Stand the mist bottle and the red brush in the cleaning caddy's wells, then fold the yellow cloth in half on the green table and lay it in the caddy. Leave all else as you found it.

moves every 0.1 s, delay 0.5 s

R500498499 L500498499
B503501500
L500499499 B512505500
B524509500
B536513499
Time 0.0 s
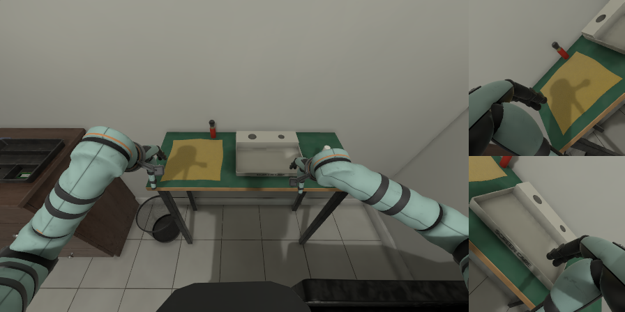C547 R553622338500600500498500600081t513490603i518589604m503590605e615588272 L450600329500600500502500400081t513510603i518411604m503410605e400600272

B546517499
B553520499
B557521499
B558521499
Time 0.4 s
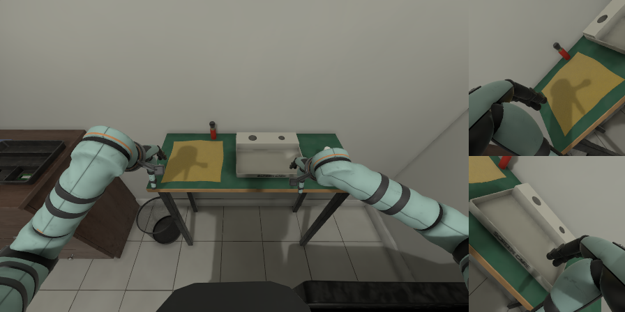C547 R552622339500600500498500600081t513490603i518589604m503590605e614588274 L449599330500600501502501400081t513510603i518411604m503410605e400600273

B557521499
B553520499
B547518500
B538514500
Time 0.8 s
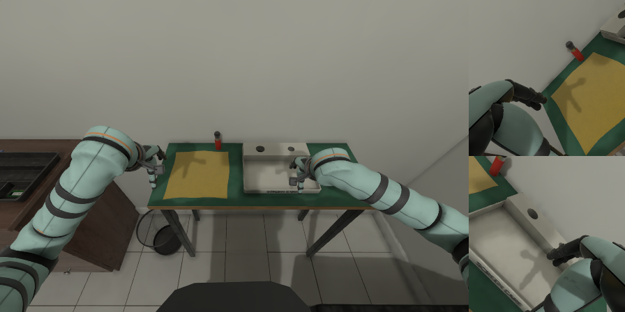C547 R553622338500600500498500600081t513490603i518589604m503590605e616588269 L450600329500600500502500400081t513510603i518411604m503410605e402600269

B528510500
B516506500
hold
hold
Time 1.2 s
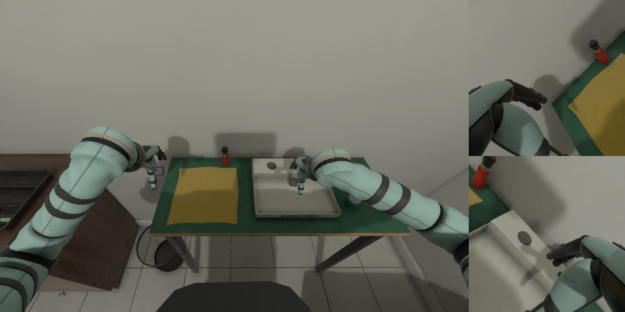C547 R553622337500600500498500600081t513490603i518589604m503590605e616587269 L450600329500600500501500400081t513510603i518411604m503410605e401600269

hold
hold
hold
hold
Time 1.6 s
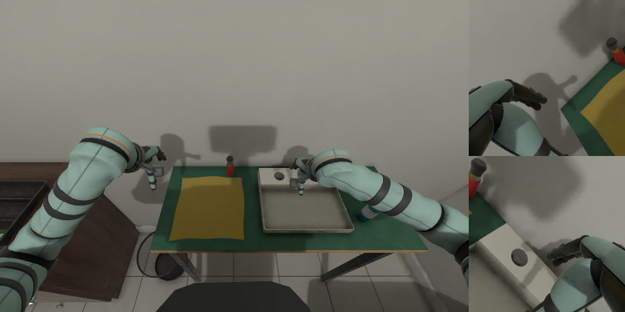C547 R553622336500600499498501600081t513490603i518589604m503590605e616587269 L450600328500600499501499400081t513510603i518411604m503410605e401599269

hold
hold
hold
hold
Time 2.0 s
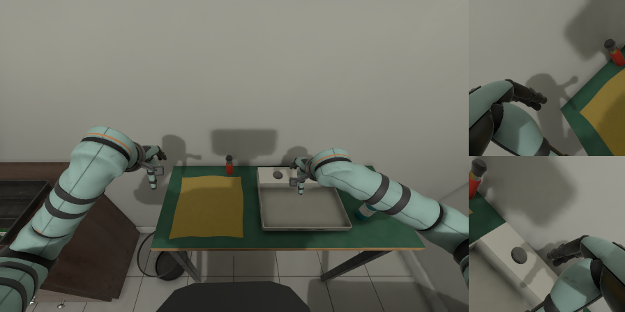C547 R553622338500600500498500600081t513490603i518589604m503590605e615588273 L450600329500600500502500400081t513510603i518411604m503410605e400600273

R509498497500502500500t500505501i500495501m500495500
R520498494500504500500t500510501i500490501m500489500
R533497490500507500500t500511501i500488501m500488500
R544496487500509500500t500512500i500489500m500488500
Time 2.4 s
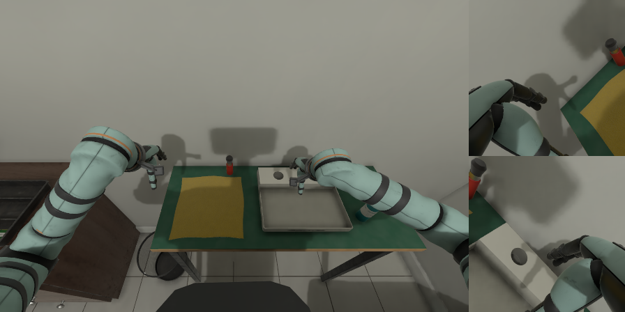C547 R553622338500600500498500600081t513490603i518589604m503590605e615588272 L450600329500600500501500400081t513510603i518411604m503410605e400600272

R549496486500510500500t500506501i500497500m500499500
R550496486500510500500t501521499i500488500m500494500
R550496486500510499500t500502500i500498500m500497500
R550496486500510499500t501515498i500490499m500493499
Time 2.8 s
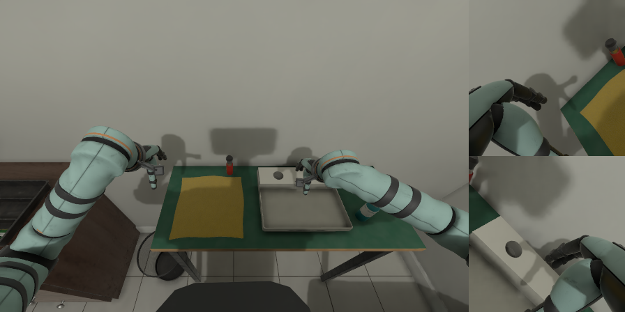C547 R559622336500600500503500600073t513496605i518581606m503583605e618586269 L450600329500600500501500400081t513510603i518411604m503410605e400600272

R550496486500510499500t500493500i500503500m500499500
R549496486500510499500
R547496486500510500500t499491500
R543496487500509500500
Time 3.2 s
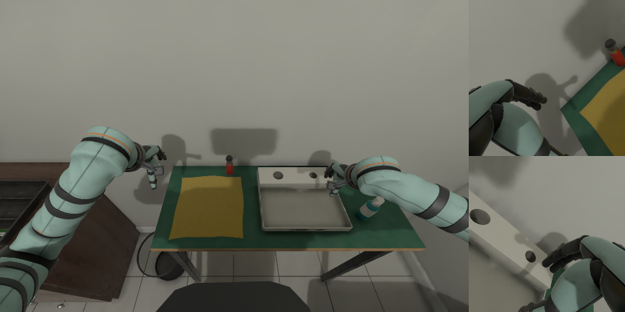C547 R580621330499600500517500598049t513511605i518571606m503575605e628577256 L450600329500600500501500400081t513510603i518411604m503410605e400600272

R533496490500507499500
R522497494500505499500
R510498497
hold
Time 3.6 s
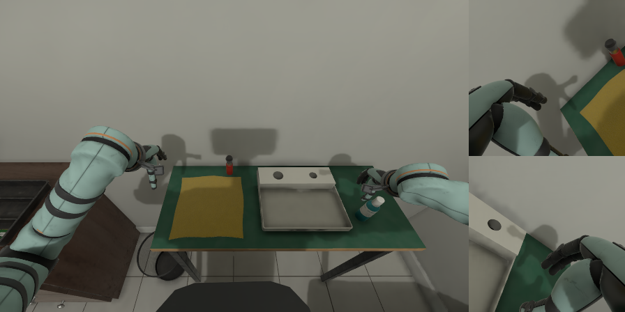C547 R602620324500600500532500595050t513509605i518571606m503572605e635562242 L450600329500600500501500400081t513510603i518411604m503410605e400600272

hold
hold
hold
hold
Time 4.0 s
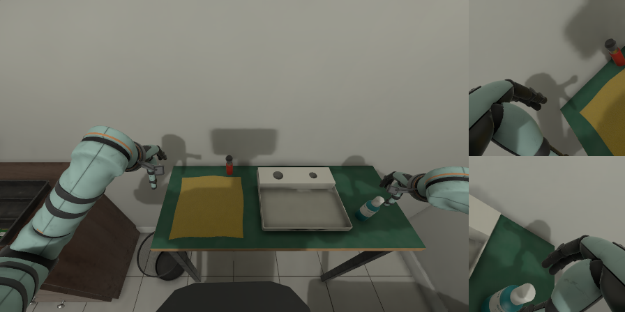C547 R615619321500600500541500591053t513506604i518572606m503572605e637550236 L450600329500600500502500400081t513510603i518411604m503410605e400600272

R499497498
hold
R499497498
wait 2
R500506501
R501515503
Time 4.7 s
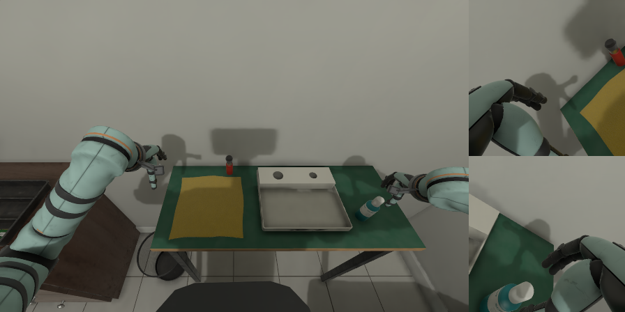C547 R615619321500600500541500591054t512506604i518572606m503572605e637549236 L450600329500600500502500400081t513510603i518411604m503410605e400600272

R500523503
R500528501
R500530499
R499529499
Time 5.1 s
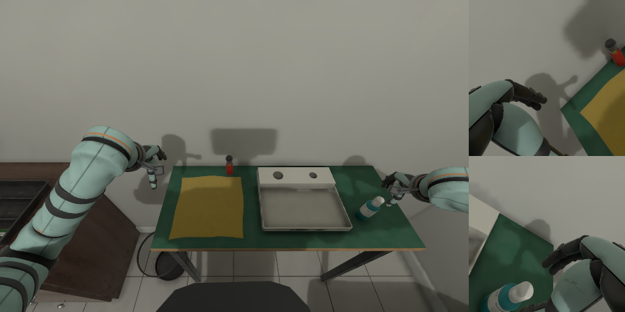C547 R615618321500600500541500591054t512506604i518572606m503572605e637549236 L450600329500600500502500400081t513510603i518411604m503410605e400600272

R499523499
R499515499
R499507498
hold
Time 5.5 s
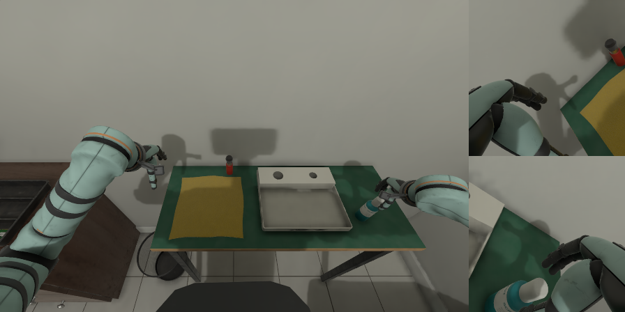C547 R616629322500600500541500591054t512506604i518572606m503572605e636560236 L450600329500600500502500400081t513510603i518411604m503410605e400600272

hold
hold
hold
Rt500504500i500499500m500497500
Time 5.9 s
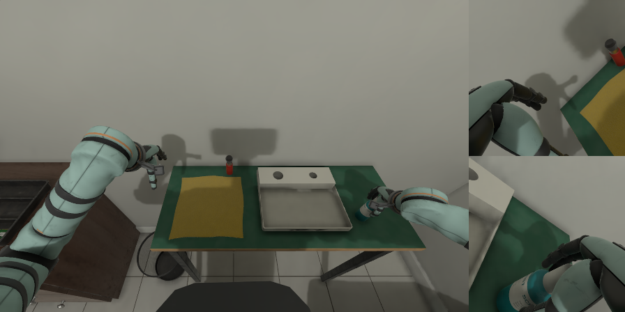C547 R616639322500600500541500591054t512506604i518572606m503573605e634570236 L450600329500600500502500400081t513510603i518411604m503410605e400600272

Rt500506500i500497500m500495500
Rm500495500
Rt500505500i500496500m500495500
Rt500504500i500496500m500495500
Rt500504500i500496500m500495500
Rt500504500i500495500m500495500
Rt500504500i500495500m500495500
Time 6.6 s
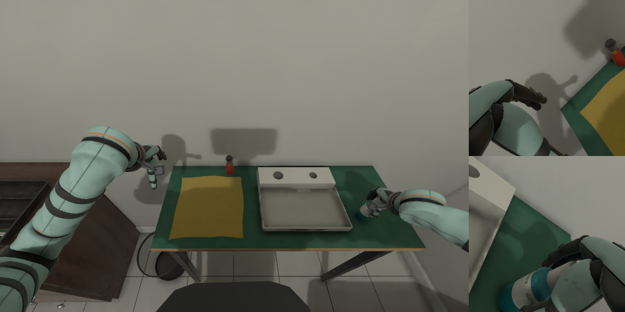C547 R616640322500600500541500591049t513509604i518571606m503570605e634571236 L450600329500600500502500400081t513510603i518411604m503410605e400600272

Rt500504500i500494500m500495500
Rt500499500i500493500m500500499
Ri500493500
Rt500508499i500495499m500497499
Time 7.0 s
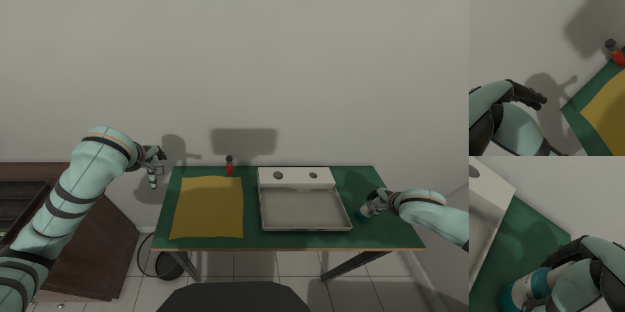C547 R616640322500600500541500591039t513514604i518567606m504564605e634571236 L450600329500600500502500400081t513510603i518411604m503410605e400600272

Rt501518497i500492498m500494499
Rt501515497i500495498m500495499
R499497499t501512498m500496499
R499489499t501513498i499492498m500495499
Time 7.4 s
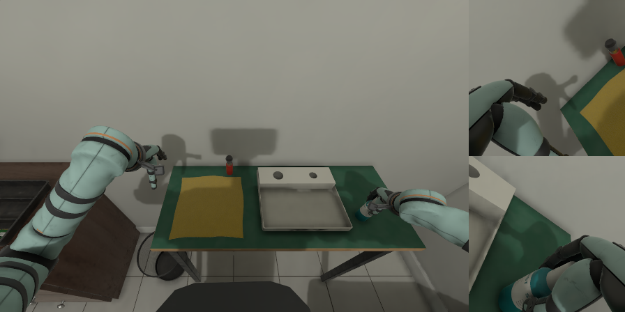C547 R616640322500600500541500591034t513515605i518561606m503561606e634571236 L450600329500600500502500400081t513510603i518411604m503410605e400600272

R499478500t501515497i499490498m500494499
R497469501
R492464503500499500500t501516496m501493498
R480470509500496500500t502518496i499490498
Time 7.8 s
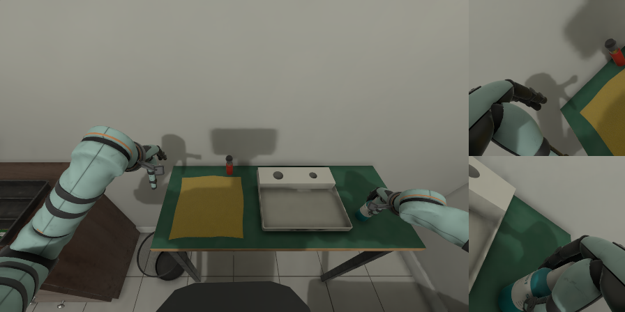C547 R616640322500600500541500591031t512516605i518560606m503561605e634571236 L450600329500600500502500400081t513510603i518411604m503410605e400600272

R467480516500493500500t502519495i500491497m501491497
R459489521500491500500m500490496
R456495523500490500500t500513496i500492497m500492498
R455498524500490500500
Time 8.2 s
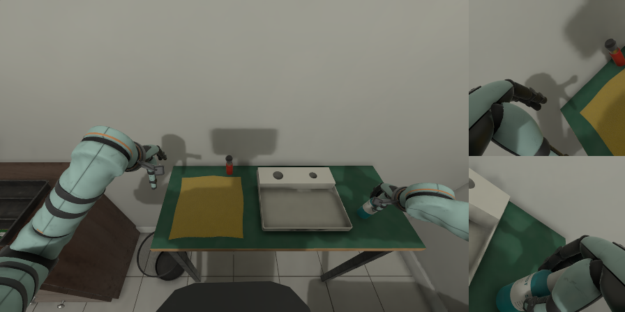C547 R615632322500600500541500591031t513517605i518559605m503561606e635565236 L450600329500600500502500400081t513510603i518411604m503410605e400600272

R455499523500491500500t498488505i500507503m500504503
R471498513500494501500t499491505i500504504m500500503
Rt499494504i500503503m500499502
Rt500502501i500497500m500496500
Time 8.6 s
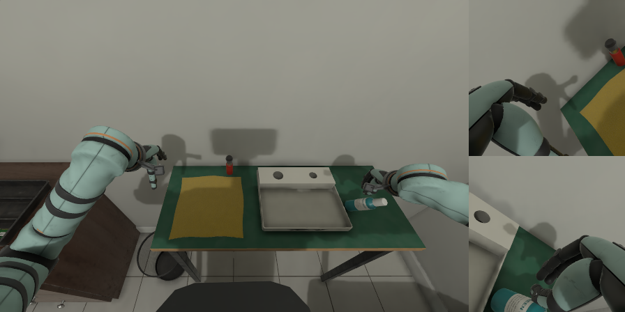C547 R603624329500600500532500595006t515533601i518549603m504554603e634566244 L450600329500600500502500400081t513510603i518411604m503410605e400600272

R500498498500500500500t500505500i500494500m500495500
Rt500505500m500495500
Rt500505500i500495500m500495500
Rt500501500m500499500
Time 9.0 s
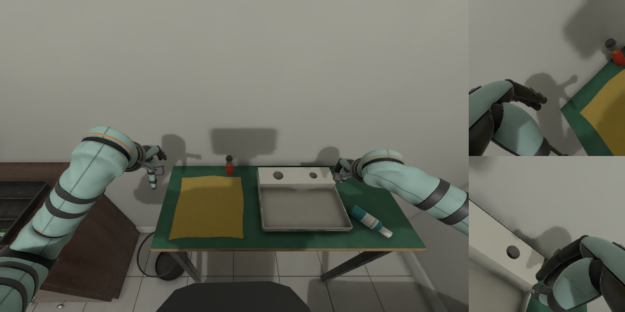C547 R586623338500600499520501598010t513530603i518551605m504553605e628577256 L450600329500600500502500400081t513510603i518411604m503410605e400600272

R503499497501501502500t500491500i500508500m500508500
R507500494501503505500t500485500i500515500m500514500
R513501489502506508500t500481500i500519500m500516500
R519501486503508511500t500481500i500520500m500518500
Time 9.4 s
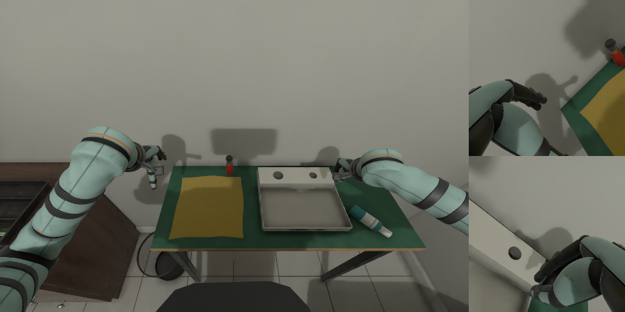C547 R586623338500600499520501598002t513532604i518547606m504548605e628577257 L450600329500600500502500400081t513510603i518411604m503410605e400600272

R522502484504509513500t500481500i500519500m500519500
R522503483505510514500t500485500i500514500m500515500
R521503483505510514500
R522503483506509513500
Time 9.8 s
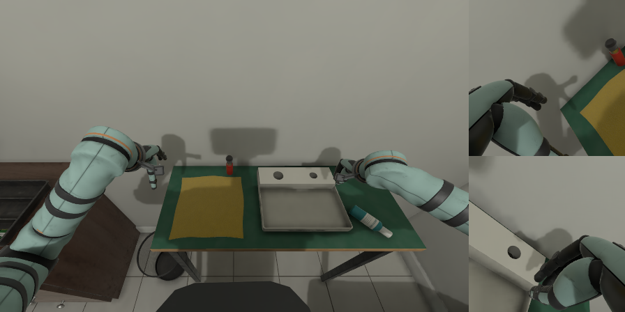C547 R587624337496600500522501598011t513528605i518551606m504552605e629576254 L450600329500600500501500400081t513510603i518411604m503410605e400600272

R522503482506509513500
R522503482507510513500
R521503483507510513500
R521503483508510512500
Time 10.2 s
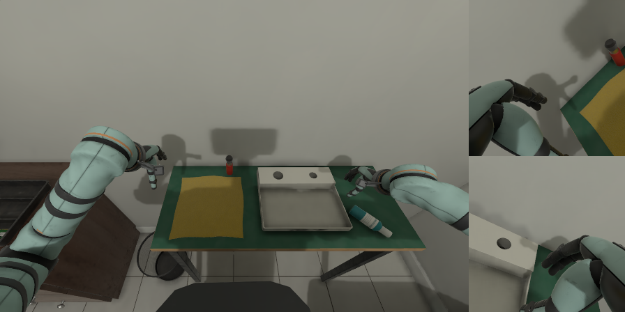C547 R596625331478597508535501594056t513506605i518574606m504574605e633571241 L450600329500600500501500400081t513510603i518411604m503410605e400600272

R521504482508510512500
R521504482509510512500
R521504482509510511500
R521504482509510511500
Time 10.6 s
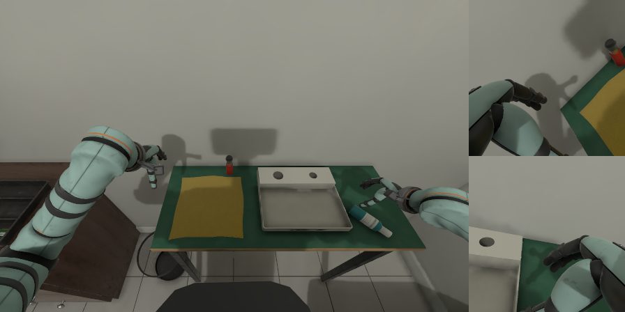C547 R605627324461590521548500588063t513501605i518577606m504577605e634568226 L450600329500600500501500400081t513510603i518411604m503410605e400600272

R520507483510510511500
R519512483510509510500
R514521487508507507500
R508531492504504504500
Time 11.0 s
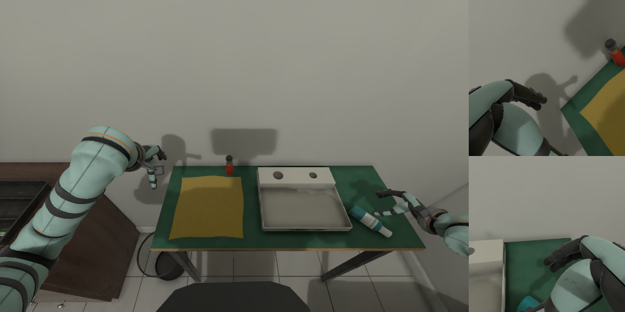C547 R614628317449577538560500580063t513501605i518577606m504577605e632571213 L450600329500600500501500400081t513510603i518411604m503410605e400600272

R503530497502502502500
R500523499
R499513499
hold
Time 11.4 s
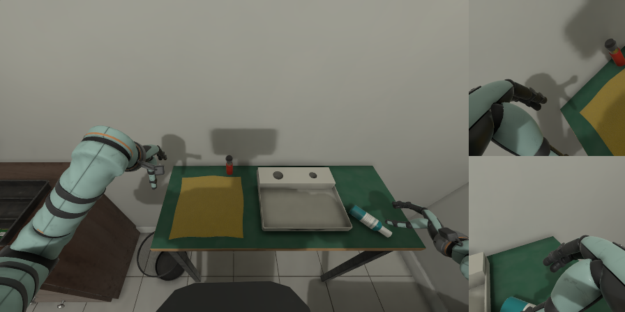C547 R623631311445562556571500570063t513501605i518577606m504577605e628574204 L450600329500600500502500400081t513510603i518411604m503410605e400600273

hold
hold
hold
R496504504
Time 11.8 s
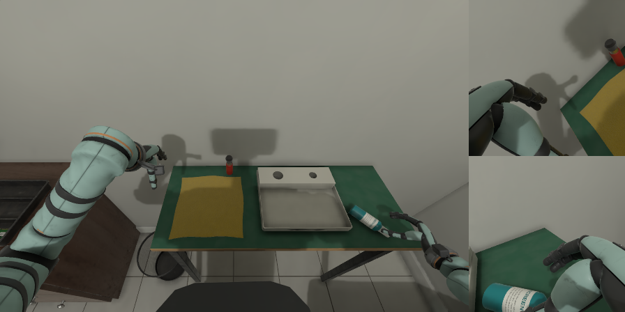C547 R626644309444557561574500568063t513501605i518577606m504577605e626580206 L450600329500600500502500400081t513510603i518411604m503410605e400600272

R493509508
R491511510
R490512509
R491510508
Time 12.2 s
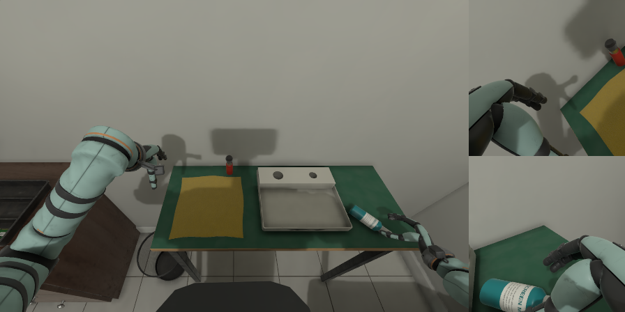C547 R626645309444557561574500568063t513501605i518577606m504577605e626581206 L450600329500600500502500400081t513510603i518411604m503410605e400600273

R492508507
R495504504
hold
hold
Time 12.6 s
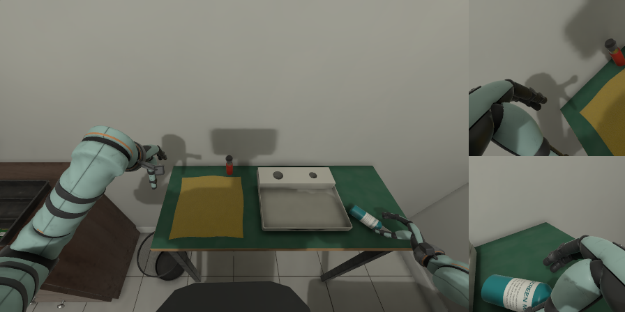C547 R623649312444557561574500568063t513501605i518577606m504577605e624586209 L450600329500600500502500400081t513510603i518411604m503410605e400600272

hold
hold
Rt500504500i500497500m500495500
hold
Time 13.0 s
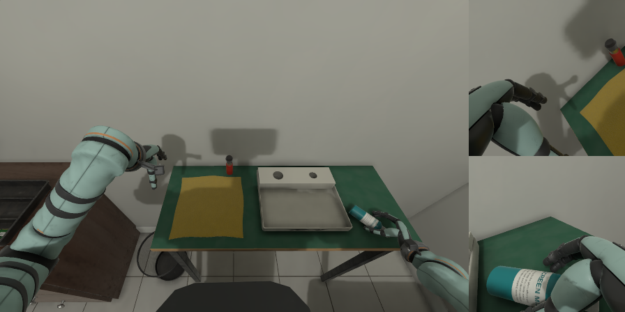C547 R620654315444557560574500568063t513501605i518577606m504577605e622591211 L450600329500600500502500400081t513510603i518411604m503410605e400600272

Rm500495500
Rt500504500i500497500m500495500
Rt500504500i500497500m500495500
Rm500495500
Rt500504500i500497500m500495500
Rt500504500i500496500m500495500
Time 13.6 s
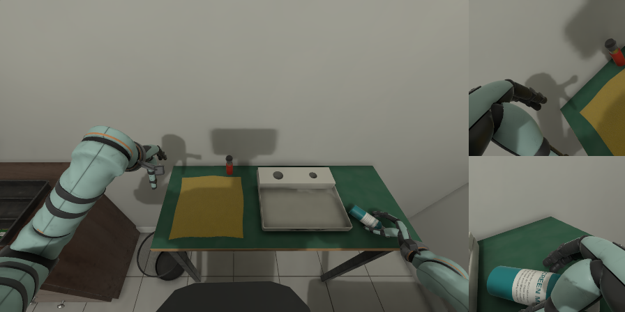C547 R620653315444557561574500568058t513504605i518575606m504574605e622591211 L450600329500600500502500400081t513510603i518411604m503410605e400600272

Rm500495500
Rt500504500i500496500m500495500
Rt500504500i500495500m500495500
Rt500504500i500495500m500495500
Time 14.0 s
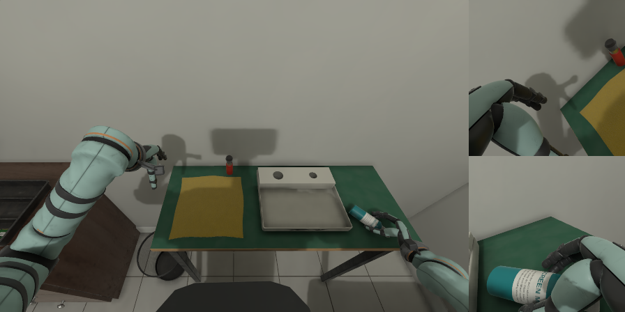C547 R620653315444557561574500568050t513507605i518572606m504568605e622591211 L450600329500600500502500400081t513510603i518411604m503410605e400600272

Rt500504500i500495500m500495500
Rt500499500i500494500m500500499
Ri500494500
Ri500493499m500500499
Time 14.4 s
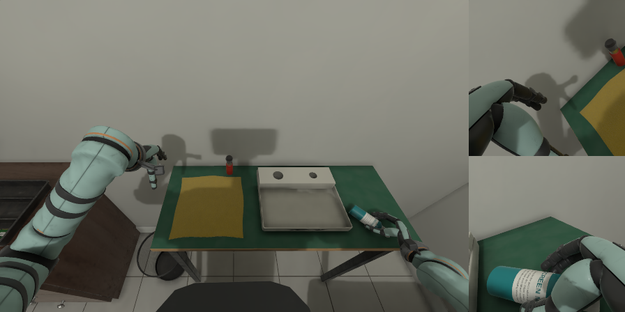C547 R620653315444557561574500568041t513511605i517568606m504563605e622591211 L450600329500600500502500400081t513510603i518411604m503410605e400600272

Rt500502499i500498499
Rt500512498i500495498m500497499
Rt501520496i500490497m500495499
Rt502524494i500486496m500493498
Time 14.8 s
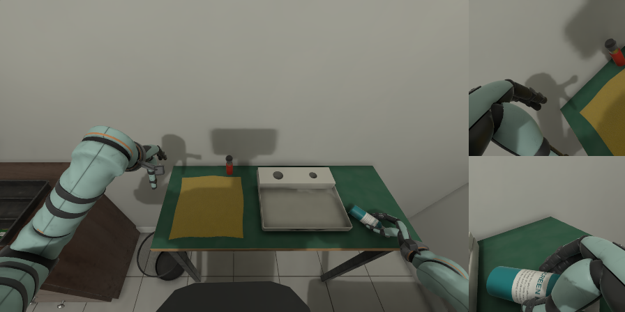C547 R620653315444557561574500568035t513513605i517562606m504560606e622591211 L450600329500600500502500400081t513510603i518411604m503410605e400600272

R498493500499500499500t502522495
R497483501499499498500t502522495i499485496m500492498
R494474502498498497500
R490466504496497496500
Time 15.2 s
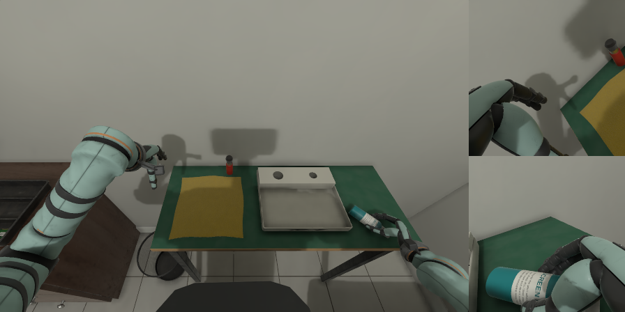C547 R620653315444557561574500568034t513513604i518559605m504560605e622591211 L450600329500600500502500400081t513510603i518411604m503410605e400600272

R485466508495495495500
R480473512493492492500
R477480515491490490500
R475485516490490489500e512491524
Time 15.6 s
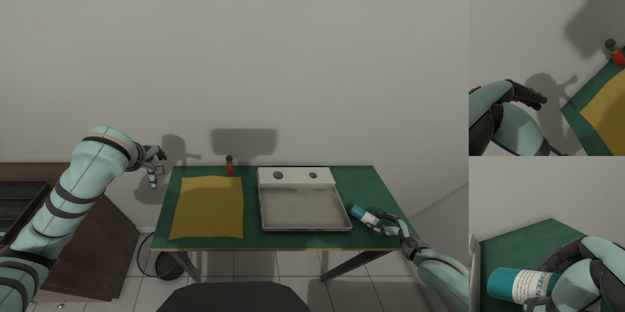C547 R620650316445558560573500568031t513515604i518558605m504559605e621591209 L450600329500600500502500400081t513510603i518411604m503410605e400600272

R474487515491490489500e511492528
R474487515492490488500e510493530
R473487515492490487500
R473487515492490487500
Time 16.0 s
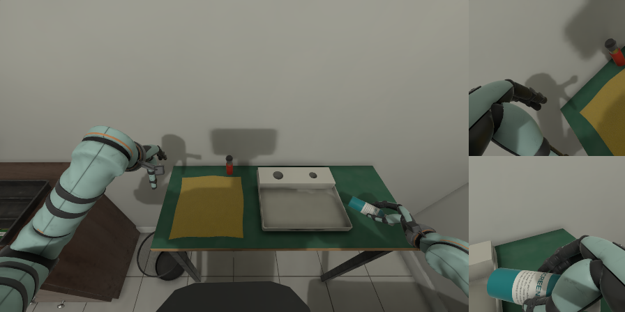C547 R614638319446568550568500573031t513515604i518558605m503559605e623589209 L450600329500600500502500400081t513510603i518411604m503410605e400600273

R474487515493490487500
R474487514493490487500
R473488514493490487500
R473488515494490487500
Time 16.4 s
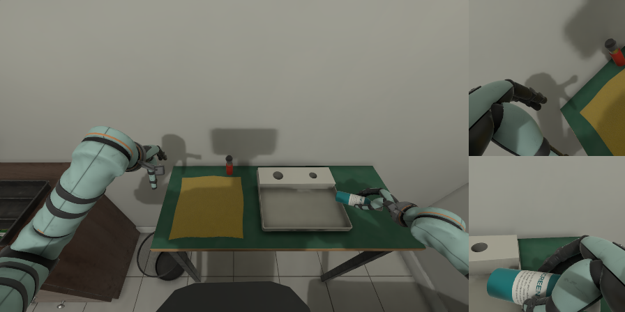C547 R603634326453583532556500583031t513515604i518558605m503559605e627586221 L450600329500600500502500400081t513510603i518411604m503410605e400600272

R473489515495490486500
R473492514496490486500
R473494514496490486500
R473496514496490486500
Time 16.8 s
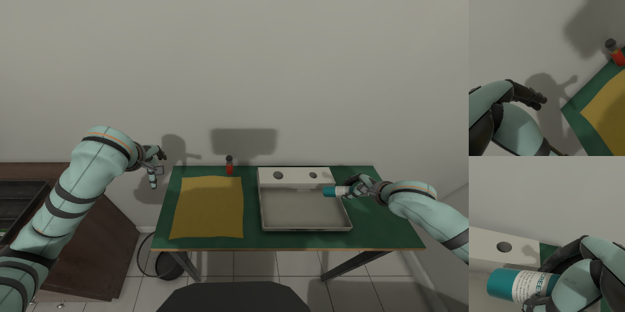C547 R592629332468593516543500590031t513515604i518558605m503559605e629584237 L450600329500600500502500400081t513510603i518411604m503410605e400600272

R472497514497490486500
R472497514498490486500
R473497514498490486500
R473498513499491486500
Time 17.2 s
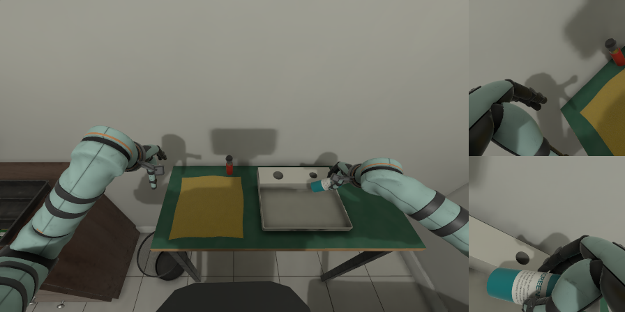C547 R581626338487599505529500596031t513515604i518558605m503559605e625585254 L450600329500600500502500400081t513510603i518411604m503410605e400600272

R473498513500490485500
R473498513500490485500
R473498513500490485500
R473498512501490486500
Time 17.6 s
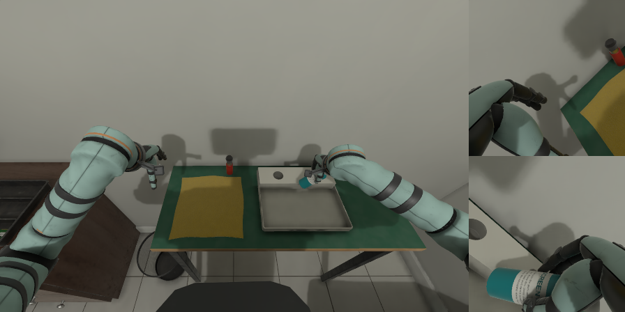C547 R570626345509600499514500599031t513515604i518558605m503559605e616588269 L450600329500600500502500400081t513510603i518411604m503410605e400600272

R474498512502491486500
R475499511502491486500
R479500509502492489500
R486503506502494493500
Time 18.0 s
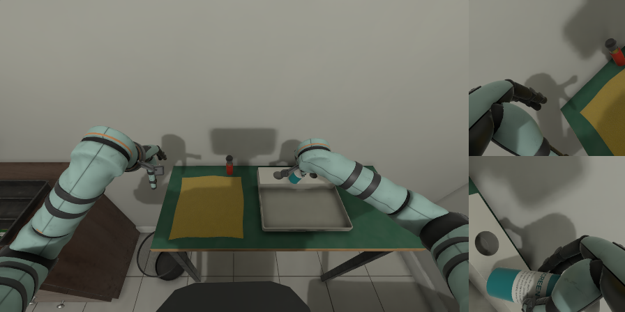C547 R560626351531595500499500600031t513515604i518558605m503559605e605590282 L450600329500600500502500400081t513510603i518411604m503410605e400599272

R493503502501497497500
hold
hold
hold
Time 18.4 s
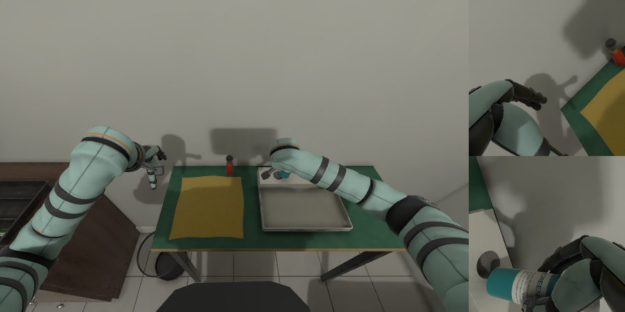C547 R549625358551586507485500599031t513515604i518558605m503559605e593590291 L450600329500600500502500400081t513510603i518411604m503410605e400599272

hold
hold
hold
R501499499
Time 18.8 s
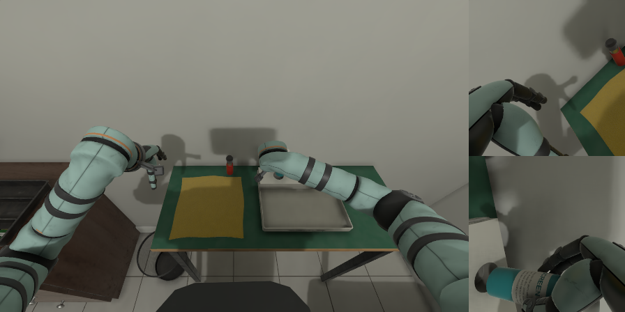C547 R545627360556582511480500598031t513515604i518558605m503559605e589590293 L450600329500600500502500400081t513510603i518411604m503410605e400599272

hold
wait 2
R499503499
R498507499
R498509499
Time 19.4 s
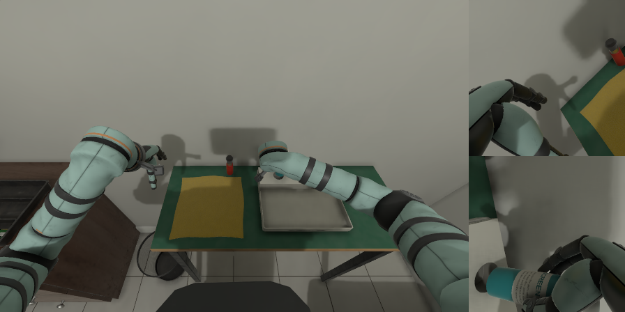C547 R545627360556582511480500598031t513515604i518558605m503559605e589590293 L450600329500600500502500400081t513510603i518411604m503410605e400599272

R499509498
R500511498e499500500
R501514499
R501514499
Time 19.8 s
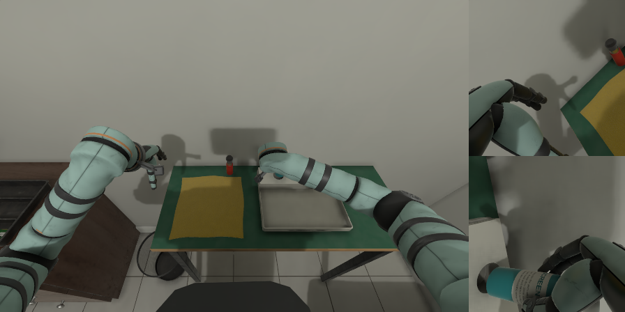C547 R545628360556582511480500598031t513515604i518558605m503559605e589590292 L450600329500600500502500400081t513510603i518411604m503410605e400600272

R500512499i499486496m501492497
R500507499
hold
hold
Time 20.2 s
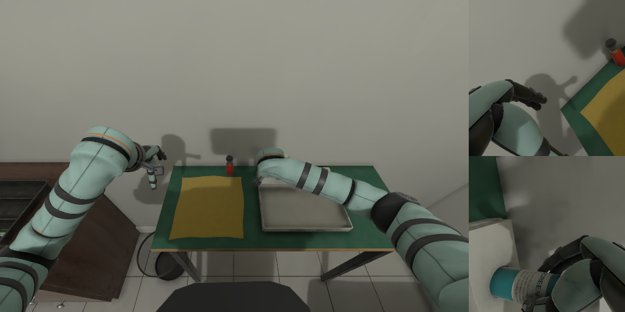C547 R545634360556582511480500598031t513515604i518558605m503559605e588591292 L450600329500600500502500400081t513510603i518411604m503410605e400600272

hold
Rt500512498i500493498m500496498
R500497499t499500500i500499500m500499500
R500496499t500499500i500501500m500501500
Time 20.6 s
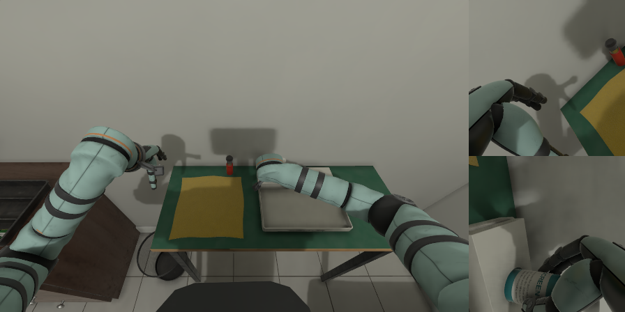C547 R545639360556582511480500598031t513515604i517558605m504559605e587593291 L450600329500600500502500400081t513510603i518411604m503410605e400600272

R500495499t500499500i500502500m500502500
R500488499t500499500i500502500m500503500
R500479499t500498500i500503500m500503500
R500469499t500493500i500510500m500509500
R500461499500499500500t500492500i500512500m500510500e503488507
R494460500500496500500t500495500e503485509
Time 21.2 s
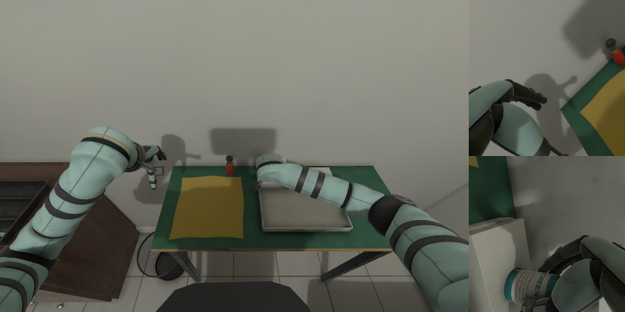C547 R545638360556582511480500598034t513512605i517559605m504559605e587593291 L450600329500600500502500400081t513510603i518411604m503410605e400600272

R487465502499492502500m500505500
R480479503498488503500t499501500
R475491504498485504500
R474497505498483505500
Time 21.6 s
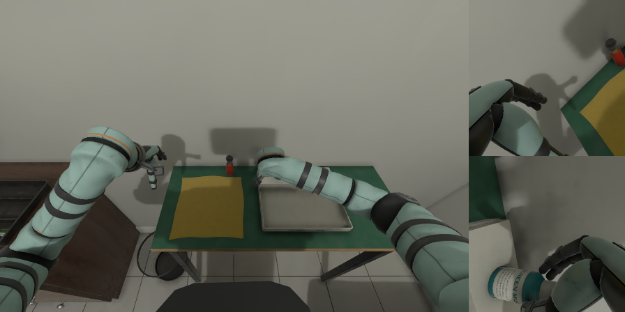C547 R544630360556582512480500598041t513510605i517563605m504564605e588591292 L450600329500600500502500400081t513510603i518411604m503410605e400600272

R474498505498483505500
R474499505498483505500
R474500505498483505500
R474502505497483505500
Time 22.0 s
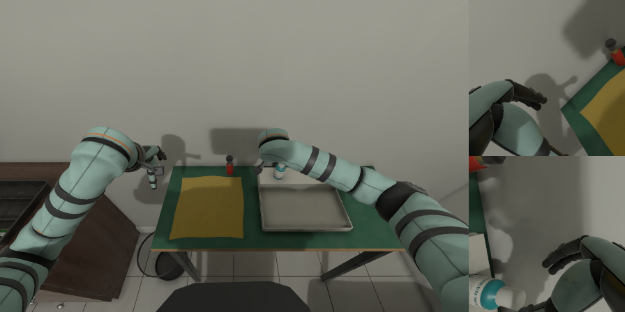C547 R539617361552584517469500595055t513505605i517572605m504572605e589585296 L450600329500600500502500400081t513510603i518411604m503410605e400600272

R474504505497482504500
R474507506497482504500
R474508506496483504500
R473509505496483504500
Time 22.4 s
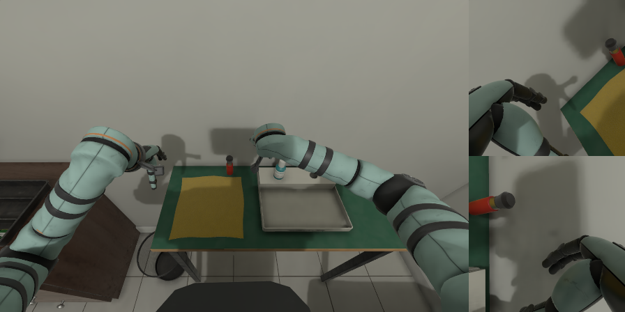C547 R527616364541588526446501584054t512506605i517573605m504573605e587582298 L450600329500600500502500400081t513510603i518411604m503410605e400600272

R474510505496483504500
R475510506496484503500
R477509505496485502500
R482506503498488502500
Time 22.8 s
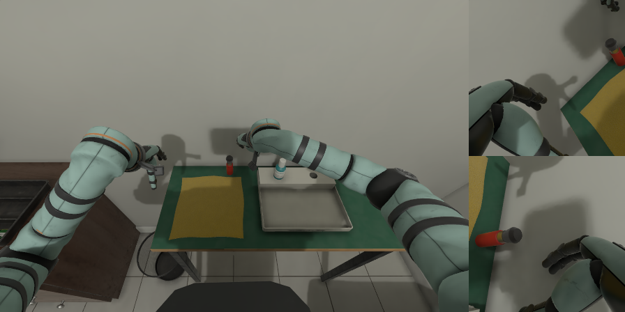C547 R515619367528591531426501567054t512506605i517573605m504573605e583581301 L450600329500600500502500400081t513510603i518411604m503410605e400600272

R489503502499493502500
R495500500499496501500
hold
hold
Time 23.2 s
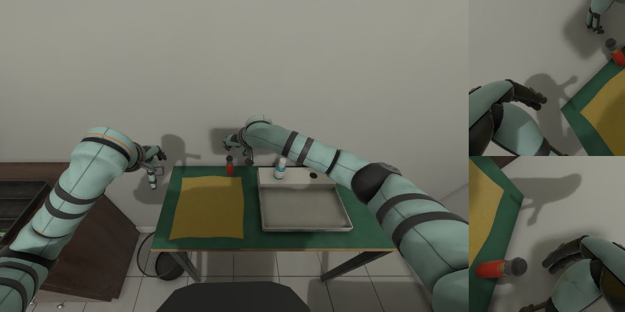C547 R503624370517594530412501547054t512506605i517573605m504573605e575579303 L450600329500600500502500400081t513510603i518411604m503410605e400600272

hold
hold
R501506499m499499500
R501515499t501511500i500493500m500496500
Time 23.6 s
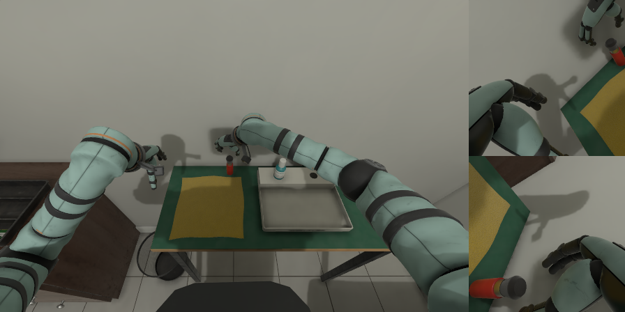C547 R497626371511595529406500535054t512506605i517573605m504573605e570579305 L450600329500600500502500400081t513510603i518411604m503410605e401600272

R501522499t500502500i500498500m500498500
R501526499t501508500i500495500m500497500
R501528498t500498500i501500500
R501527498
R501521498i500501500
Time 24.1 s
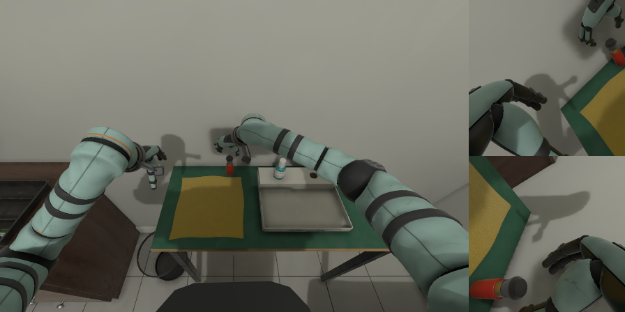C547 R497627371511595529406500535054t512506605i517573605m504573605e570579305 L450600329500600500502500400081t513510603i518411604m503410605e401600272

R501514499
hold
R501501498
hold
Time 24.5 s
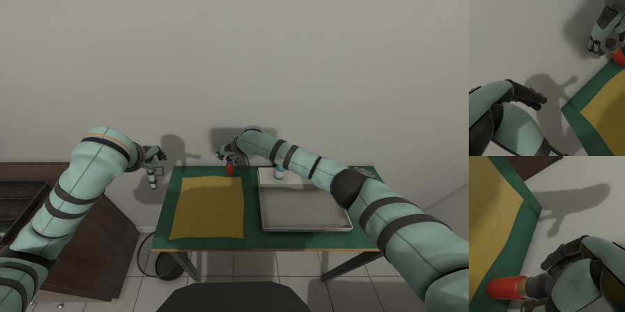C547 R497639371511595529406500535044t513513605i518568605m504570605e567584302 L450600329500600500502500400081t513510603i518411604m503410605e401600272

R501498499
hold
hold
Rt500505500i500495500m500495500
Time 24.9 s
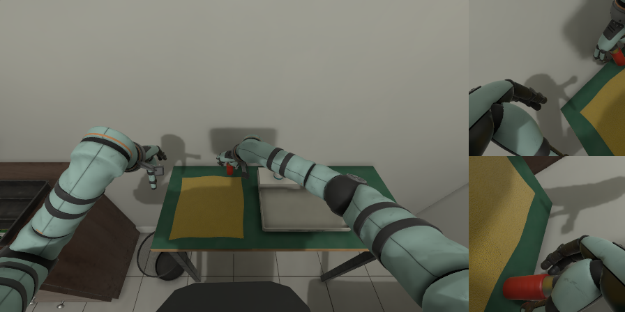C547 R497646371511595529406500535046t513510605i518569605m504569605e564587301 L450600329500600500502500400081t513510603i518411604m503410605e401600272

hold
Ri500495500m500495500
Rt500504500i500495500m500495500
Rt500505500i500495500m500495500
Ri500495500m500495500
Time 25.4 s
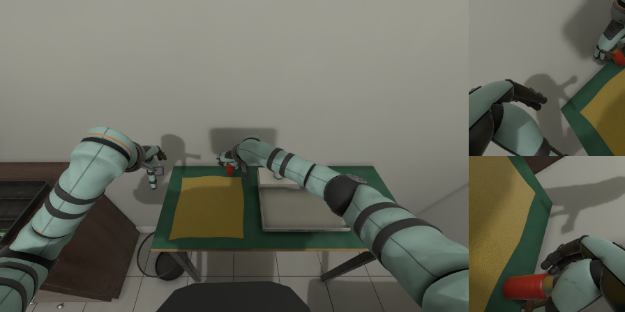C547 R497646371511595529406500535046t513510605i518569605m504569605e564587301 L450600329500600500502500400081t513510603i518411604m503410605e401600272

Rt500505500i500494500m500495500
Rt500505500i500494500m500495500
Rt500505500i500494500m500495500
Rt500500499i500499500m500495500
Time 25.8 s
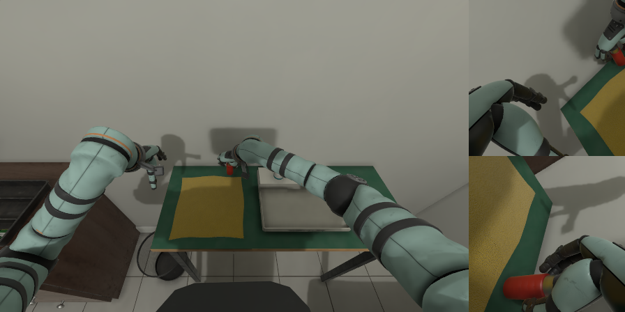C547 R497646371511595529406500535034t513515605i518562605m504562605e564587301 L450600329500600500502500400081t513510603i518411604m503410605e401600272

Rt500503499i500497499m500499500
Rt500510498i500494498m500499499
Rt501517496i500490497m500498498
Rt501519495i500489497m500496498
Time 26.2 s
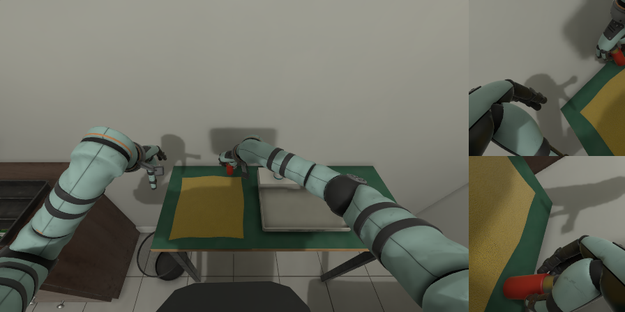C547 R497646371511595529406500535024t513520605i518557606m504556605e564587301 L450600329500600500502500400081t513510603i518411604m503410605e401600272

R501493499t502518495m500495498
R501484499i499488496
R501474498
R503466496500501500500e514485507
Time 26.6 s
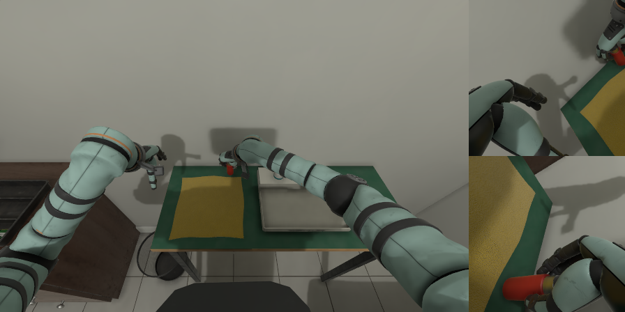C547 R497646371511595529406500535023t513520605i518555605m504555605e564587301 L450600329500600500502500400081t513510603i518411604m503410605e401600272

R512466489500503500500
R524475479500505500500
R532485471500507501500
R537493467499509500500
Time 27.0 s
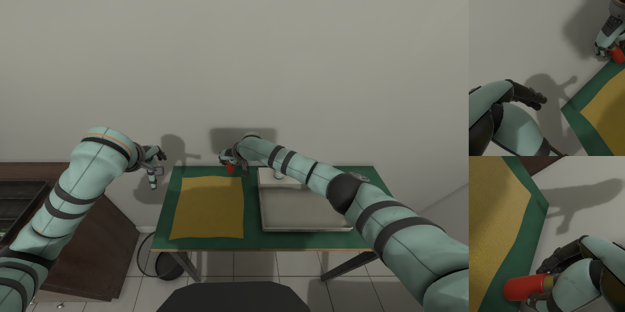C547 R498642371511595529406500535021t512522604i518555605m503556605e565586301 L450600329500600500501500400081t513510603i518411604m503410605e401600272

R540497466499509500500
R540498466499509500500
R540499467499510500500
R542500470499510500500
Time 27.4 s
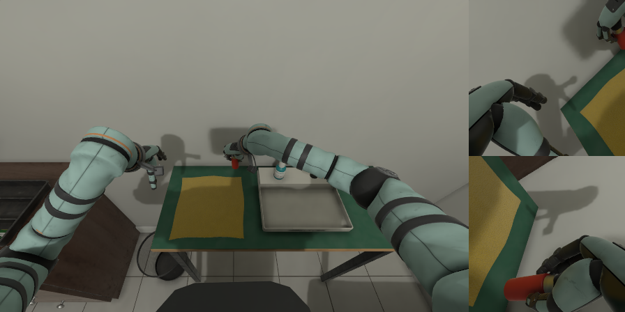C547 R504630365513595529408500540021t512521604i518555605m503555605e577582302 L450600329500600500501500400081t513510603i518411604m503410605e401600272

R544499475500511500500
R547499480500512499500
R549500486499512499500
R550500491499512500500
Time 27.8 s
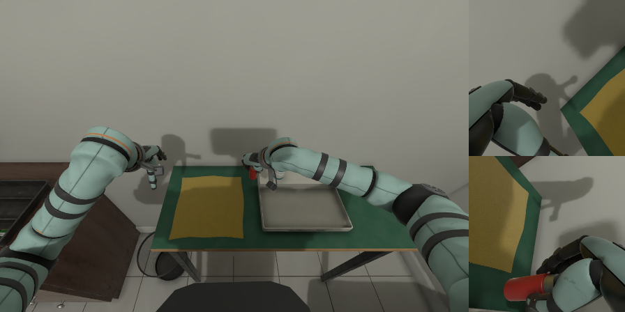C547 R521629351516595527415500552021t512521604i518555605m503555605e596584293 L450600329500600500501500400081t513510603i518411604m503410605e400600272

R550499497499513500500t504517495
R550499506500513499500
R546499516500511499500t503515496i499490497
R541500526500510500500t502513497i499491498m500496499
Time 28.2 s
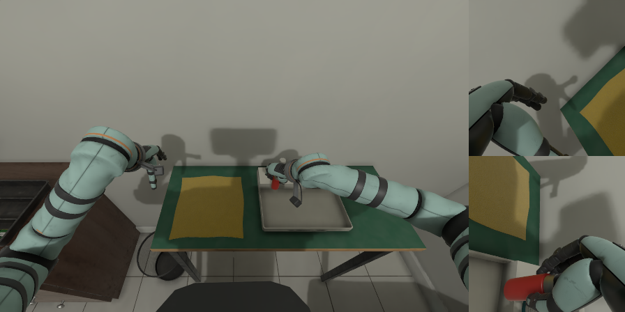C547 R541629341520595524425499566021t512521604i518555605m503555605e612583280 L450600329500600500501500400081t513510603i518411604m503410605e400600272

R536500533500509500500t501515496i499490497
R530499534500507499500t501516495i499488496
R522500529500506499500t501517495m501495498
R514503519501504500500
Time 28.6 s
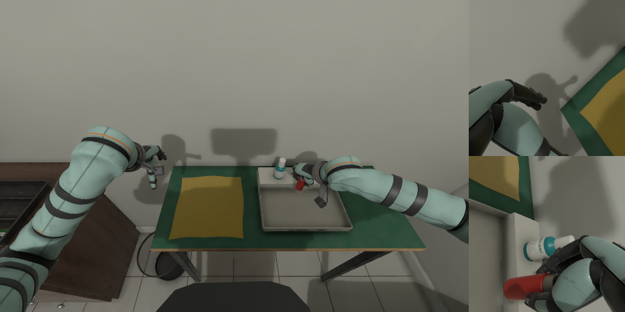C547 R562629342524595519438500579021t514521604i518555605m503555605e622577270 L450600329500600500501500400081t513510603i518411604m503410605e400600272

R507503509
Rt500514496i499490497m500496498
hold
Rm500496499
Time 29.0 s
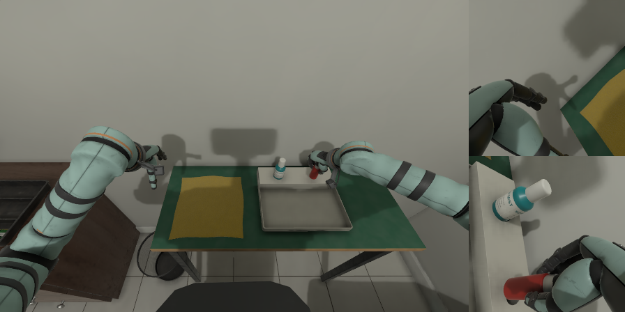C547 R578630355526595515448501586021t514522604i518555605m503555605e623574271 L450600329500600500502500400081t513510603i518411604m503410605e400600272

hold
hold
R499503499499500501500
R498507498499500502500t501516496i500489497
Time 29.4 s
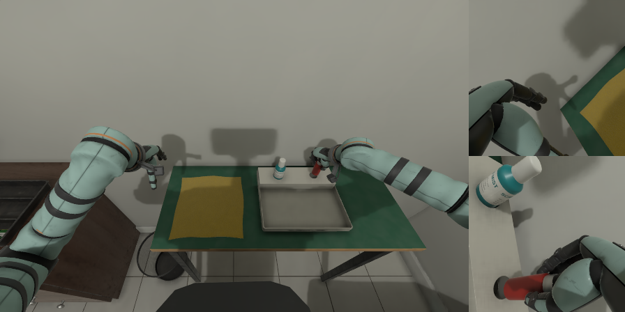C547 R581631359526595515450500587021t514521604i518555605m503555605e621575273 L450600329500600500501500400081t513510603i518411604m503410605e400600272

R498508498
R499509499m501495498
R499511499
R499514499
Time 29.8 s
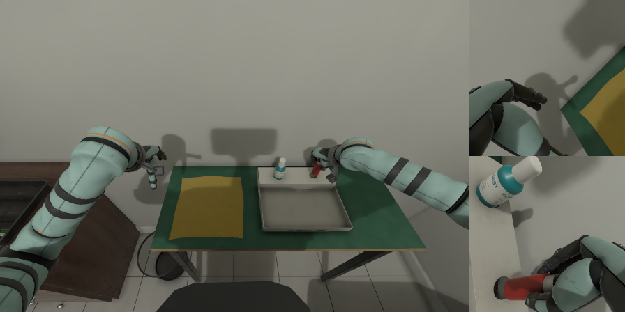C547 R581631359526595515450500587021t513521604i517555605m503555605e621575273 L450600329500600500502500400081t513510603i518411604m503410605e400600272

R500514499500500500500
R500513499
R500507499
R499501499
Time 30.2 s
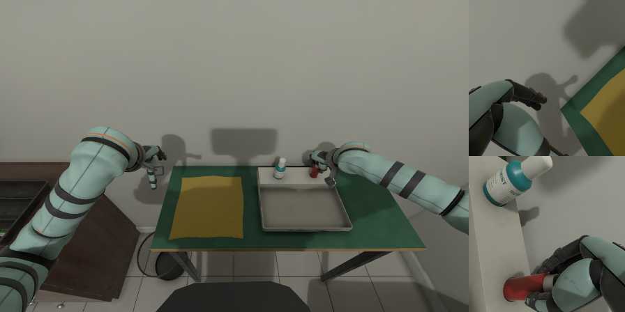C547 R580636359525596515450500587021t513522605i518555606m504555605e620577273 L450600329500600500502500400081t513510603i518411604m503410605e400600272

Rt501517495i499488496m500495498
hold
hold
R500499499
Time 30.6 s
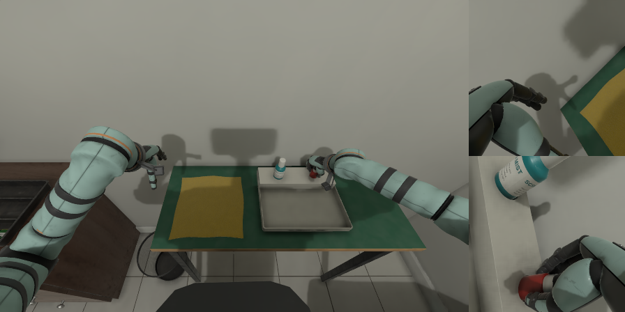C547 R580643359525596514450500587021t513521605i518555606m504555605e619581273 L450600329500600500502500400081t513510603i518411604m503410605e400600272

Rt501509498i500494498m500497499 Lt500495501i500505501m500506500
R500498499t501500500i501500500m501500500 L500499499t500489501i500511501m500511500
R500497499t500499500i500501500m500501500 L500500500t500489501i500512501m500512500
Rt500499500i500502500m500502500 Lt500488500i500512500m500512500
R499492499t500498500i499502500m500502500 L499501501t500489500i500511500m500512500
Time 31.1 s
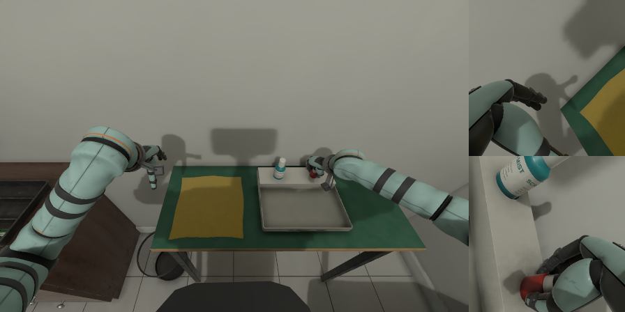C547 R580643359525596514450500587021t513521605i518555605m504555605e618581273 L450600329500600500502500400081t513510603i518411604m503410605e400600272

R499485499t500498500i500503500m500503500 L499503502t500488500i500511500m500512500
R500475499t500492500i500509500m500508500 L500506504t500497500i500503500m500505500
R499464499t500491500i500511500m500511500 L501510507t500488499i500506499m500503499
R492460500499502501500 L501515510t500499500i500502500m500502500
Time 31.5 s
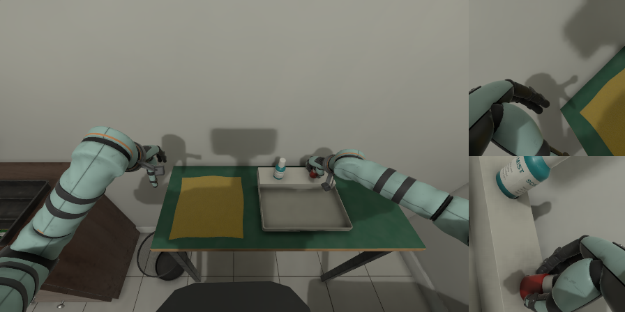C547 R580643359525596514450500587024t513519605i519556605m504556605e619581273 L450600329500600500502500400068t513501605i518421606m503420605e400600272

R479464500498504502500 L501519513t500496500i500505500m500505500
R466470501498507503500t500499500 L500522515t500492499i500506500m500504500
R457477502498508504500 L500523516t502474493i500518496m500509498
R452482502498509505500 L501523516t500498500i500502500m500501500
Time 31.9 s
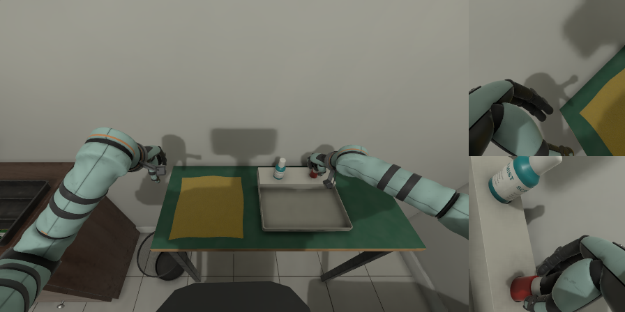C547 R580637359525596514450500587030t513517605i518560606m504560605e620578273 L450602331500600500501500400044t513490605i518433606m504433605e401601271

R451484502498509505500 L501523516t500506501i500495500
R451488501499509505500m499500500 L501523516
R450494501499510505500 L501522516502501500500i500495501
R453505501499509505500 L501522516
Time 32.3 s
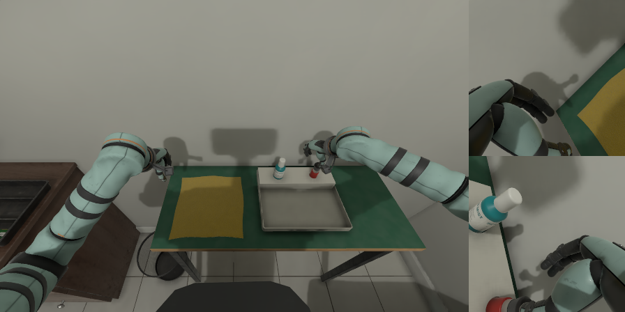C547 R572622360523597511456500590046t513510605i518569605m504569605e619573277 L450611337500600499502499400035t513485604i518437605m504436605e404604270

R456518501499508505500 L501523516
R459527501500508505500 L502523517
R462531500500507504500 L502522517
R463532500500507504500 L502521516
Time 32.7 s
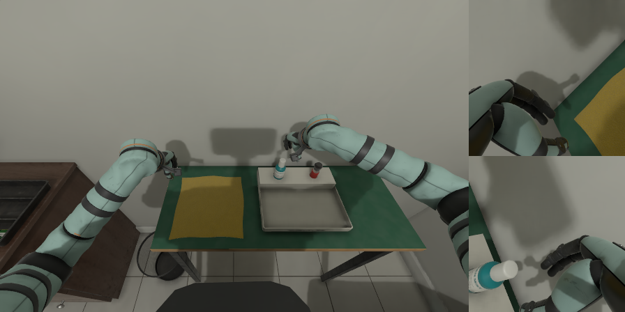C547 R550616361516598506469500595046t513510605i518569605m504569605e608576288 L451622344500600499502499400030t513481604i518439605m504438605e406606269

R463533500500507505500 L502521514
R464532500501507504500 L501518513
R466531500501506504500 L501515511
R472525500501505504500e471507500 L501511508
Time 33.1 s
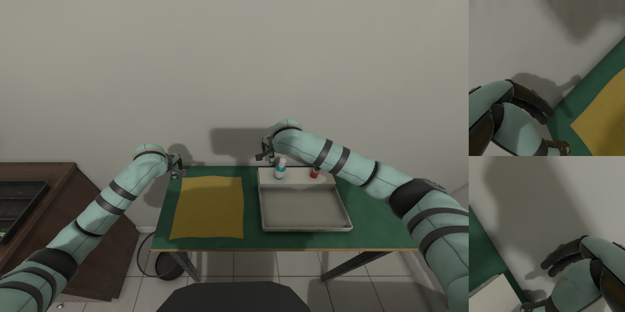C547 R531623362510600502482500598046t513510605i518569605m503569605e592583295 L452632352500600500501500400033t513483604i518437606m504438605e409606270

R481517499501504503500 L501506505
R490509499 L501502502
R497504499 L501500500
hold
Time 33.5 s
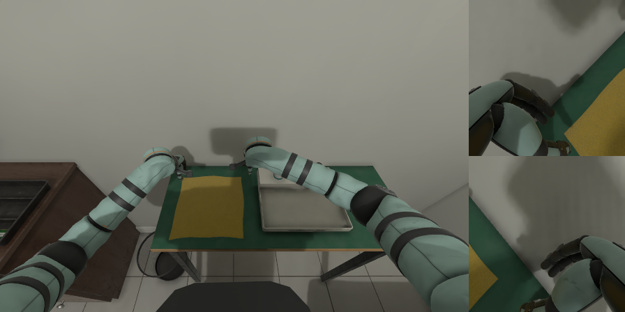C547 R514638362504600501493500600046t513510605i518569605m503569605e576591296 L452642359499600500501500400033t513483604i518437606m504438605e412606273

hold
R501498499
hold
R501498499500501500500
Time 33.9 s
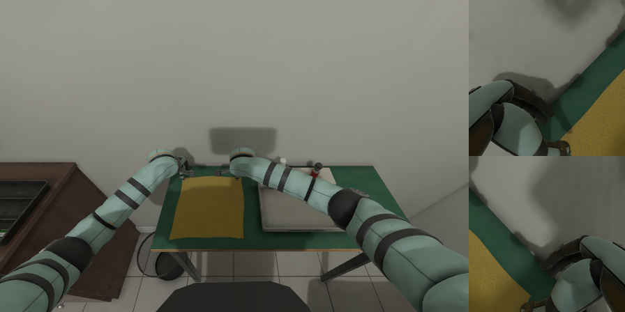C547 R505646363500600501499499600046t513510605i518569605m503569605e567594296 L453646362500600501501501400033t513483604i518437606m504438605e414606274

L501497498
hold
hold
hold
R501507499t500505500i500495500m500495500 L500507500
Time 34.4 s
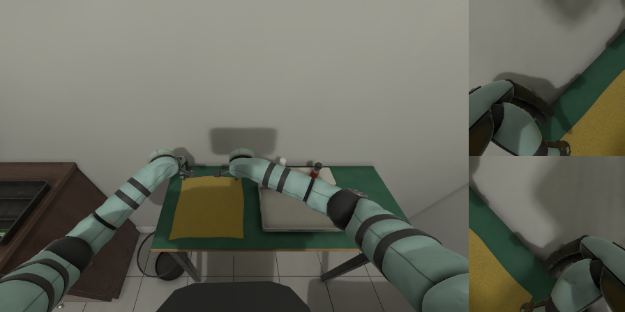C547 R505647363500600501499499600046t513510605i518569605m503569605e566594296 L453646362500600501501501400033t513483604i518437606m504438605e414606275

R501515499 L500515500
R500519498i500495500m500495500 L500519500
R500519498t500504500m500499500 L500519500501500500500
R501515498t501517497i499489498m500494499 L500515499
R501509499t500505499i500496499m500498500 L500510499
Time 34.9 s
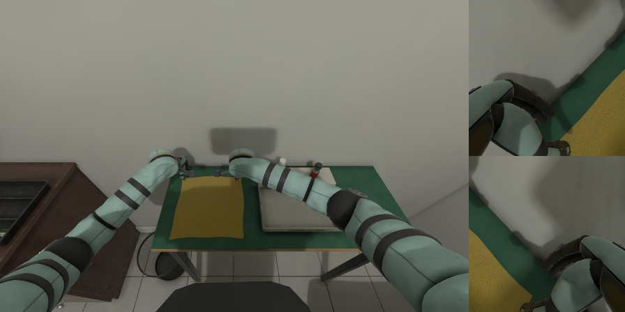C547 R505647363500600501499499600046t513510605i518569605m503569605e566594296 L453646361500600501501501400033t513483604i518437606m504438605e414606274

R501504499t499499500i500501500m501500500 L500505499
Rt500497500 Lt500501500
hold
Rt499496500 Lt500503501
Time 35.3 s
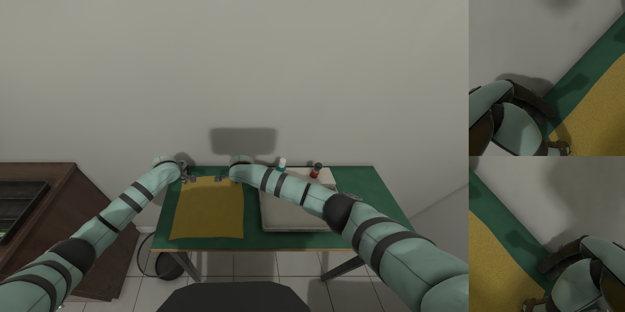C547 R505655362500600501499499600036t513515605i518564606m503564605e564596294 L453654362500600501501501400033t513483604i518437606m504438605e415607274

Rt500500501i500497500m499498500 Lt500499501i500504500m500502500
Rt500503501i500495500m499495500 Lt500497501i500506500m500505500
Lt500496500
Rt500504500i500495500m500495500 Lt500496500i500506500m500505500
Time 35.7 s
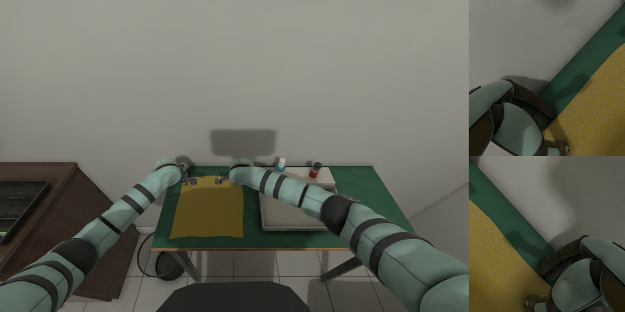C547 R505657364500600501499499600030t513519604i518561605m504562605e563597296 L453657363500600501501501400032t513482604i518437606m504438605e416608275

Rt500504500i500495500m500495500 Lt500495500i500506500m500505500
Rt500504500i500495500m500495500 Lt500501500i500506500m500505500
Rt500499500i500495500m500495500 Li500507500m500505500
Ri500495500m500495500 Lt500501500i500507500m500505500
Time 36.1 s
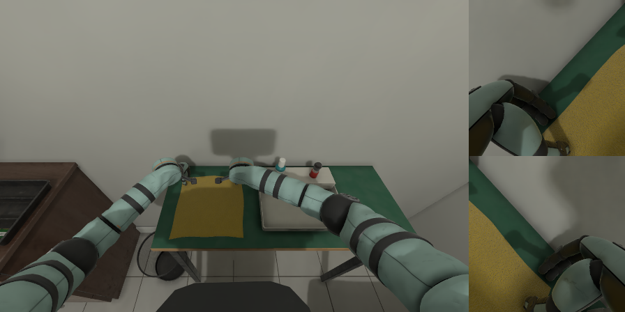C547 R504657364500600501499499600030t513518604i518560605m503561605e563597296 L453656363500600501501501400030t512483604i518441606m504439605e416608275

Ri500495500m500495500 Li500507499m500505500
Ri500495500m500495500 Li500508499m500505500
Ri500494500m500495500 Li500508498m500505500
Rt500501500i500494500m500495500 Li500508498m500505500
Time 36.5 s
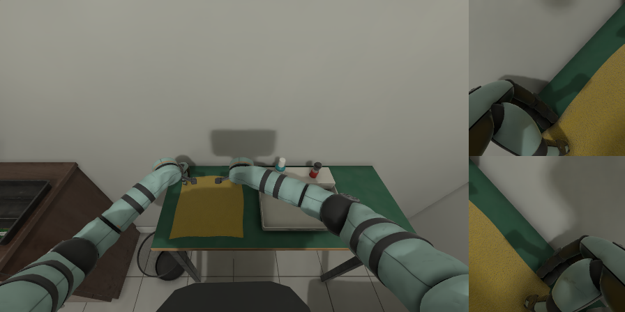C547 R504657364500600501499499600023t513519605i518554605m503555605e563597296 L453656363500600501501501400022t512482605i518448606m504446605e416608276

Ri500493499m500495500 Li500508498m500505500
Ri500495499m500495500 Lm500505500
Ri500497499m500494500 Lm500505500
Rm500494500 Lt500497500i500499500
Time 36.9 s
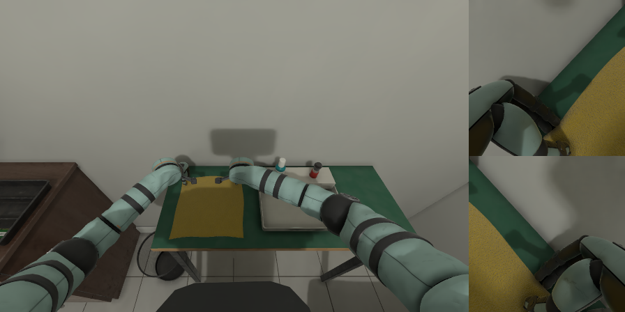C547 R505657363500600501499499600019t513517604i518550606m503549605e563597295 L453656363500600502501502400019t512484604i518453606m504451605e416608275

Rt501519496i498485495m501495497 Lt502480496i498509496m500506497
Rt503535488i497475488m501490493 Lt504464487i497519489m501510493
Rt505544477i496469481m502486490 Lt506454477i495524483m501513491
Rm501488493 Lt506458477i496520485m501511493
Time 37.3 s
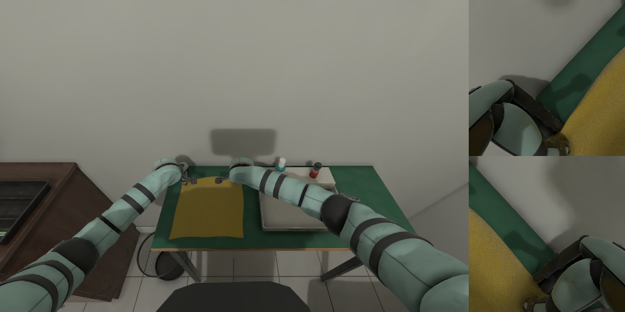C547 R505656364500600502499498600016t513516605i518547607m503544606e563597295 L453656363500600501501501400011t512483604i518461604m504457605e416608275

Lt506459477m501509495
Rt505537479i496476483 Li496521484
R501502500t506538478i496475482m501489493 L500502500t506459477
R501496496 L500497496t506459476m501509494
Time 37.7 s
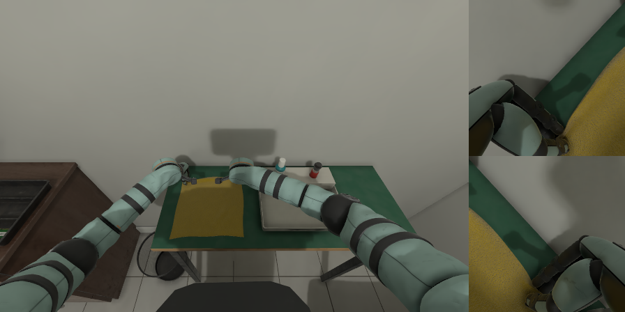C547 R505657363500600501499499600000t513525603i517536603m504537603e563597295 L453657363500600501501501400000t513478604i517467602m504464603e416608275

R501490491501500500500t506539477 L500490491
R500482486 L500482486501500500500t506459476
R501477481501500500500e515501498 L500476481502500500500
R501476477502500500500t506538477 L500475477502500500500
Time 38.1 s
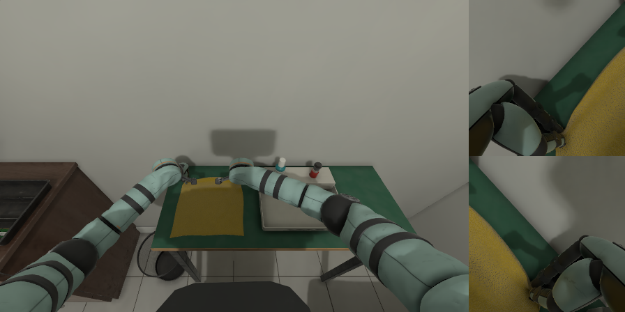C547 R505657363500600501499499600000t513527603i517537604m504534602e563597295 L453657363500600501500501400000t513474604i517466602m504467602e416608275

R501477475 L500477476502500500500
R500479475501500500500 L501479475t506461475e490502485
R500481475502500500500t506538476 L501481474501500500500e490502485
R500486478 L500485479e493502487
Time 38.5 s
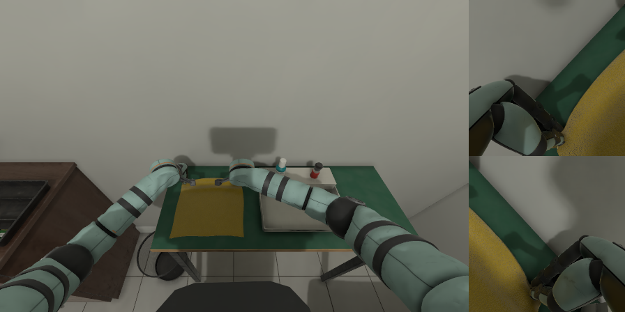C547 R505653359500600502499498600000t513529603i518537604m504534603e567598292 L453653358500600502501502400000t513472604i517465603m504467602e414609270

R501490484 L500490485501500500500e496502491
R501494492 L501494492e498500496
hold
R500499499
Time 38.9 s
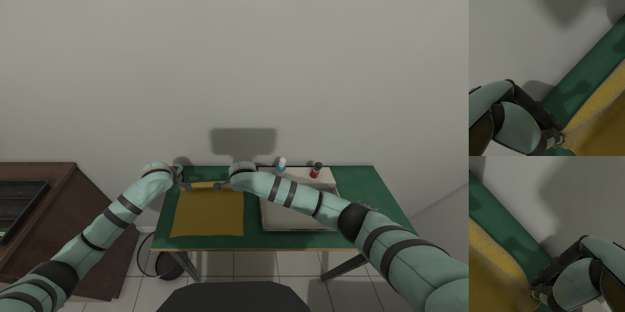C547 R505643349500600505499495600000t513530603i518538604m504534603e573600290 L453643349500600505500505400000t513471604i517464603m504467602e409610264

L500499499
hold
hold
hold
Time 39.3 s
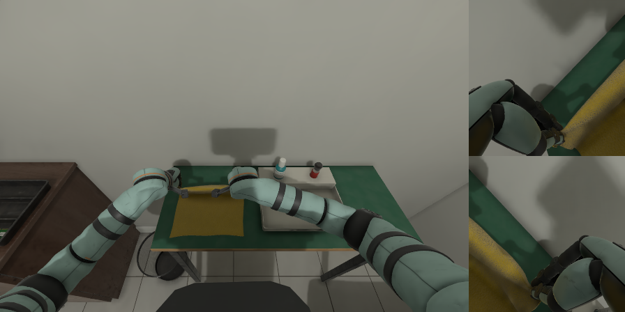C547 R505639343500600506499494600000t513530603i518537604m504534603e575602288 L453639342500600507500507400000t513471604i518464603m504467602e406611259

hold
R501499492501500500500 L501500491
R501501483502500500500 L501501482501500500500
R501503473502500500500 L501502474502499500500
R500504468502499500500 L501504468503499500500
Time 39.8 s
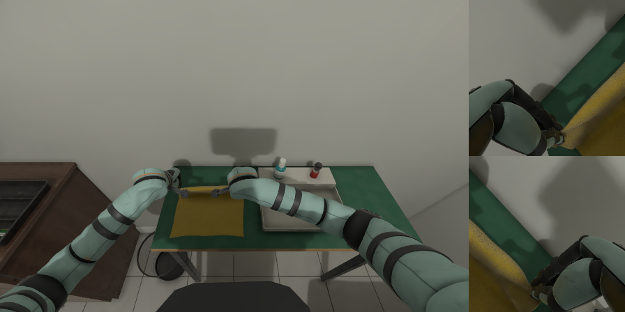C547 R505639343500600506499494600000t513530603i518537604m504534603e574602288 L452639342500600506500506400000t513471604i518464603m504467602e406611259

R500507468503499500500e506511485 L501507468503500501500
R501511470503500500500e505510485 L501511470
R501514473e504510484 L500514472502500500500
R501515475501500500500e503510485 L500516475
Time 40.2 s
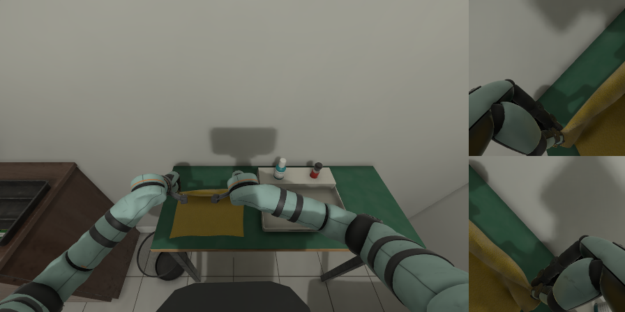C547 R505640338500600508499492600000t513530603i518537604m504534603e575604285 L452640337500600507501507400000t513471604i518464603m504467602e406612256

R500516478e503508487 L501516478501500500500
R500516482501500500500e502506489 L501516481501500500500
R501514486e501504492 L501513486501500500500
R501511490501500500500e501503495 L500511490501500500500
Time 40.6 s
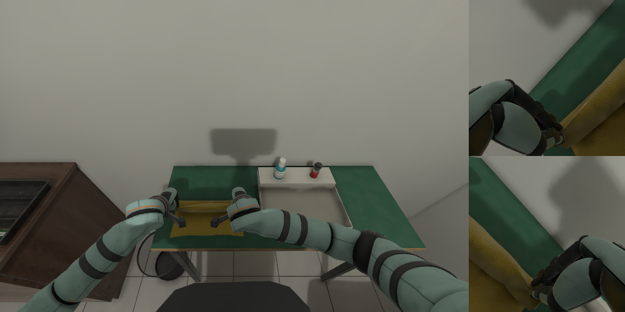C547 R505644325500599512499488599000t513530603i518537604m504534603e578609279 L453644324500599511501511401000t513471604i518464603m504467602e403615244

R501505495 L500506495
R500501498
R500499499
hold
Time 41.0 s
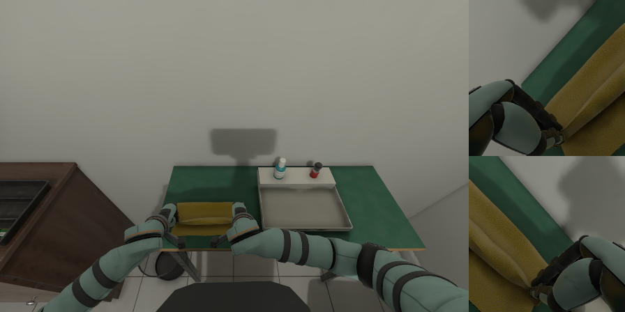C547 R505651316500599513499487599000t513530603i518537604m504534603e579613273 L453651316500599513501513401000t513471604i518464603m504467602e402615233

hold
hold
Rt505534480i496478485m501492494 Lt505464479i496521486m501507495
Rt503518492i499494496m500505500 Lt502480491i499504496m500494500
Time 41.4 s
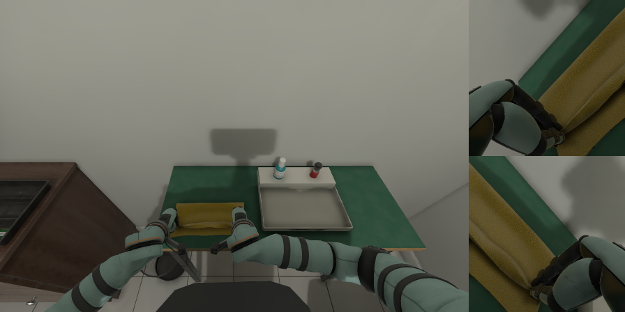C547 R505654315500599514498486599000t513530603i518537604m504534603e579614271 L453654314500599514501514401000t513471604i518464603m504467602e401615231

R500499498t500497500i500514501m499520503 L500499498t500501500i501483503m499481503
Rt500489502i500520502m500523503 L500499498499500500500t500510501i501477502m500479503
R501499498499500500500t500485502i499522500m500520501 L501499498t500513501i500478500m500481502
R501499498t500488502i499514500m500511500 L501499498t500511501i500487499m500487500
R501499496498500500500t500496500i500505500m500504500 L501499496498500500500t500504500i500496500m500493500
R500498492497500500500 L500499493497500500500
R500498487495500500500 L500499487495500500500m500500501
R501500483494500500500i500499500 L501499482493500500500
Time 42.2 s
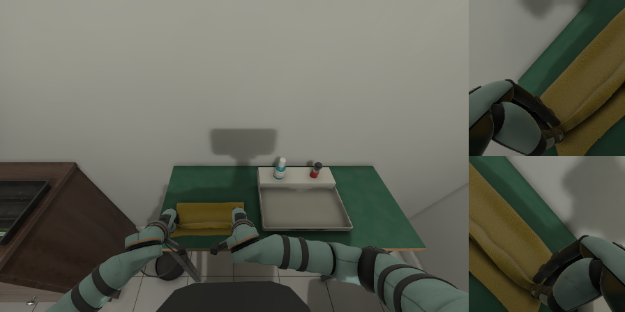C547 R505654314500599514498486599007t513529603i518547605m503550605e579614271 L452654314500599513501513401007t513471603i518451605m503452604e401614230

R501499478493500500500e499506489 L501498478493500500500e498498492
R501499474492500500500e499507487 L501498475493500500500
R501497474493500499500e498507485 L501497474493500500500
R501493477494500499500 L501493477494500500500
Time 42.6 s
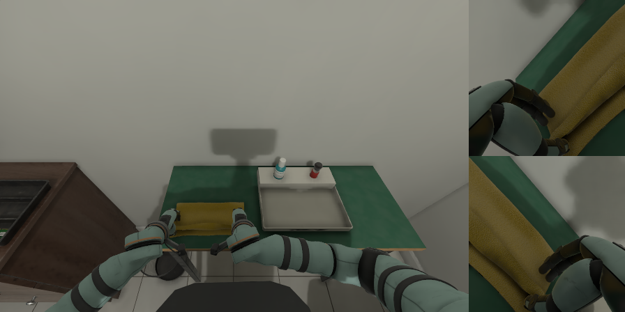C547 R505654312500599510498490599029t513519604i518561605m503560605e579614270 L453654312500599510501510401029t513481604i518439605m504440605e401615230

R501484489 L501484489
R501478501500500500500 L500478501
R500479506 L500479506501500501500
R500483506502500500500 L501483506
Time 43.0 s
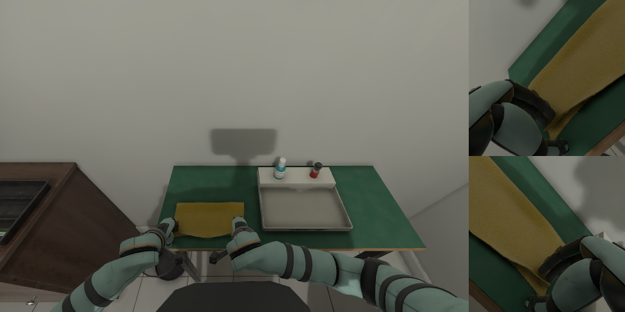C547 R505654303500600500498500600028t513519604i518560605m504560605e579617265 L453654303500600500501500400028t513481604i518440605m504441606e401614226

R500490502 L501490503501500500500
R501496500
L500498499
hold
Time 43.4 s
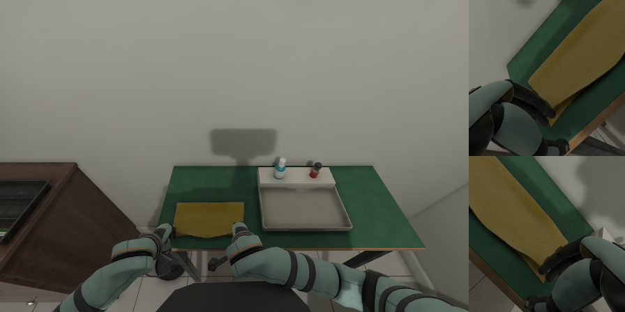C547 R505648298500600495498505600028t513519604i518560605m504560605e577620261 L453648298501600495501495400028t513481604i518440605m504441606e401614224

R500499501 L501498501
R500500510e501496510 L501499509
R501500520501501500500e502493518 L501500520501500500500
R501501532e502489523 L502501533
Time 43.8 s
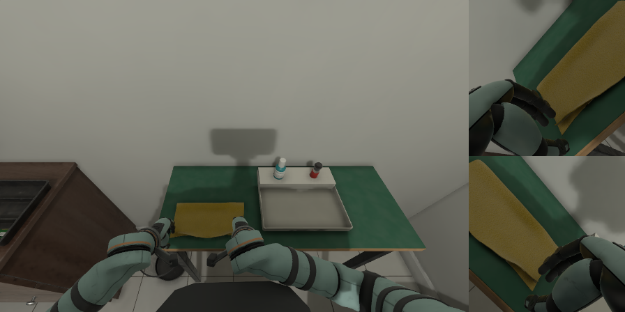C547 R505644300500600497498503600028t513519604i518560605m504560605e575620260 L453644299500600496501496400028t513481604i518440605m504441606e402615225

R501502541501500500500e502486528 L502502543502501500500
R501501546502501501500e502483530 L502501547503501500500
R501502546503501501500 L502502546
R501507540 L501506541502500500500
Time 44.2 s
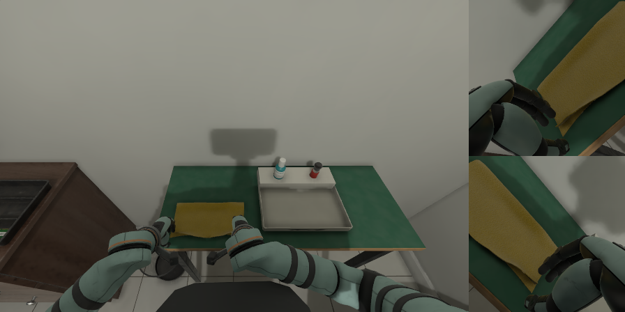C547 R505644302500600497498503600028t513519604i518560605m504560605e576619263 L453644301500600496501496400028t513481604i518440605m504441606e402615227

R501513531502500500500 L501512532503500500500
R501518517 L501518517e501497511
R501520504501500501500 L501520504
R500516499 L500517499
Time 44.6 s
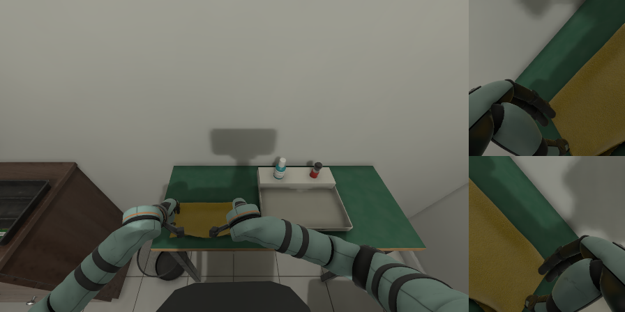C547 R505645318500600498500502600028t513519604i518560605m504560605e576613273 L453645318500600499500499400028t513481604i518440605m504441606e405616241

R500511499 L500511498
L500505499
R501503499
Lt500501501
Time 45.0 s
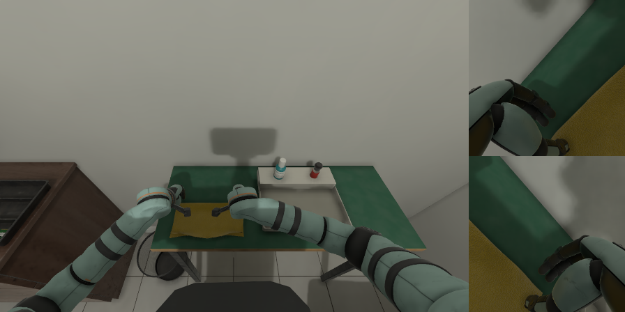C547 R505652332501600500500500600028t513519604i518560605m504560605e575609280 L454651332500600501500501400028t513481604i518440605m504441606e407615250

hold
Rt500501501i500497500m500497500 Lt500500501i500503500m500504500
Rt500503501i500495500m500495500 Lt500496501i500505500m500506500
Ri500495500m500495500 Lt500496500i500505500
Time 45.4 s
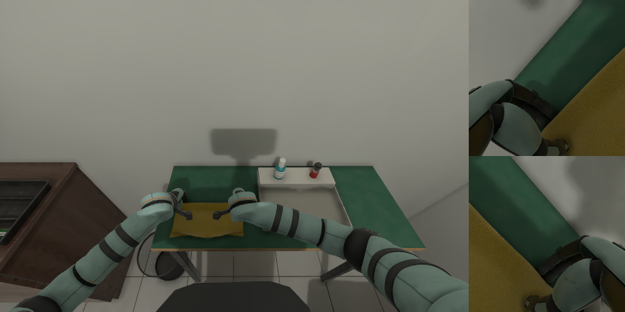C547 R505656333500600501500499600027t512520604i518560605m504560605e575609280 L454656333500600501500501400027t513480604i518440605m504441606e407615251

Rt500505500i500495500m500495500 Lt500495500i500505500m500506500
Rt500506500i500495500m500495500 L500503500t500494500i500505500m500506500
Ri500495500m500494500 Lt500499500i500505500m500506500
Rt500501500i500494500m500494500 Li500505500m500506500
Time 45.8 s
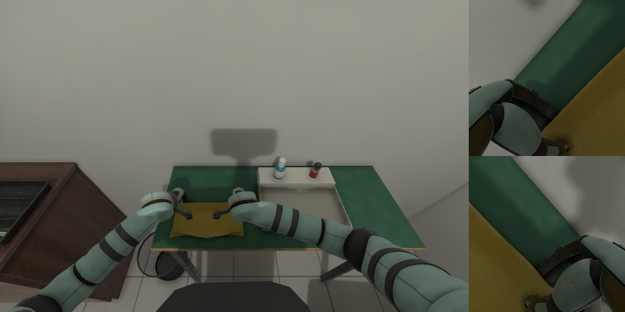C547 R505656333500600501500499600026t512520604i518558605m504558605e574609281 L454656333500600501500501400026t513480604i518441605m504442606e407615251

Ri500494500m500494499 Li500506500m500506500
Ri500494500m500493499 Li500506500m500506500
Ri500493499m500493499 Li500506500m500506499
Ri500492499m500493499 Li500506499m500507499
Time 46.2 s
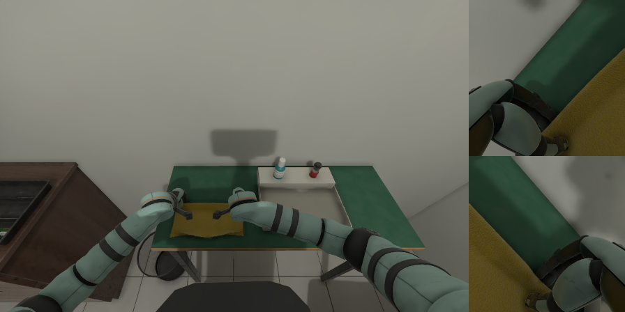C547 R505656333500600501500499600019t512521605i518553606m504553606e574609281 L454656333500600501500501400017t512478605i518447605m504450606e407615252

Ri500493498m500493499 Li500506499
Ri500494498m500494499 Li499506499
Rt501504500i499496499 Lt501489498m500505497
Rt502521494i498490496m500495497 Lt503471491i498514493m501511494
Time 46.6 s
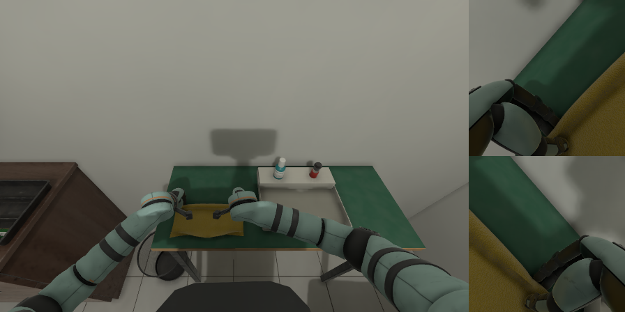C547 R505656333500600501500499600015t512520605i518548606m503548606e574609281 L454656333500600501500501400012t512479605i518454606m504456606e407615251

Rt505537484i497481489m501490493 Lt506458480i497522487m502516490
Rt507546474i497474482m502486491 Lt506458475i497523484m502515490
Rm501489493 Li497525483m502516490
Lt506460475
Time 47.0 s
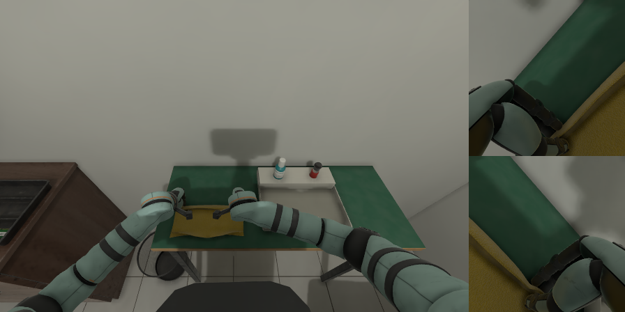C547 R505656333500600501500499600008t512520605i518541605m503541606e574609281 L454656333500600501500501400009t512480605i518460605m503458607e407615251

Ri496476483m501489493 Li496526482
R502501500t507541475i496475483m501488493 L499502498
R502495497t507542475 L499496495t505460475
R501487494i495475482e504500500 L499488492
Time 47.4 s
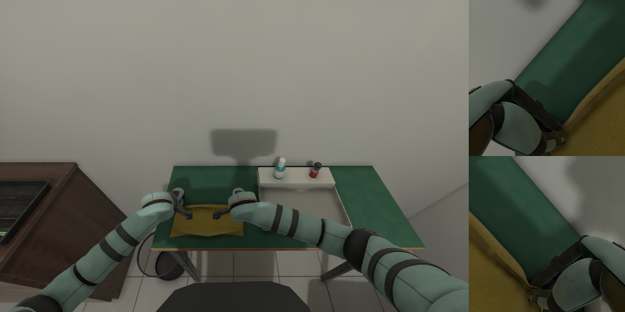C547 R505656333500600501500499600000t512526604i517537603m504537603e574609281 L454656333500600502500502400000t513472604i517462604m503462605e407615251

R501479490t507543474m501487492e504500500 L500479490t505460475i495527481
R501473487e502501497 L501473488
R501471487e500502496 L501470488
R500472489t507543473 L501472488t505460475
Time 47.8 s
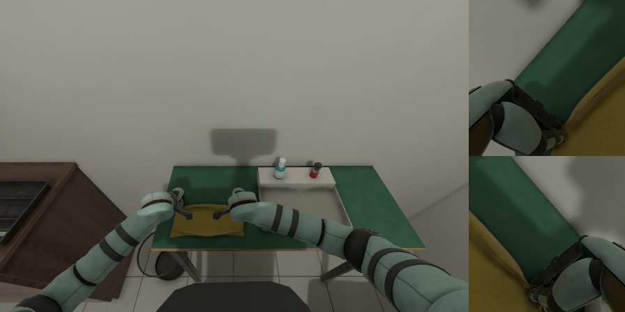C547 R505656333500600501500499600000t513527604i518537604m504537603e575609280 L454656333500600502500502400000t514472604i518462604m504463605e407615251

R500478492 L500478491
R500485493 L500485494
R501492496 L500492497
L501496498
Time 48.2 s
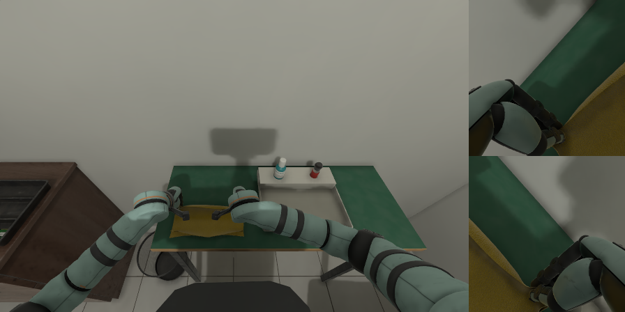C547 R505647328500600501500499600000t512528604i518536603m504536604e576610279 L454647328500600502500502400000t514471604i518461604m504465604e406615248

hold
hold
R505489499 L505490499
R511479498 L511480498
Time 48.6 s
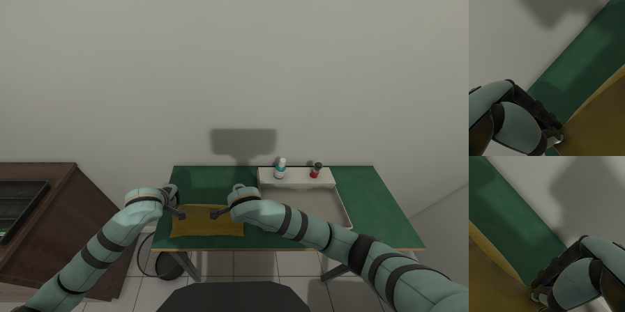C547 R505639325500600501500499600000t512528604i518536603m504536604e575611277 L454639325500600501500501400000t514471604i518461604m504465604e406615247

R519471497e509498499 L519471498
R526466497e512498499 L526465498
R534469497e519498495 L534468497e536506524
R542476496e527497491 L542475496e543506522
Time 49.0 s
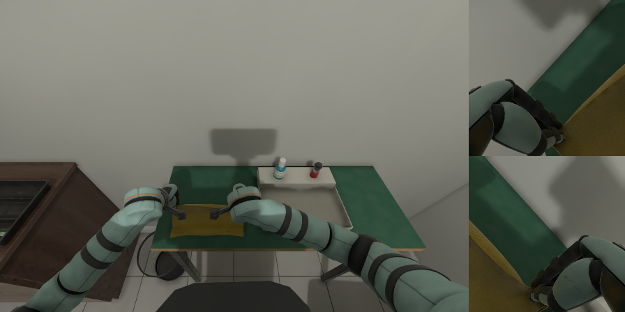C547 R506638325500600501500499600000t512528604i518536603m504536604e575611277 L454638325500600501500501400000t514471604i518461604m504465604e406615247

R548485495e538493486 L549484495e545504519
R552494495e547489481 L552493494e534498522
R554498495e550485476 L553497494e525492526
R553499495e550481472 L553498495500501500500e530492521
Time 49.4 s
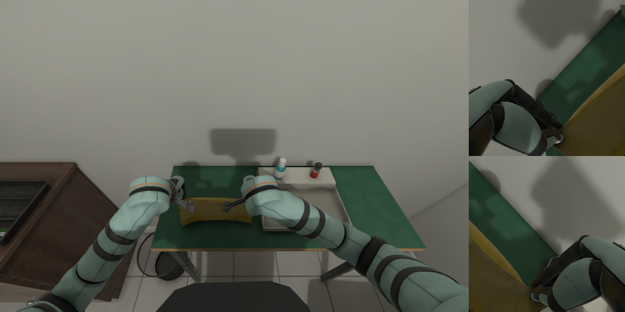C547 R515625324499600501500499600000t512528604i518536603m504536604e579611276 L463625324500600501500501400000t514471604i518461604m504465603e415617253

R553498495 L553498495e539494513
R553498495 L553499494e541494509
R553499494 L553499494e536489513
R553499494 L553499495e529482522
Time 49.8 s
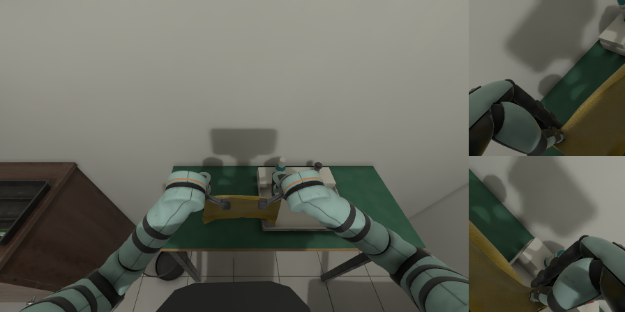C547 R536620322499600501500499600000t512528604i518536603m504536604e594608270 L484620322500600501500501400000t514471604i518461605m504465603e432619263

R552499495 L552499495e526475529
R550500496501501499500 L550500495e525471530
R544507497 L543507497501500499500e520470528
R534515499502500499500 L533516500502500499500e513472525
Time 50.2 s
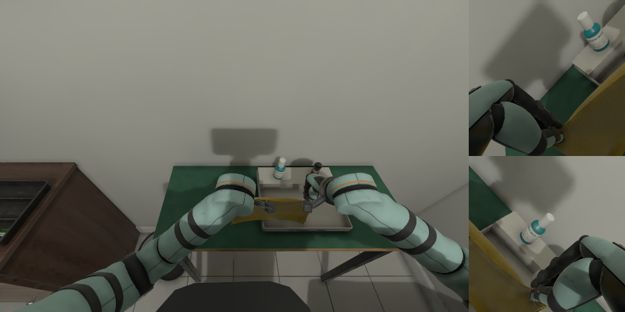C547 R559620320500600501500499600000t512528604i518536603m504536604e615598256 L508620320499600501500501400000t514471604i518461605m504466603e448616269

R519523503503500499500 L518523503502501498500e502476523
R505527507504500500500 L505526507503501498500e494479521
R499527511504500500500 L498527512503500498500e493479520
R498524515505500499500 L497525516504500499500e497478518
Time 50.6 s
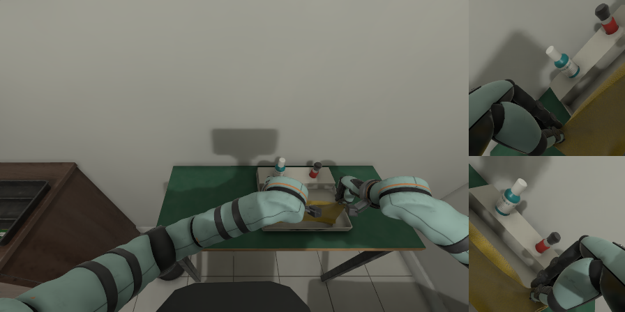C547 R582621319500600502500498600000t512528604i518536603m504536604e628585239 L531621318499600502500502400000t514470604i518461605m504466603e461606280

R499522518506501500500 L498523519505500499500e501481513
R499521519507501500500 L498522520505500499500e503490506
R499521518506500500500 L498520520505500499500
R499519518506500500500 L498519519505501499500
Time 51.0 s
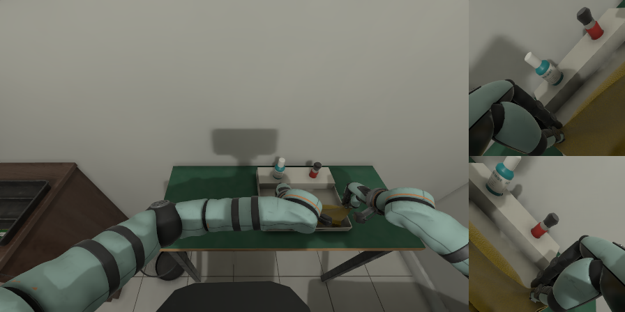C547 R589632321500600506500494600000t512528604i518536603m504536604e627587231 L538632321499600507499507400000t514470604i518461605m504466603e463595290

R498516517506500499500 L498518517505501499500
R498514516505500499500 L498516516504500499500
R499512513505500500500 L498513514504500499500
R499510511504500500500 L499511511503500500500
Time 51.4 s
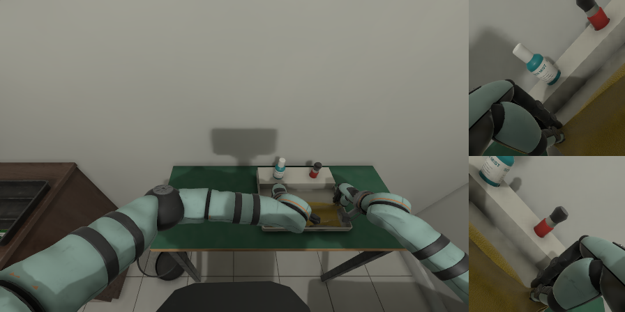C547 R589643329500599514500486599000t512528604i518536603m504536604e621596233 L538642329499599515500515401000t514470604i518461605m504466603e464588295

R499505506 L499506505502500500500
R499500501501500500500 L498501501
R499498499
hold
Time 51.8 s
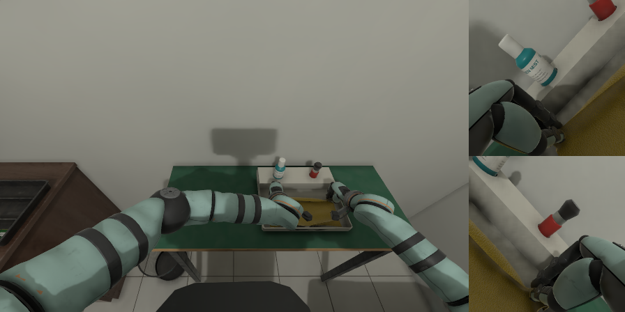C547 R589650337500598521500479598000t512528604i518536603m504536604e616602236 L538650337500598522500522402000t514470604i518461605m504466603e467588294

L499499499
hold
hold
hold
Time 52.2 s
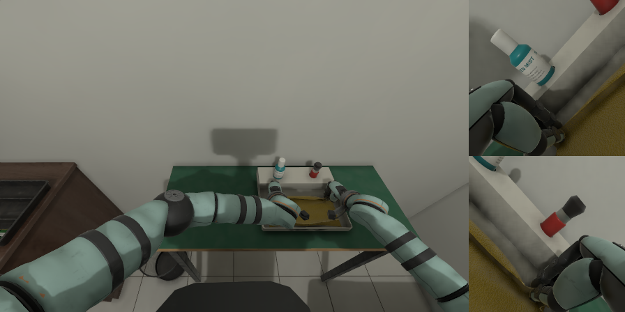C547 R589653340500597524500476597000t512528604i518536603m504536604e613605238 L538652340500597524500524403000t514470604i518461605m504466603e469589292

hold
R499497500t507539477i496480486m501490493 L499498499t504464478i496524484m501507494
Rt504523490i499495496m500502498 Lt501480491i498508495m500495499
R499496499t501501499i501515502m500513500 L499497499t499501500i500487501m499482502
Rt501491500i501520502m500518501 Lt498510501i500484501m500478503
R499497499t501488501i499522501m500519501 L499497499t498514502i503482500m500480502
R499496499t500489501i498514500 L499496499i502488500m500487501
R499490498499500500500t500496501i499505500m500506501 L499490498499500500500t500505501i501495500m500495500
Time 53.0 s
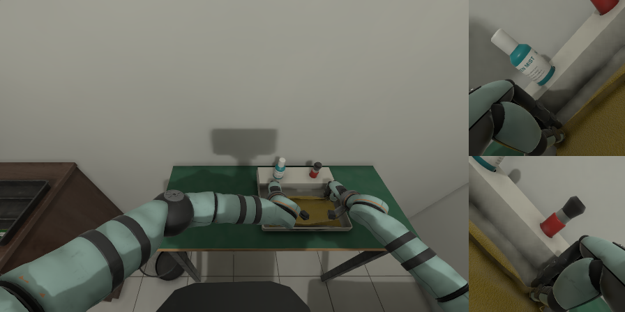C547 R589653340500597524500476597000t512528604i518536603m504537604e613605238 L538652340500597524500524403000t514470604i518460605m504465603e469589292

R499485498 L499484498t500501500m500499500e497492506
R499479498498500500500 L499479498498500500500i500501500e495490508
R501474497497500500500 L498475497497500500500e493487511
R505472494497500500500 L493472494497500500500e488488512
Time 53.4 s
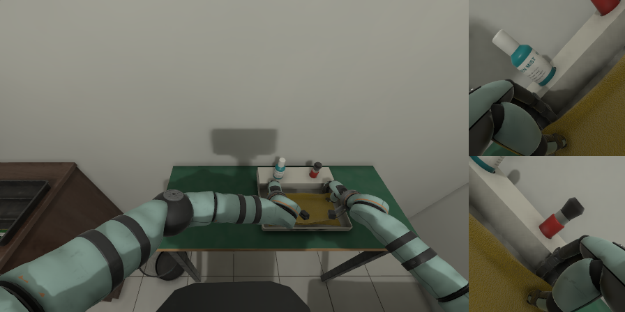C547 R589652340500597524500476597022t513522604i519557605m504556605e614604238 L538652340500597524500524403022t513478604i518443605m504444605e468589292

R511471492497500500500 L487471492497500500500e482491511
R519473488496500500500 L479473488496500500500e474495509
R526476484495500500500 L472476484495500500500e469498508
R530477482495500500500 L468478482495500500500e467500506
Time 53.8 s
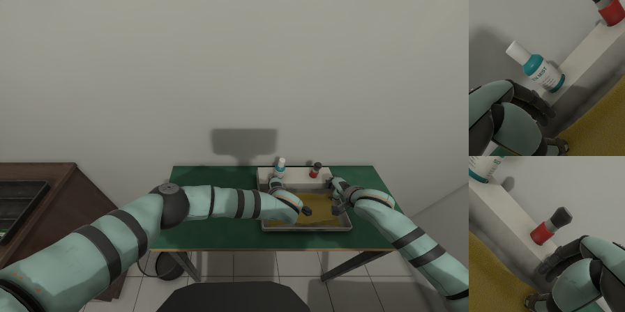C547 R589645339500598521500479598027t513520605i518559605m504559606e616602238 L538645339500598522499522402027t512480605i518441605m503441605e466586295

R532479482496500500500 L466480482496500501500e467500504
R531479483496500500500 L467480483496499501500e469499503
R529480484496500500500 L469481483495499501500e472498502
R522484487496500500500 L475485487496500501500
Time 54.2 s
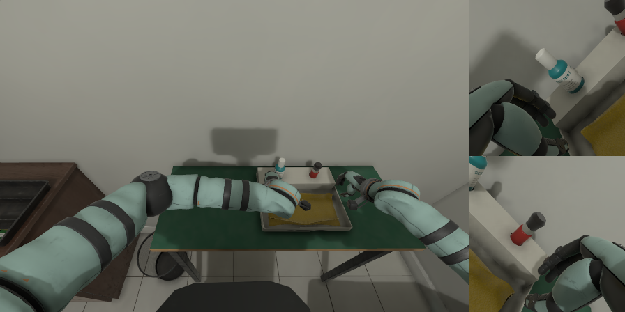C547 R596634335500599516500484599027t513520605i518559605m504559606e623593237 L531634335500599516499516401027t512480605i518441605m503441605e458582300

R515488491 L482489491
L490494495498499500500
R502497498 L497498498499499500500
R500498499
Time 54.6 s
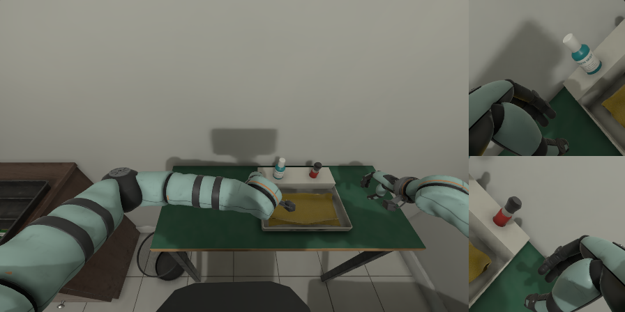C547 R610625327500599510500490599027t513520605i518559605m504559606e632575231 L517625327501599510499510401027t512480605i518441605m503441605e443582302

hold
hold
hold
R498498498 L497498499
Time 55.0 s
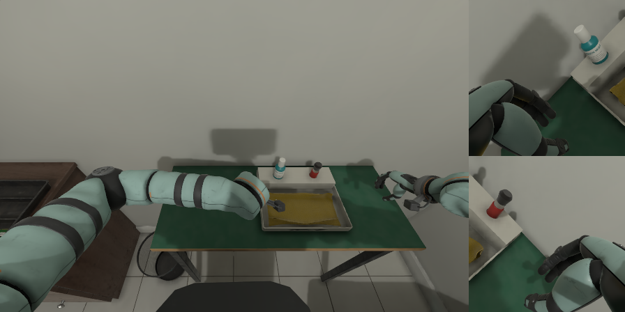C547 R616621324500600507500493600027t513520605i518559605m504559606e635566228 L511621324501600507500507400027t512480605i518441605m503441605e436581302

hold
L498499498
hold
hold
hold
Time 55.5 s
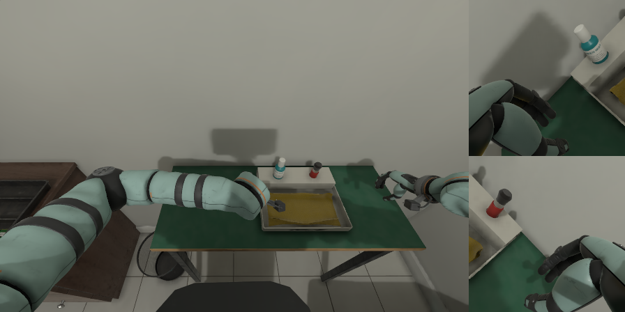C547 R616621324500600507500493600027t513520605i518559605m504559606e635565228 L511621324500600507500507400027t512480605i518441605m503441605e436581302

hold
hold
hold
hold
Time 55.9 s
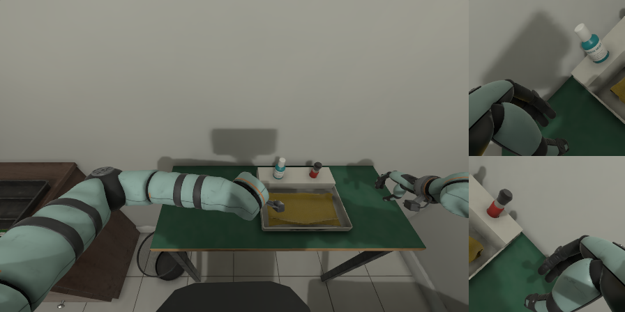C547 R615621324500600507500493600027t513520605i518559605m504559606e635565228 L510621324500600507500507400027t512480605i518441605m503441605e435581302

hold
hold
hold
hold
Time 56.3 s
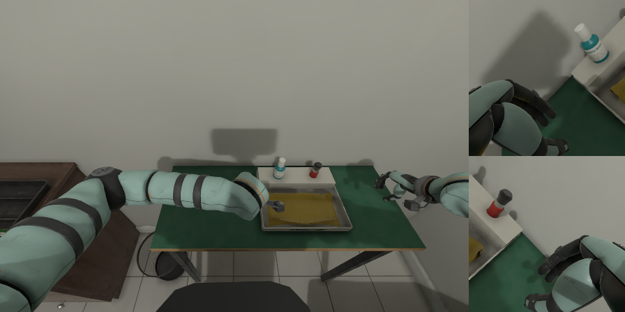C547 R615621324500600507500493600027t513520605i518559605m504559606e635565228 L510621324500600507500507400027t512480605i518441605m503441605e435581302

hold
hold
hold
hold
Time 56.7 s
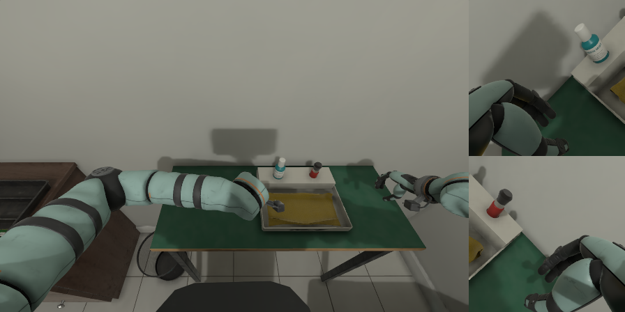C547 R615621324500600507500493600027t513520605i518559605m504559606e635565228 L510621324500600507500507400027t512480605i518441605m503441605e435581302

done
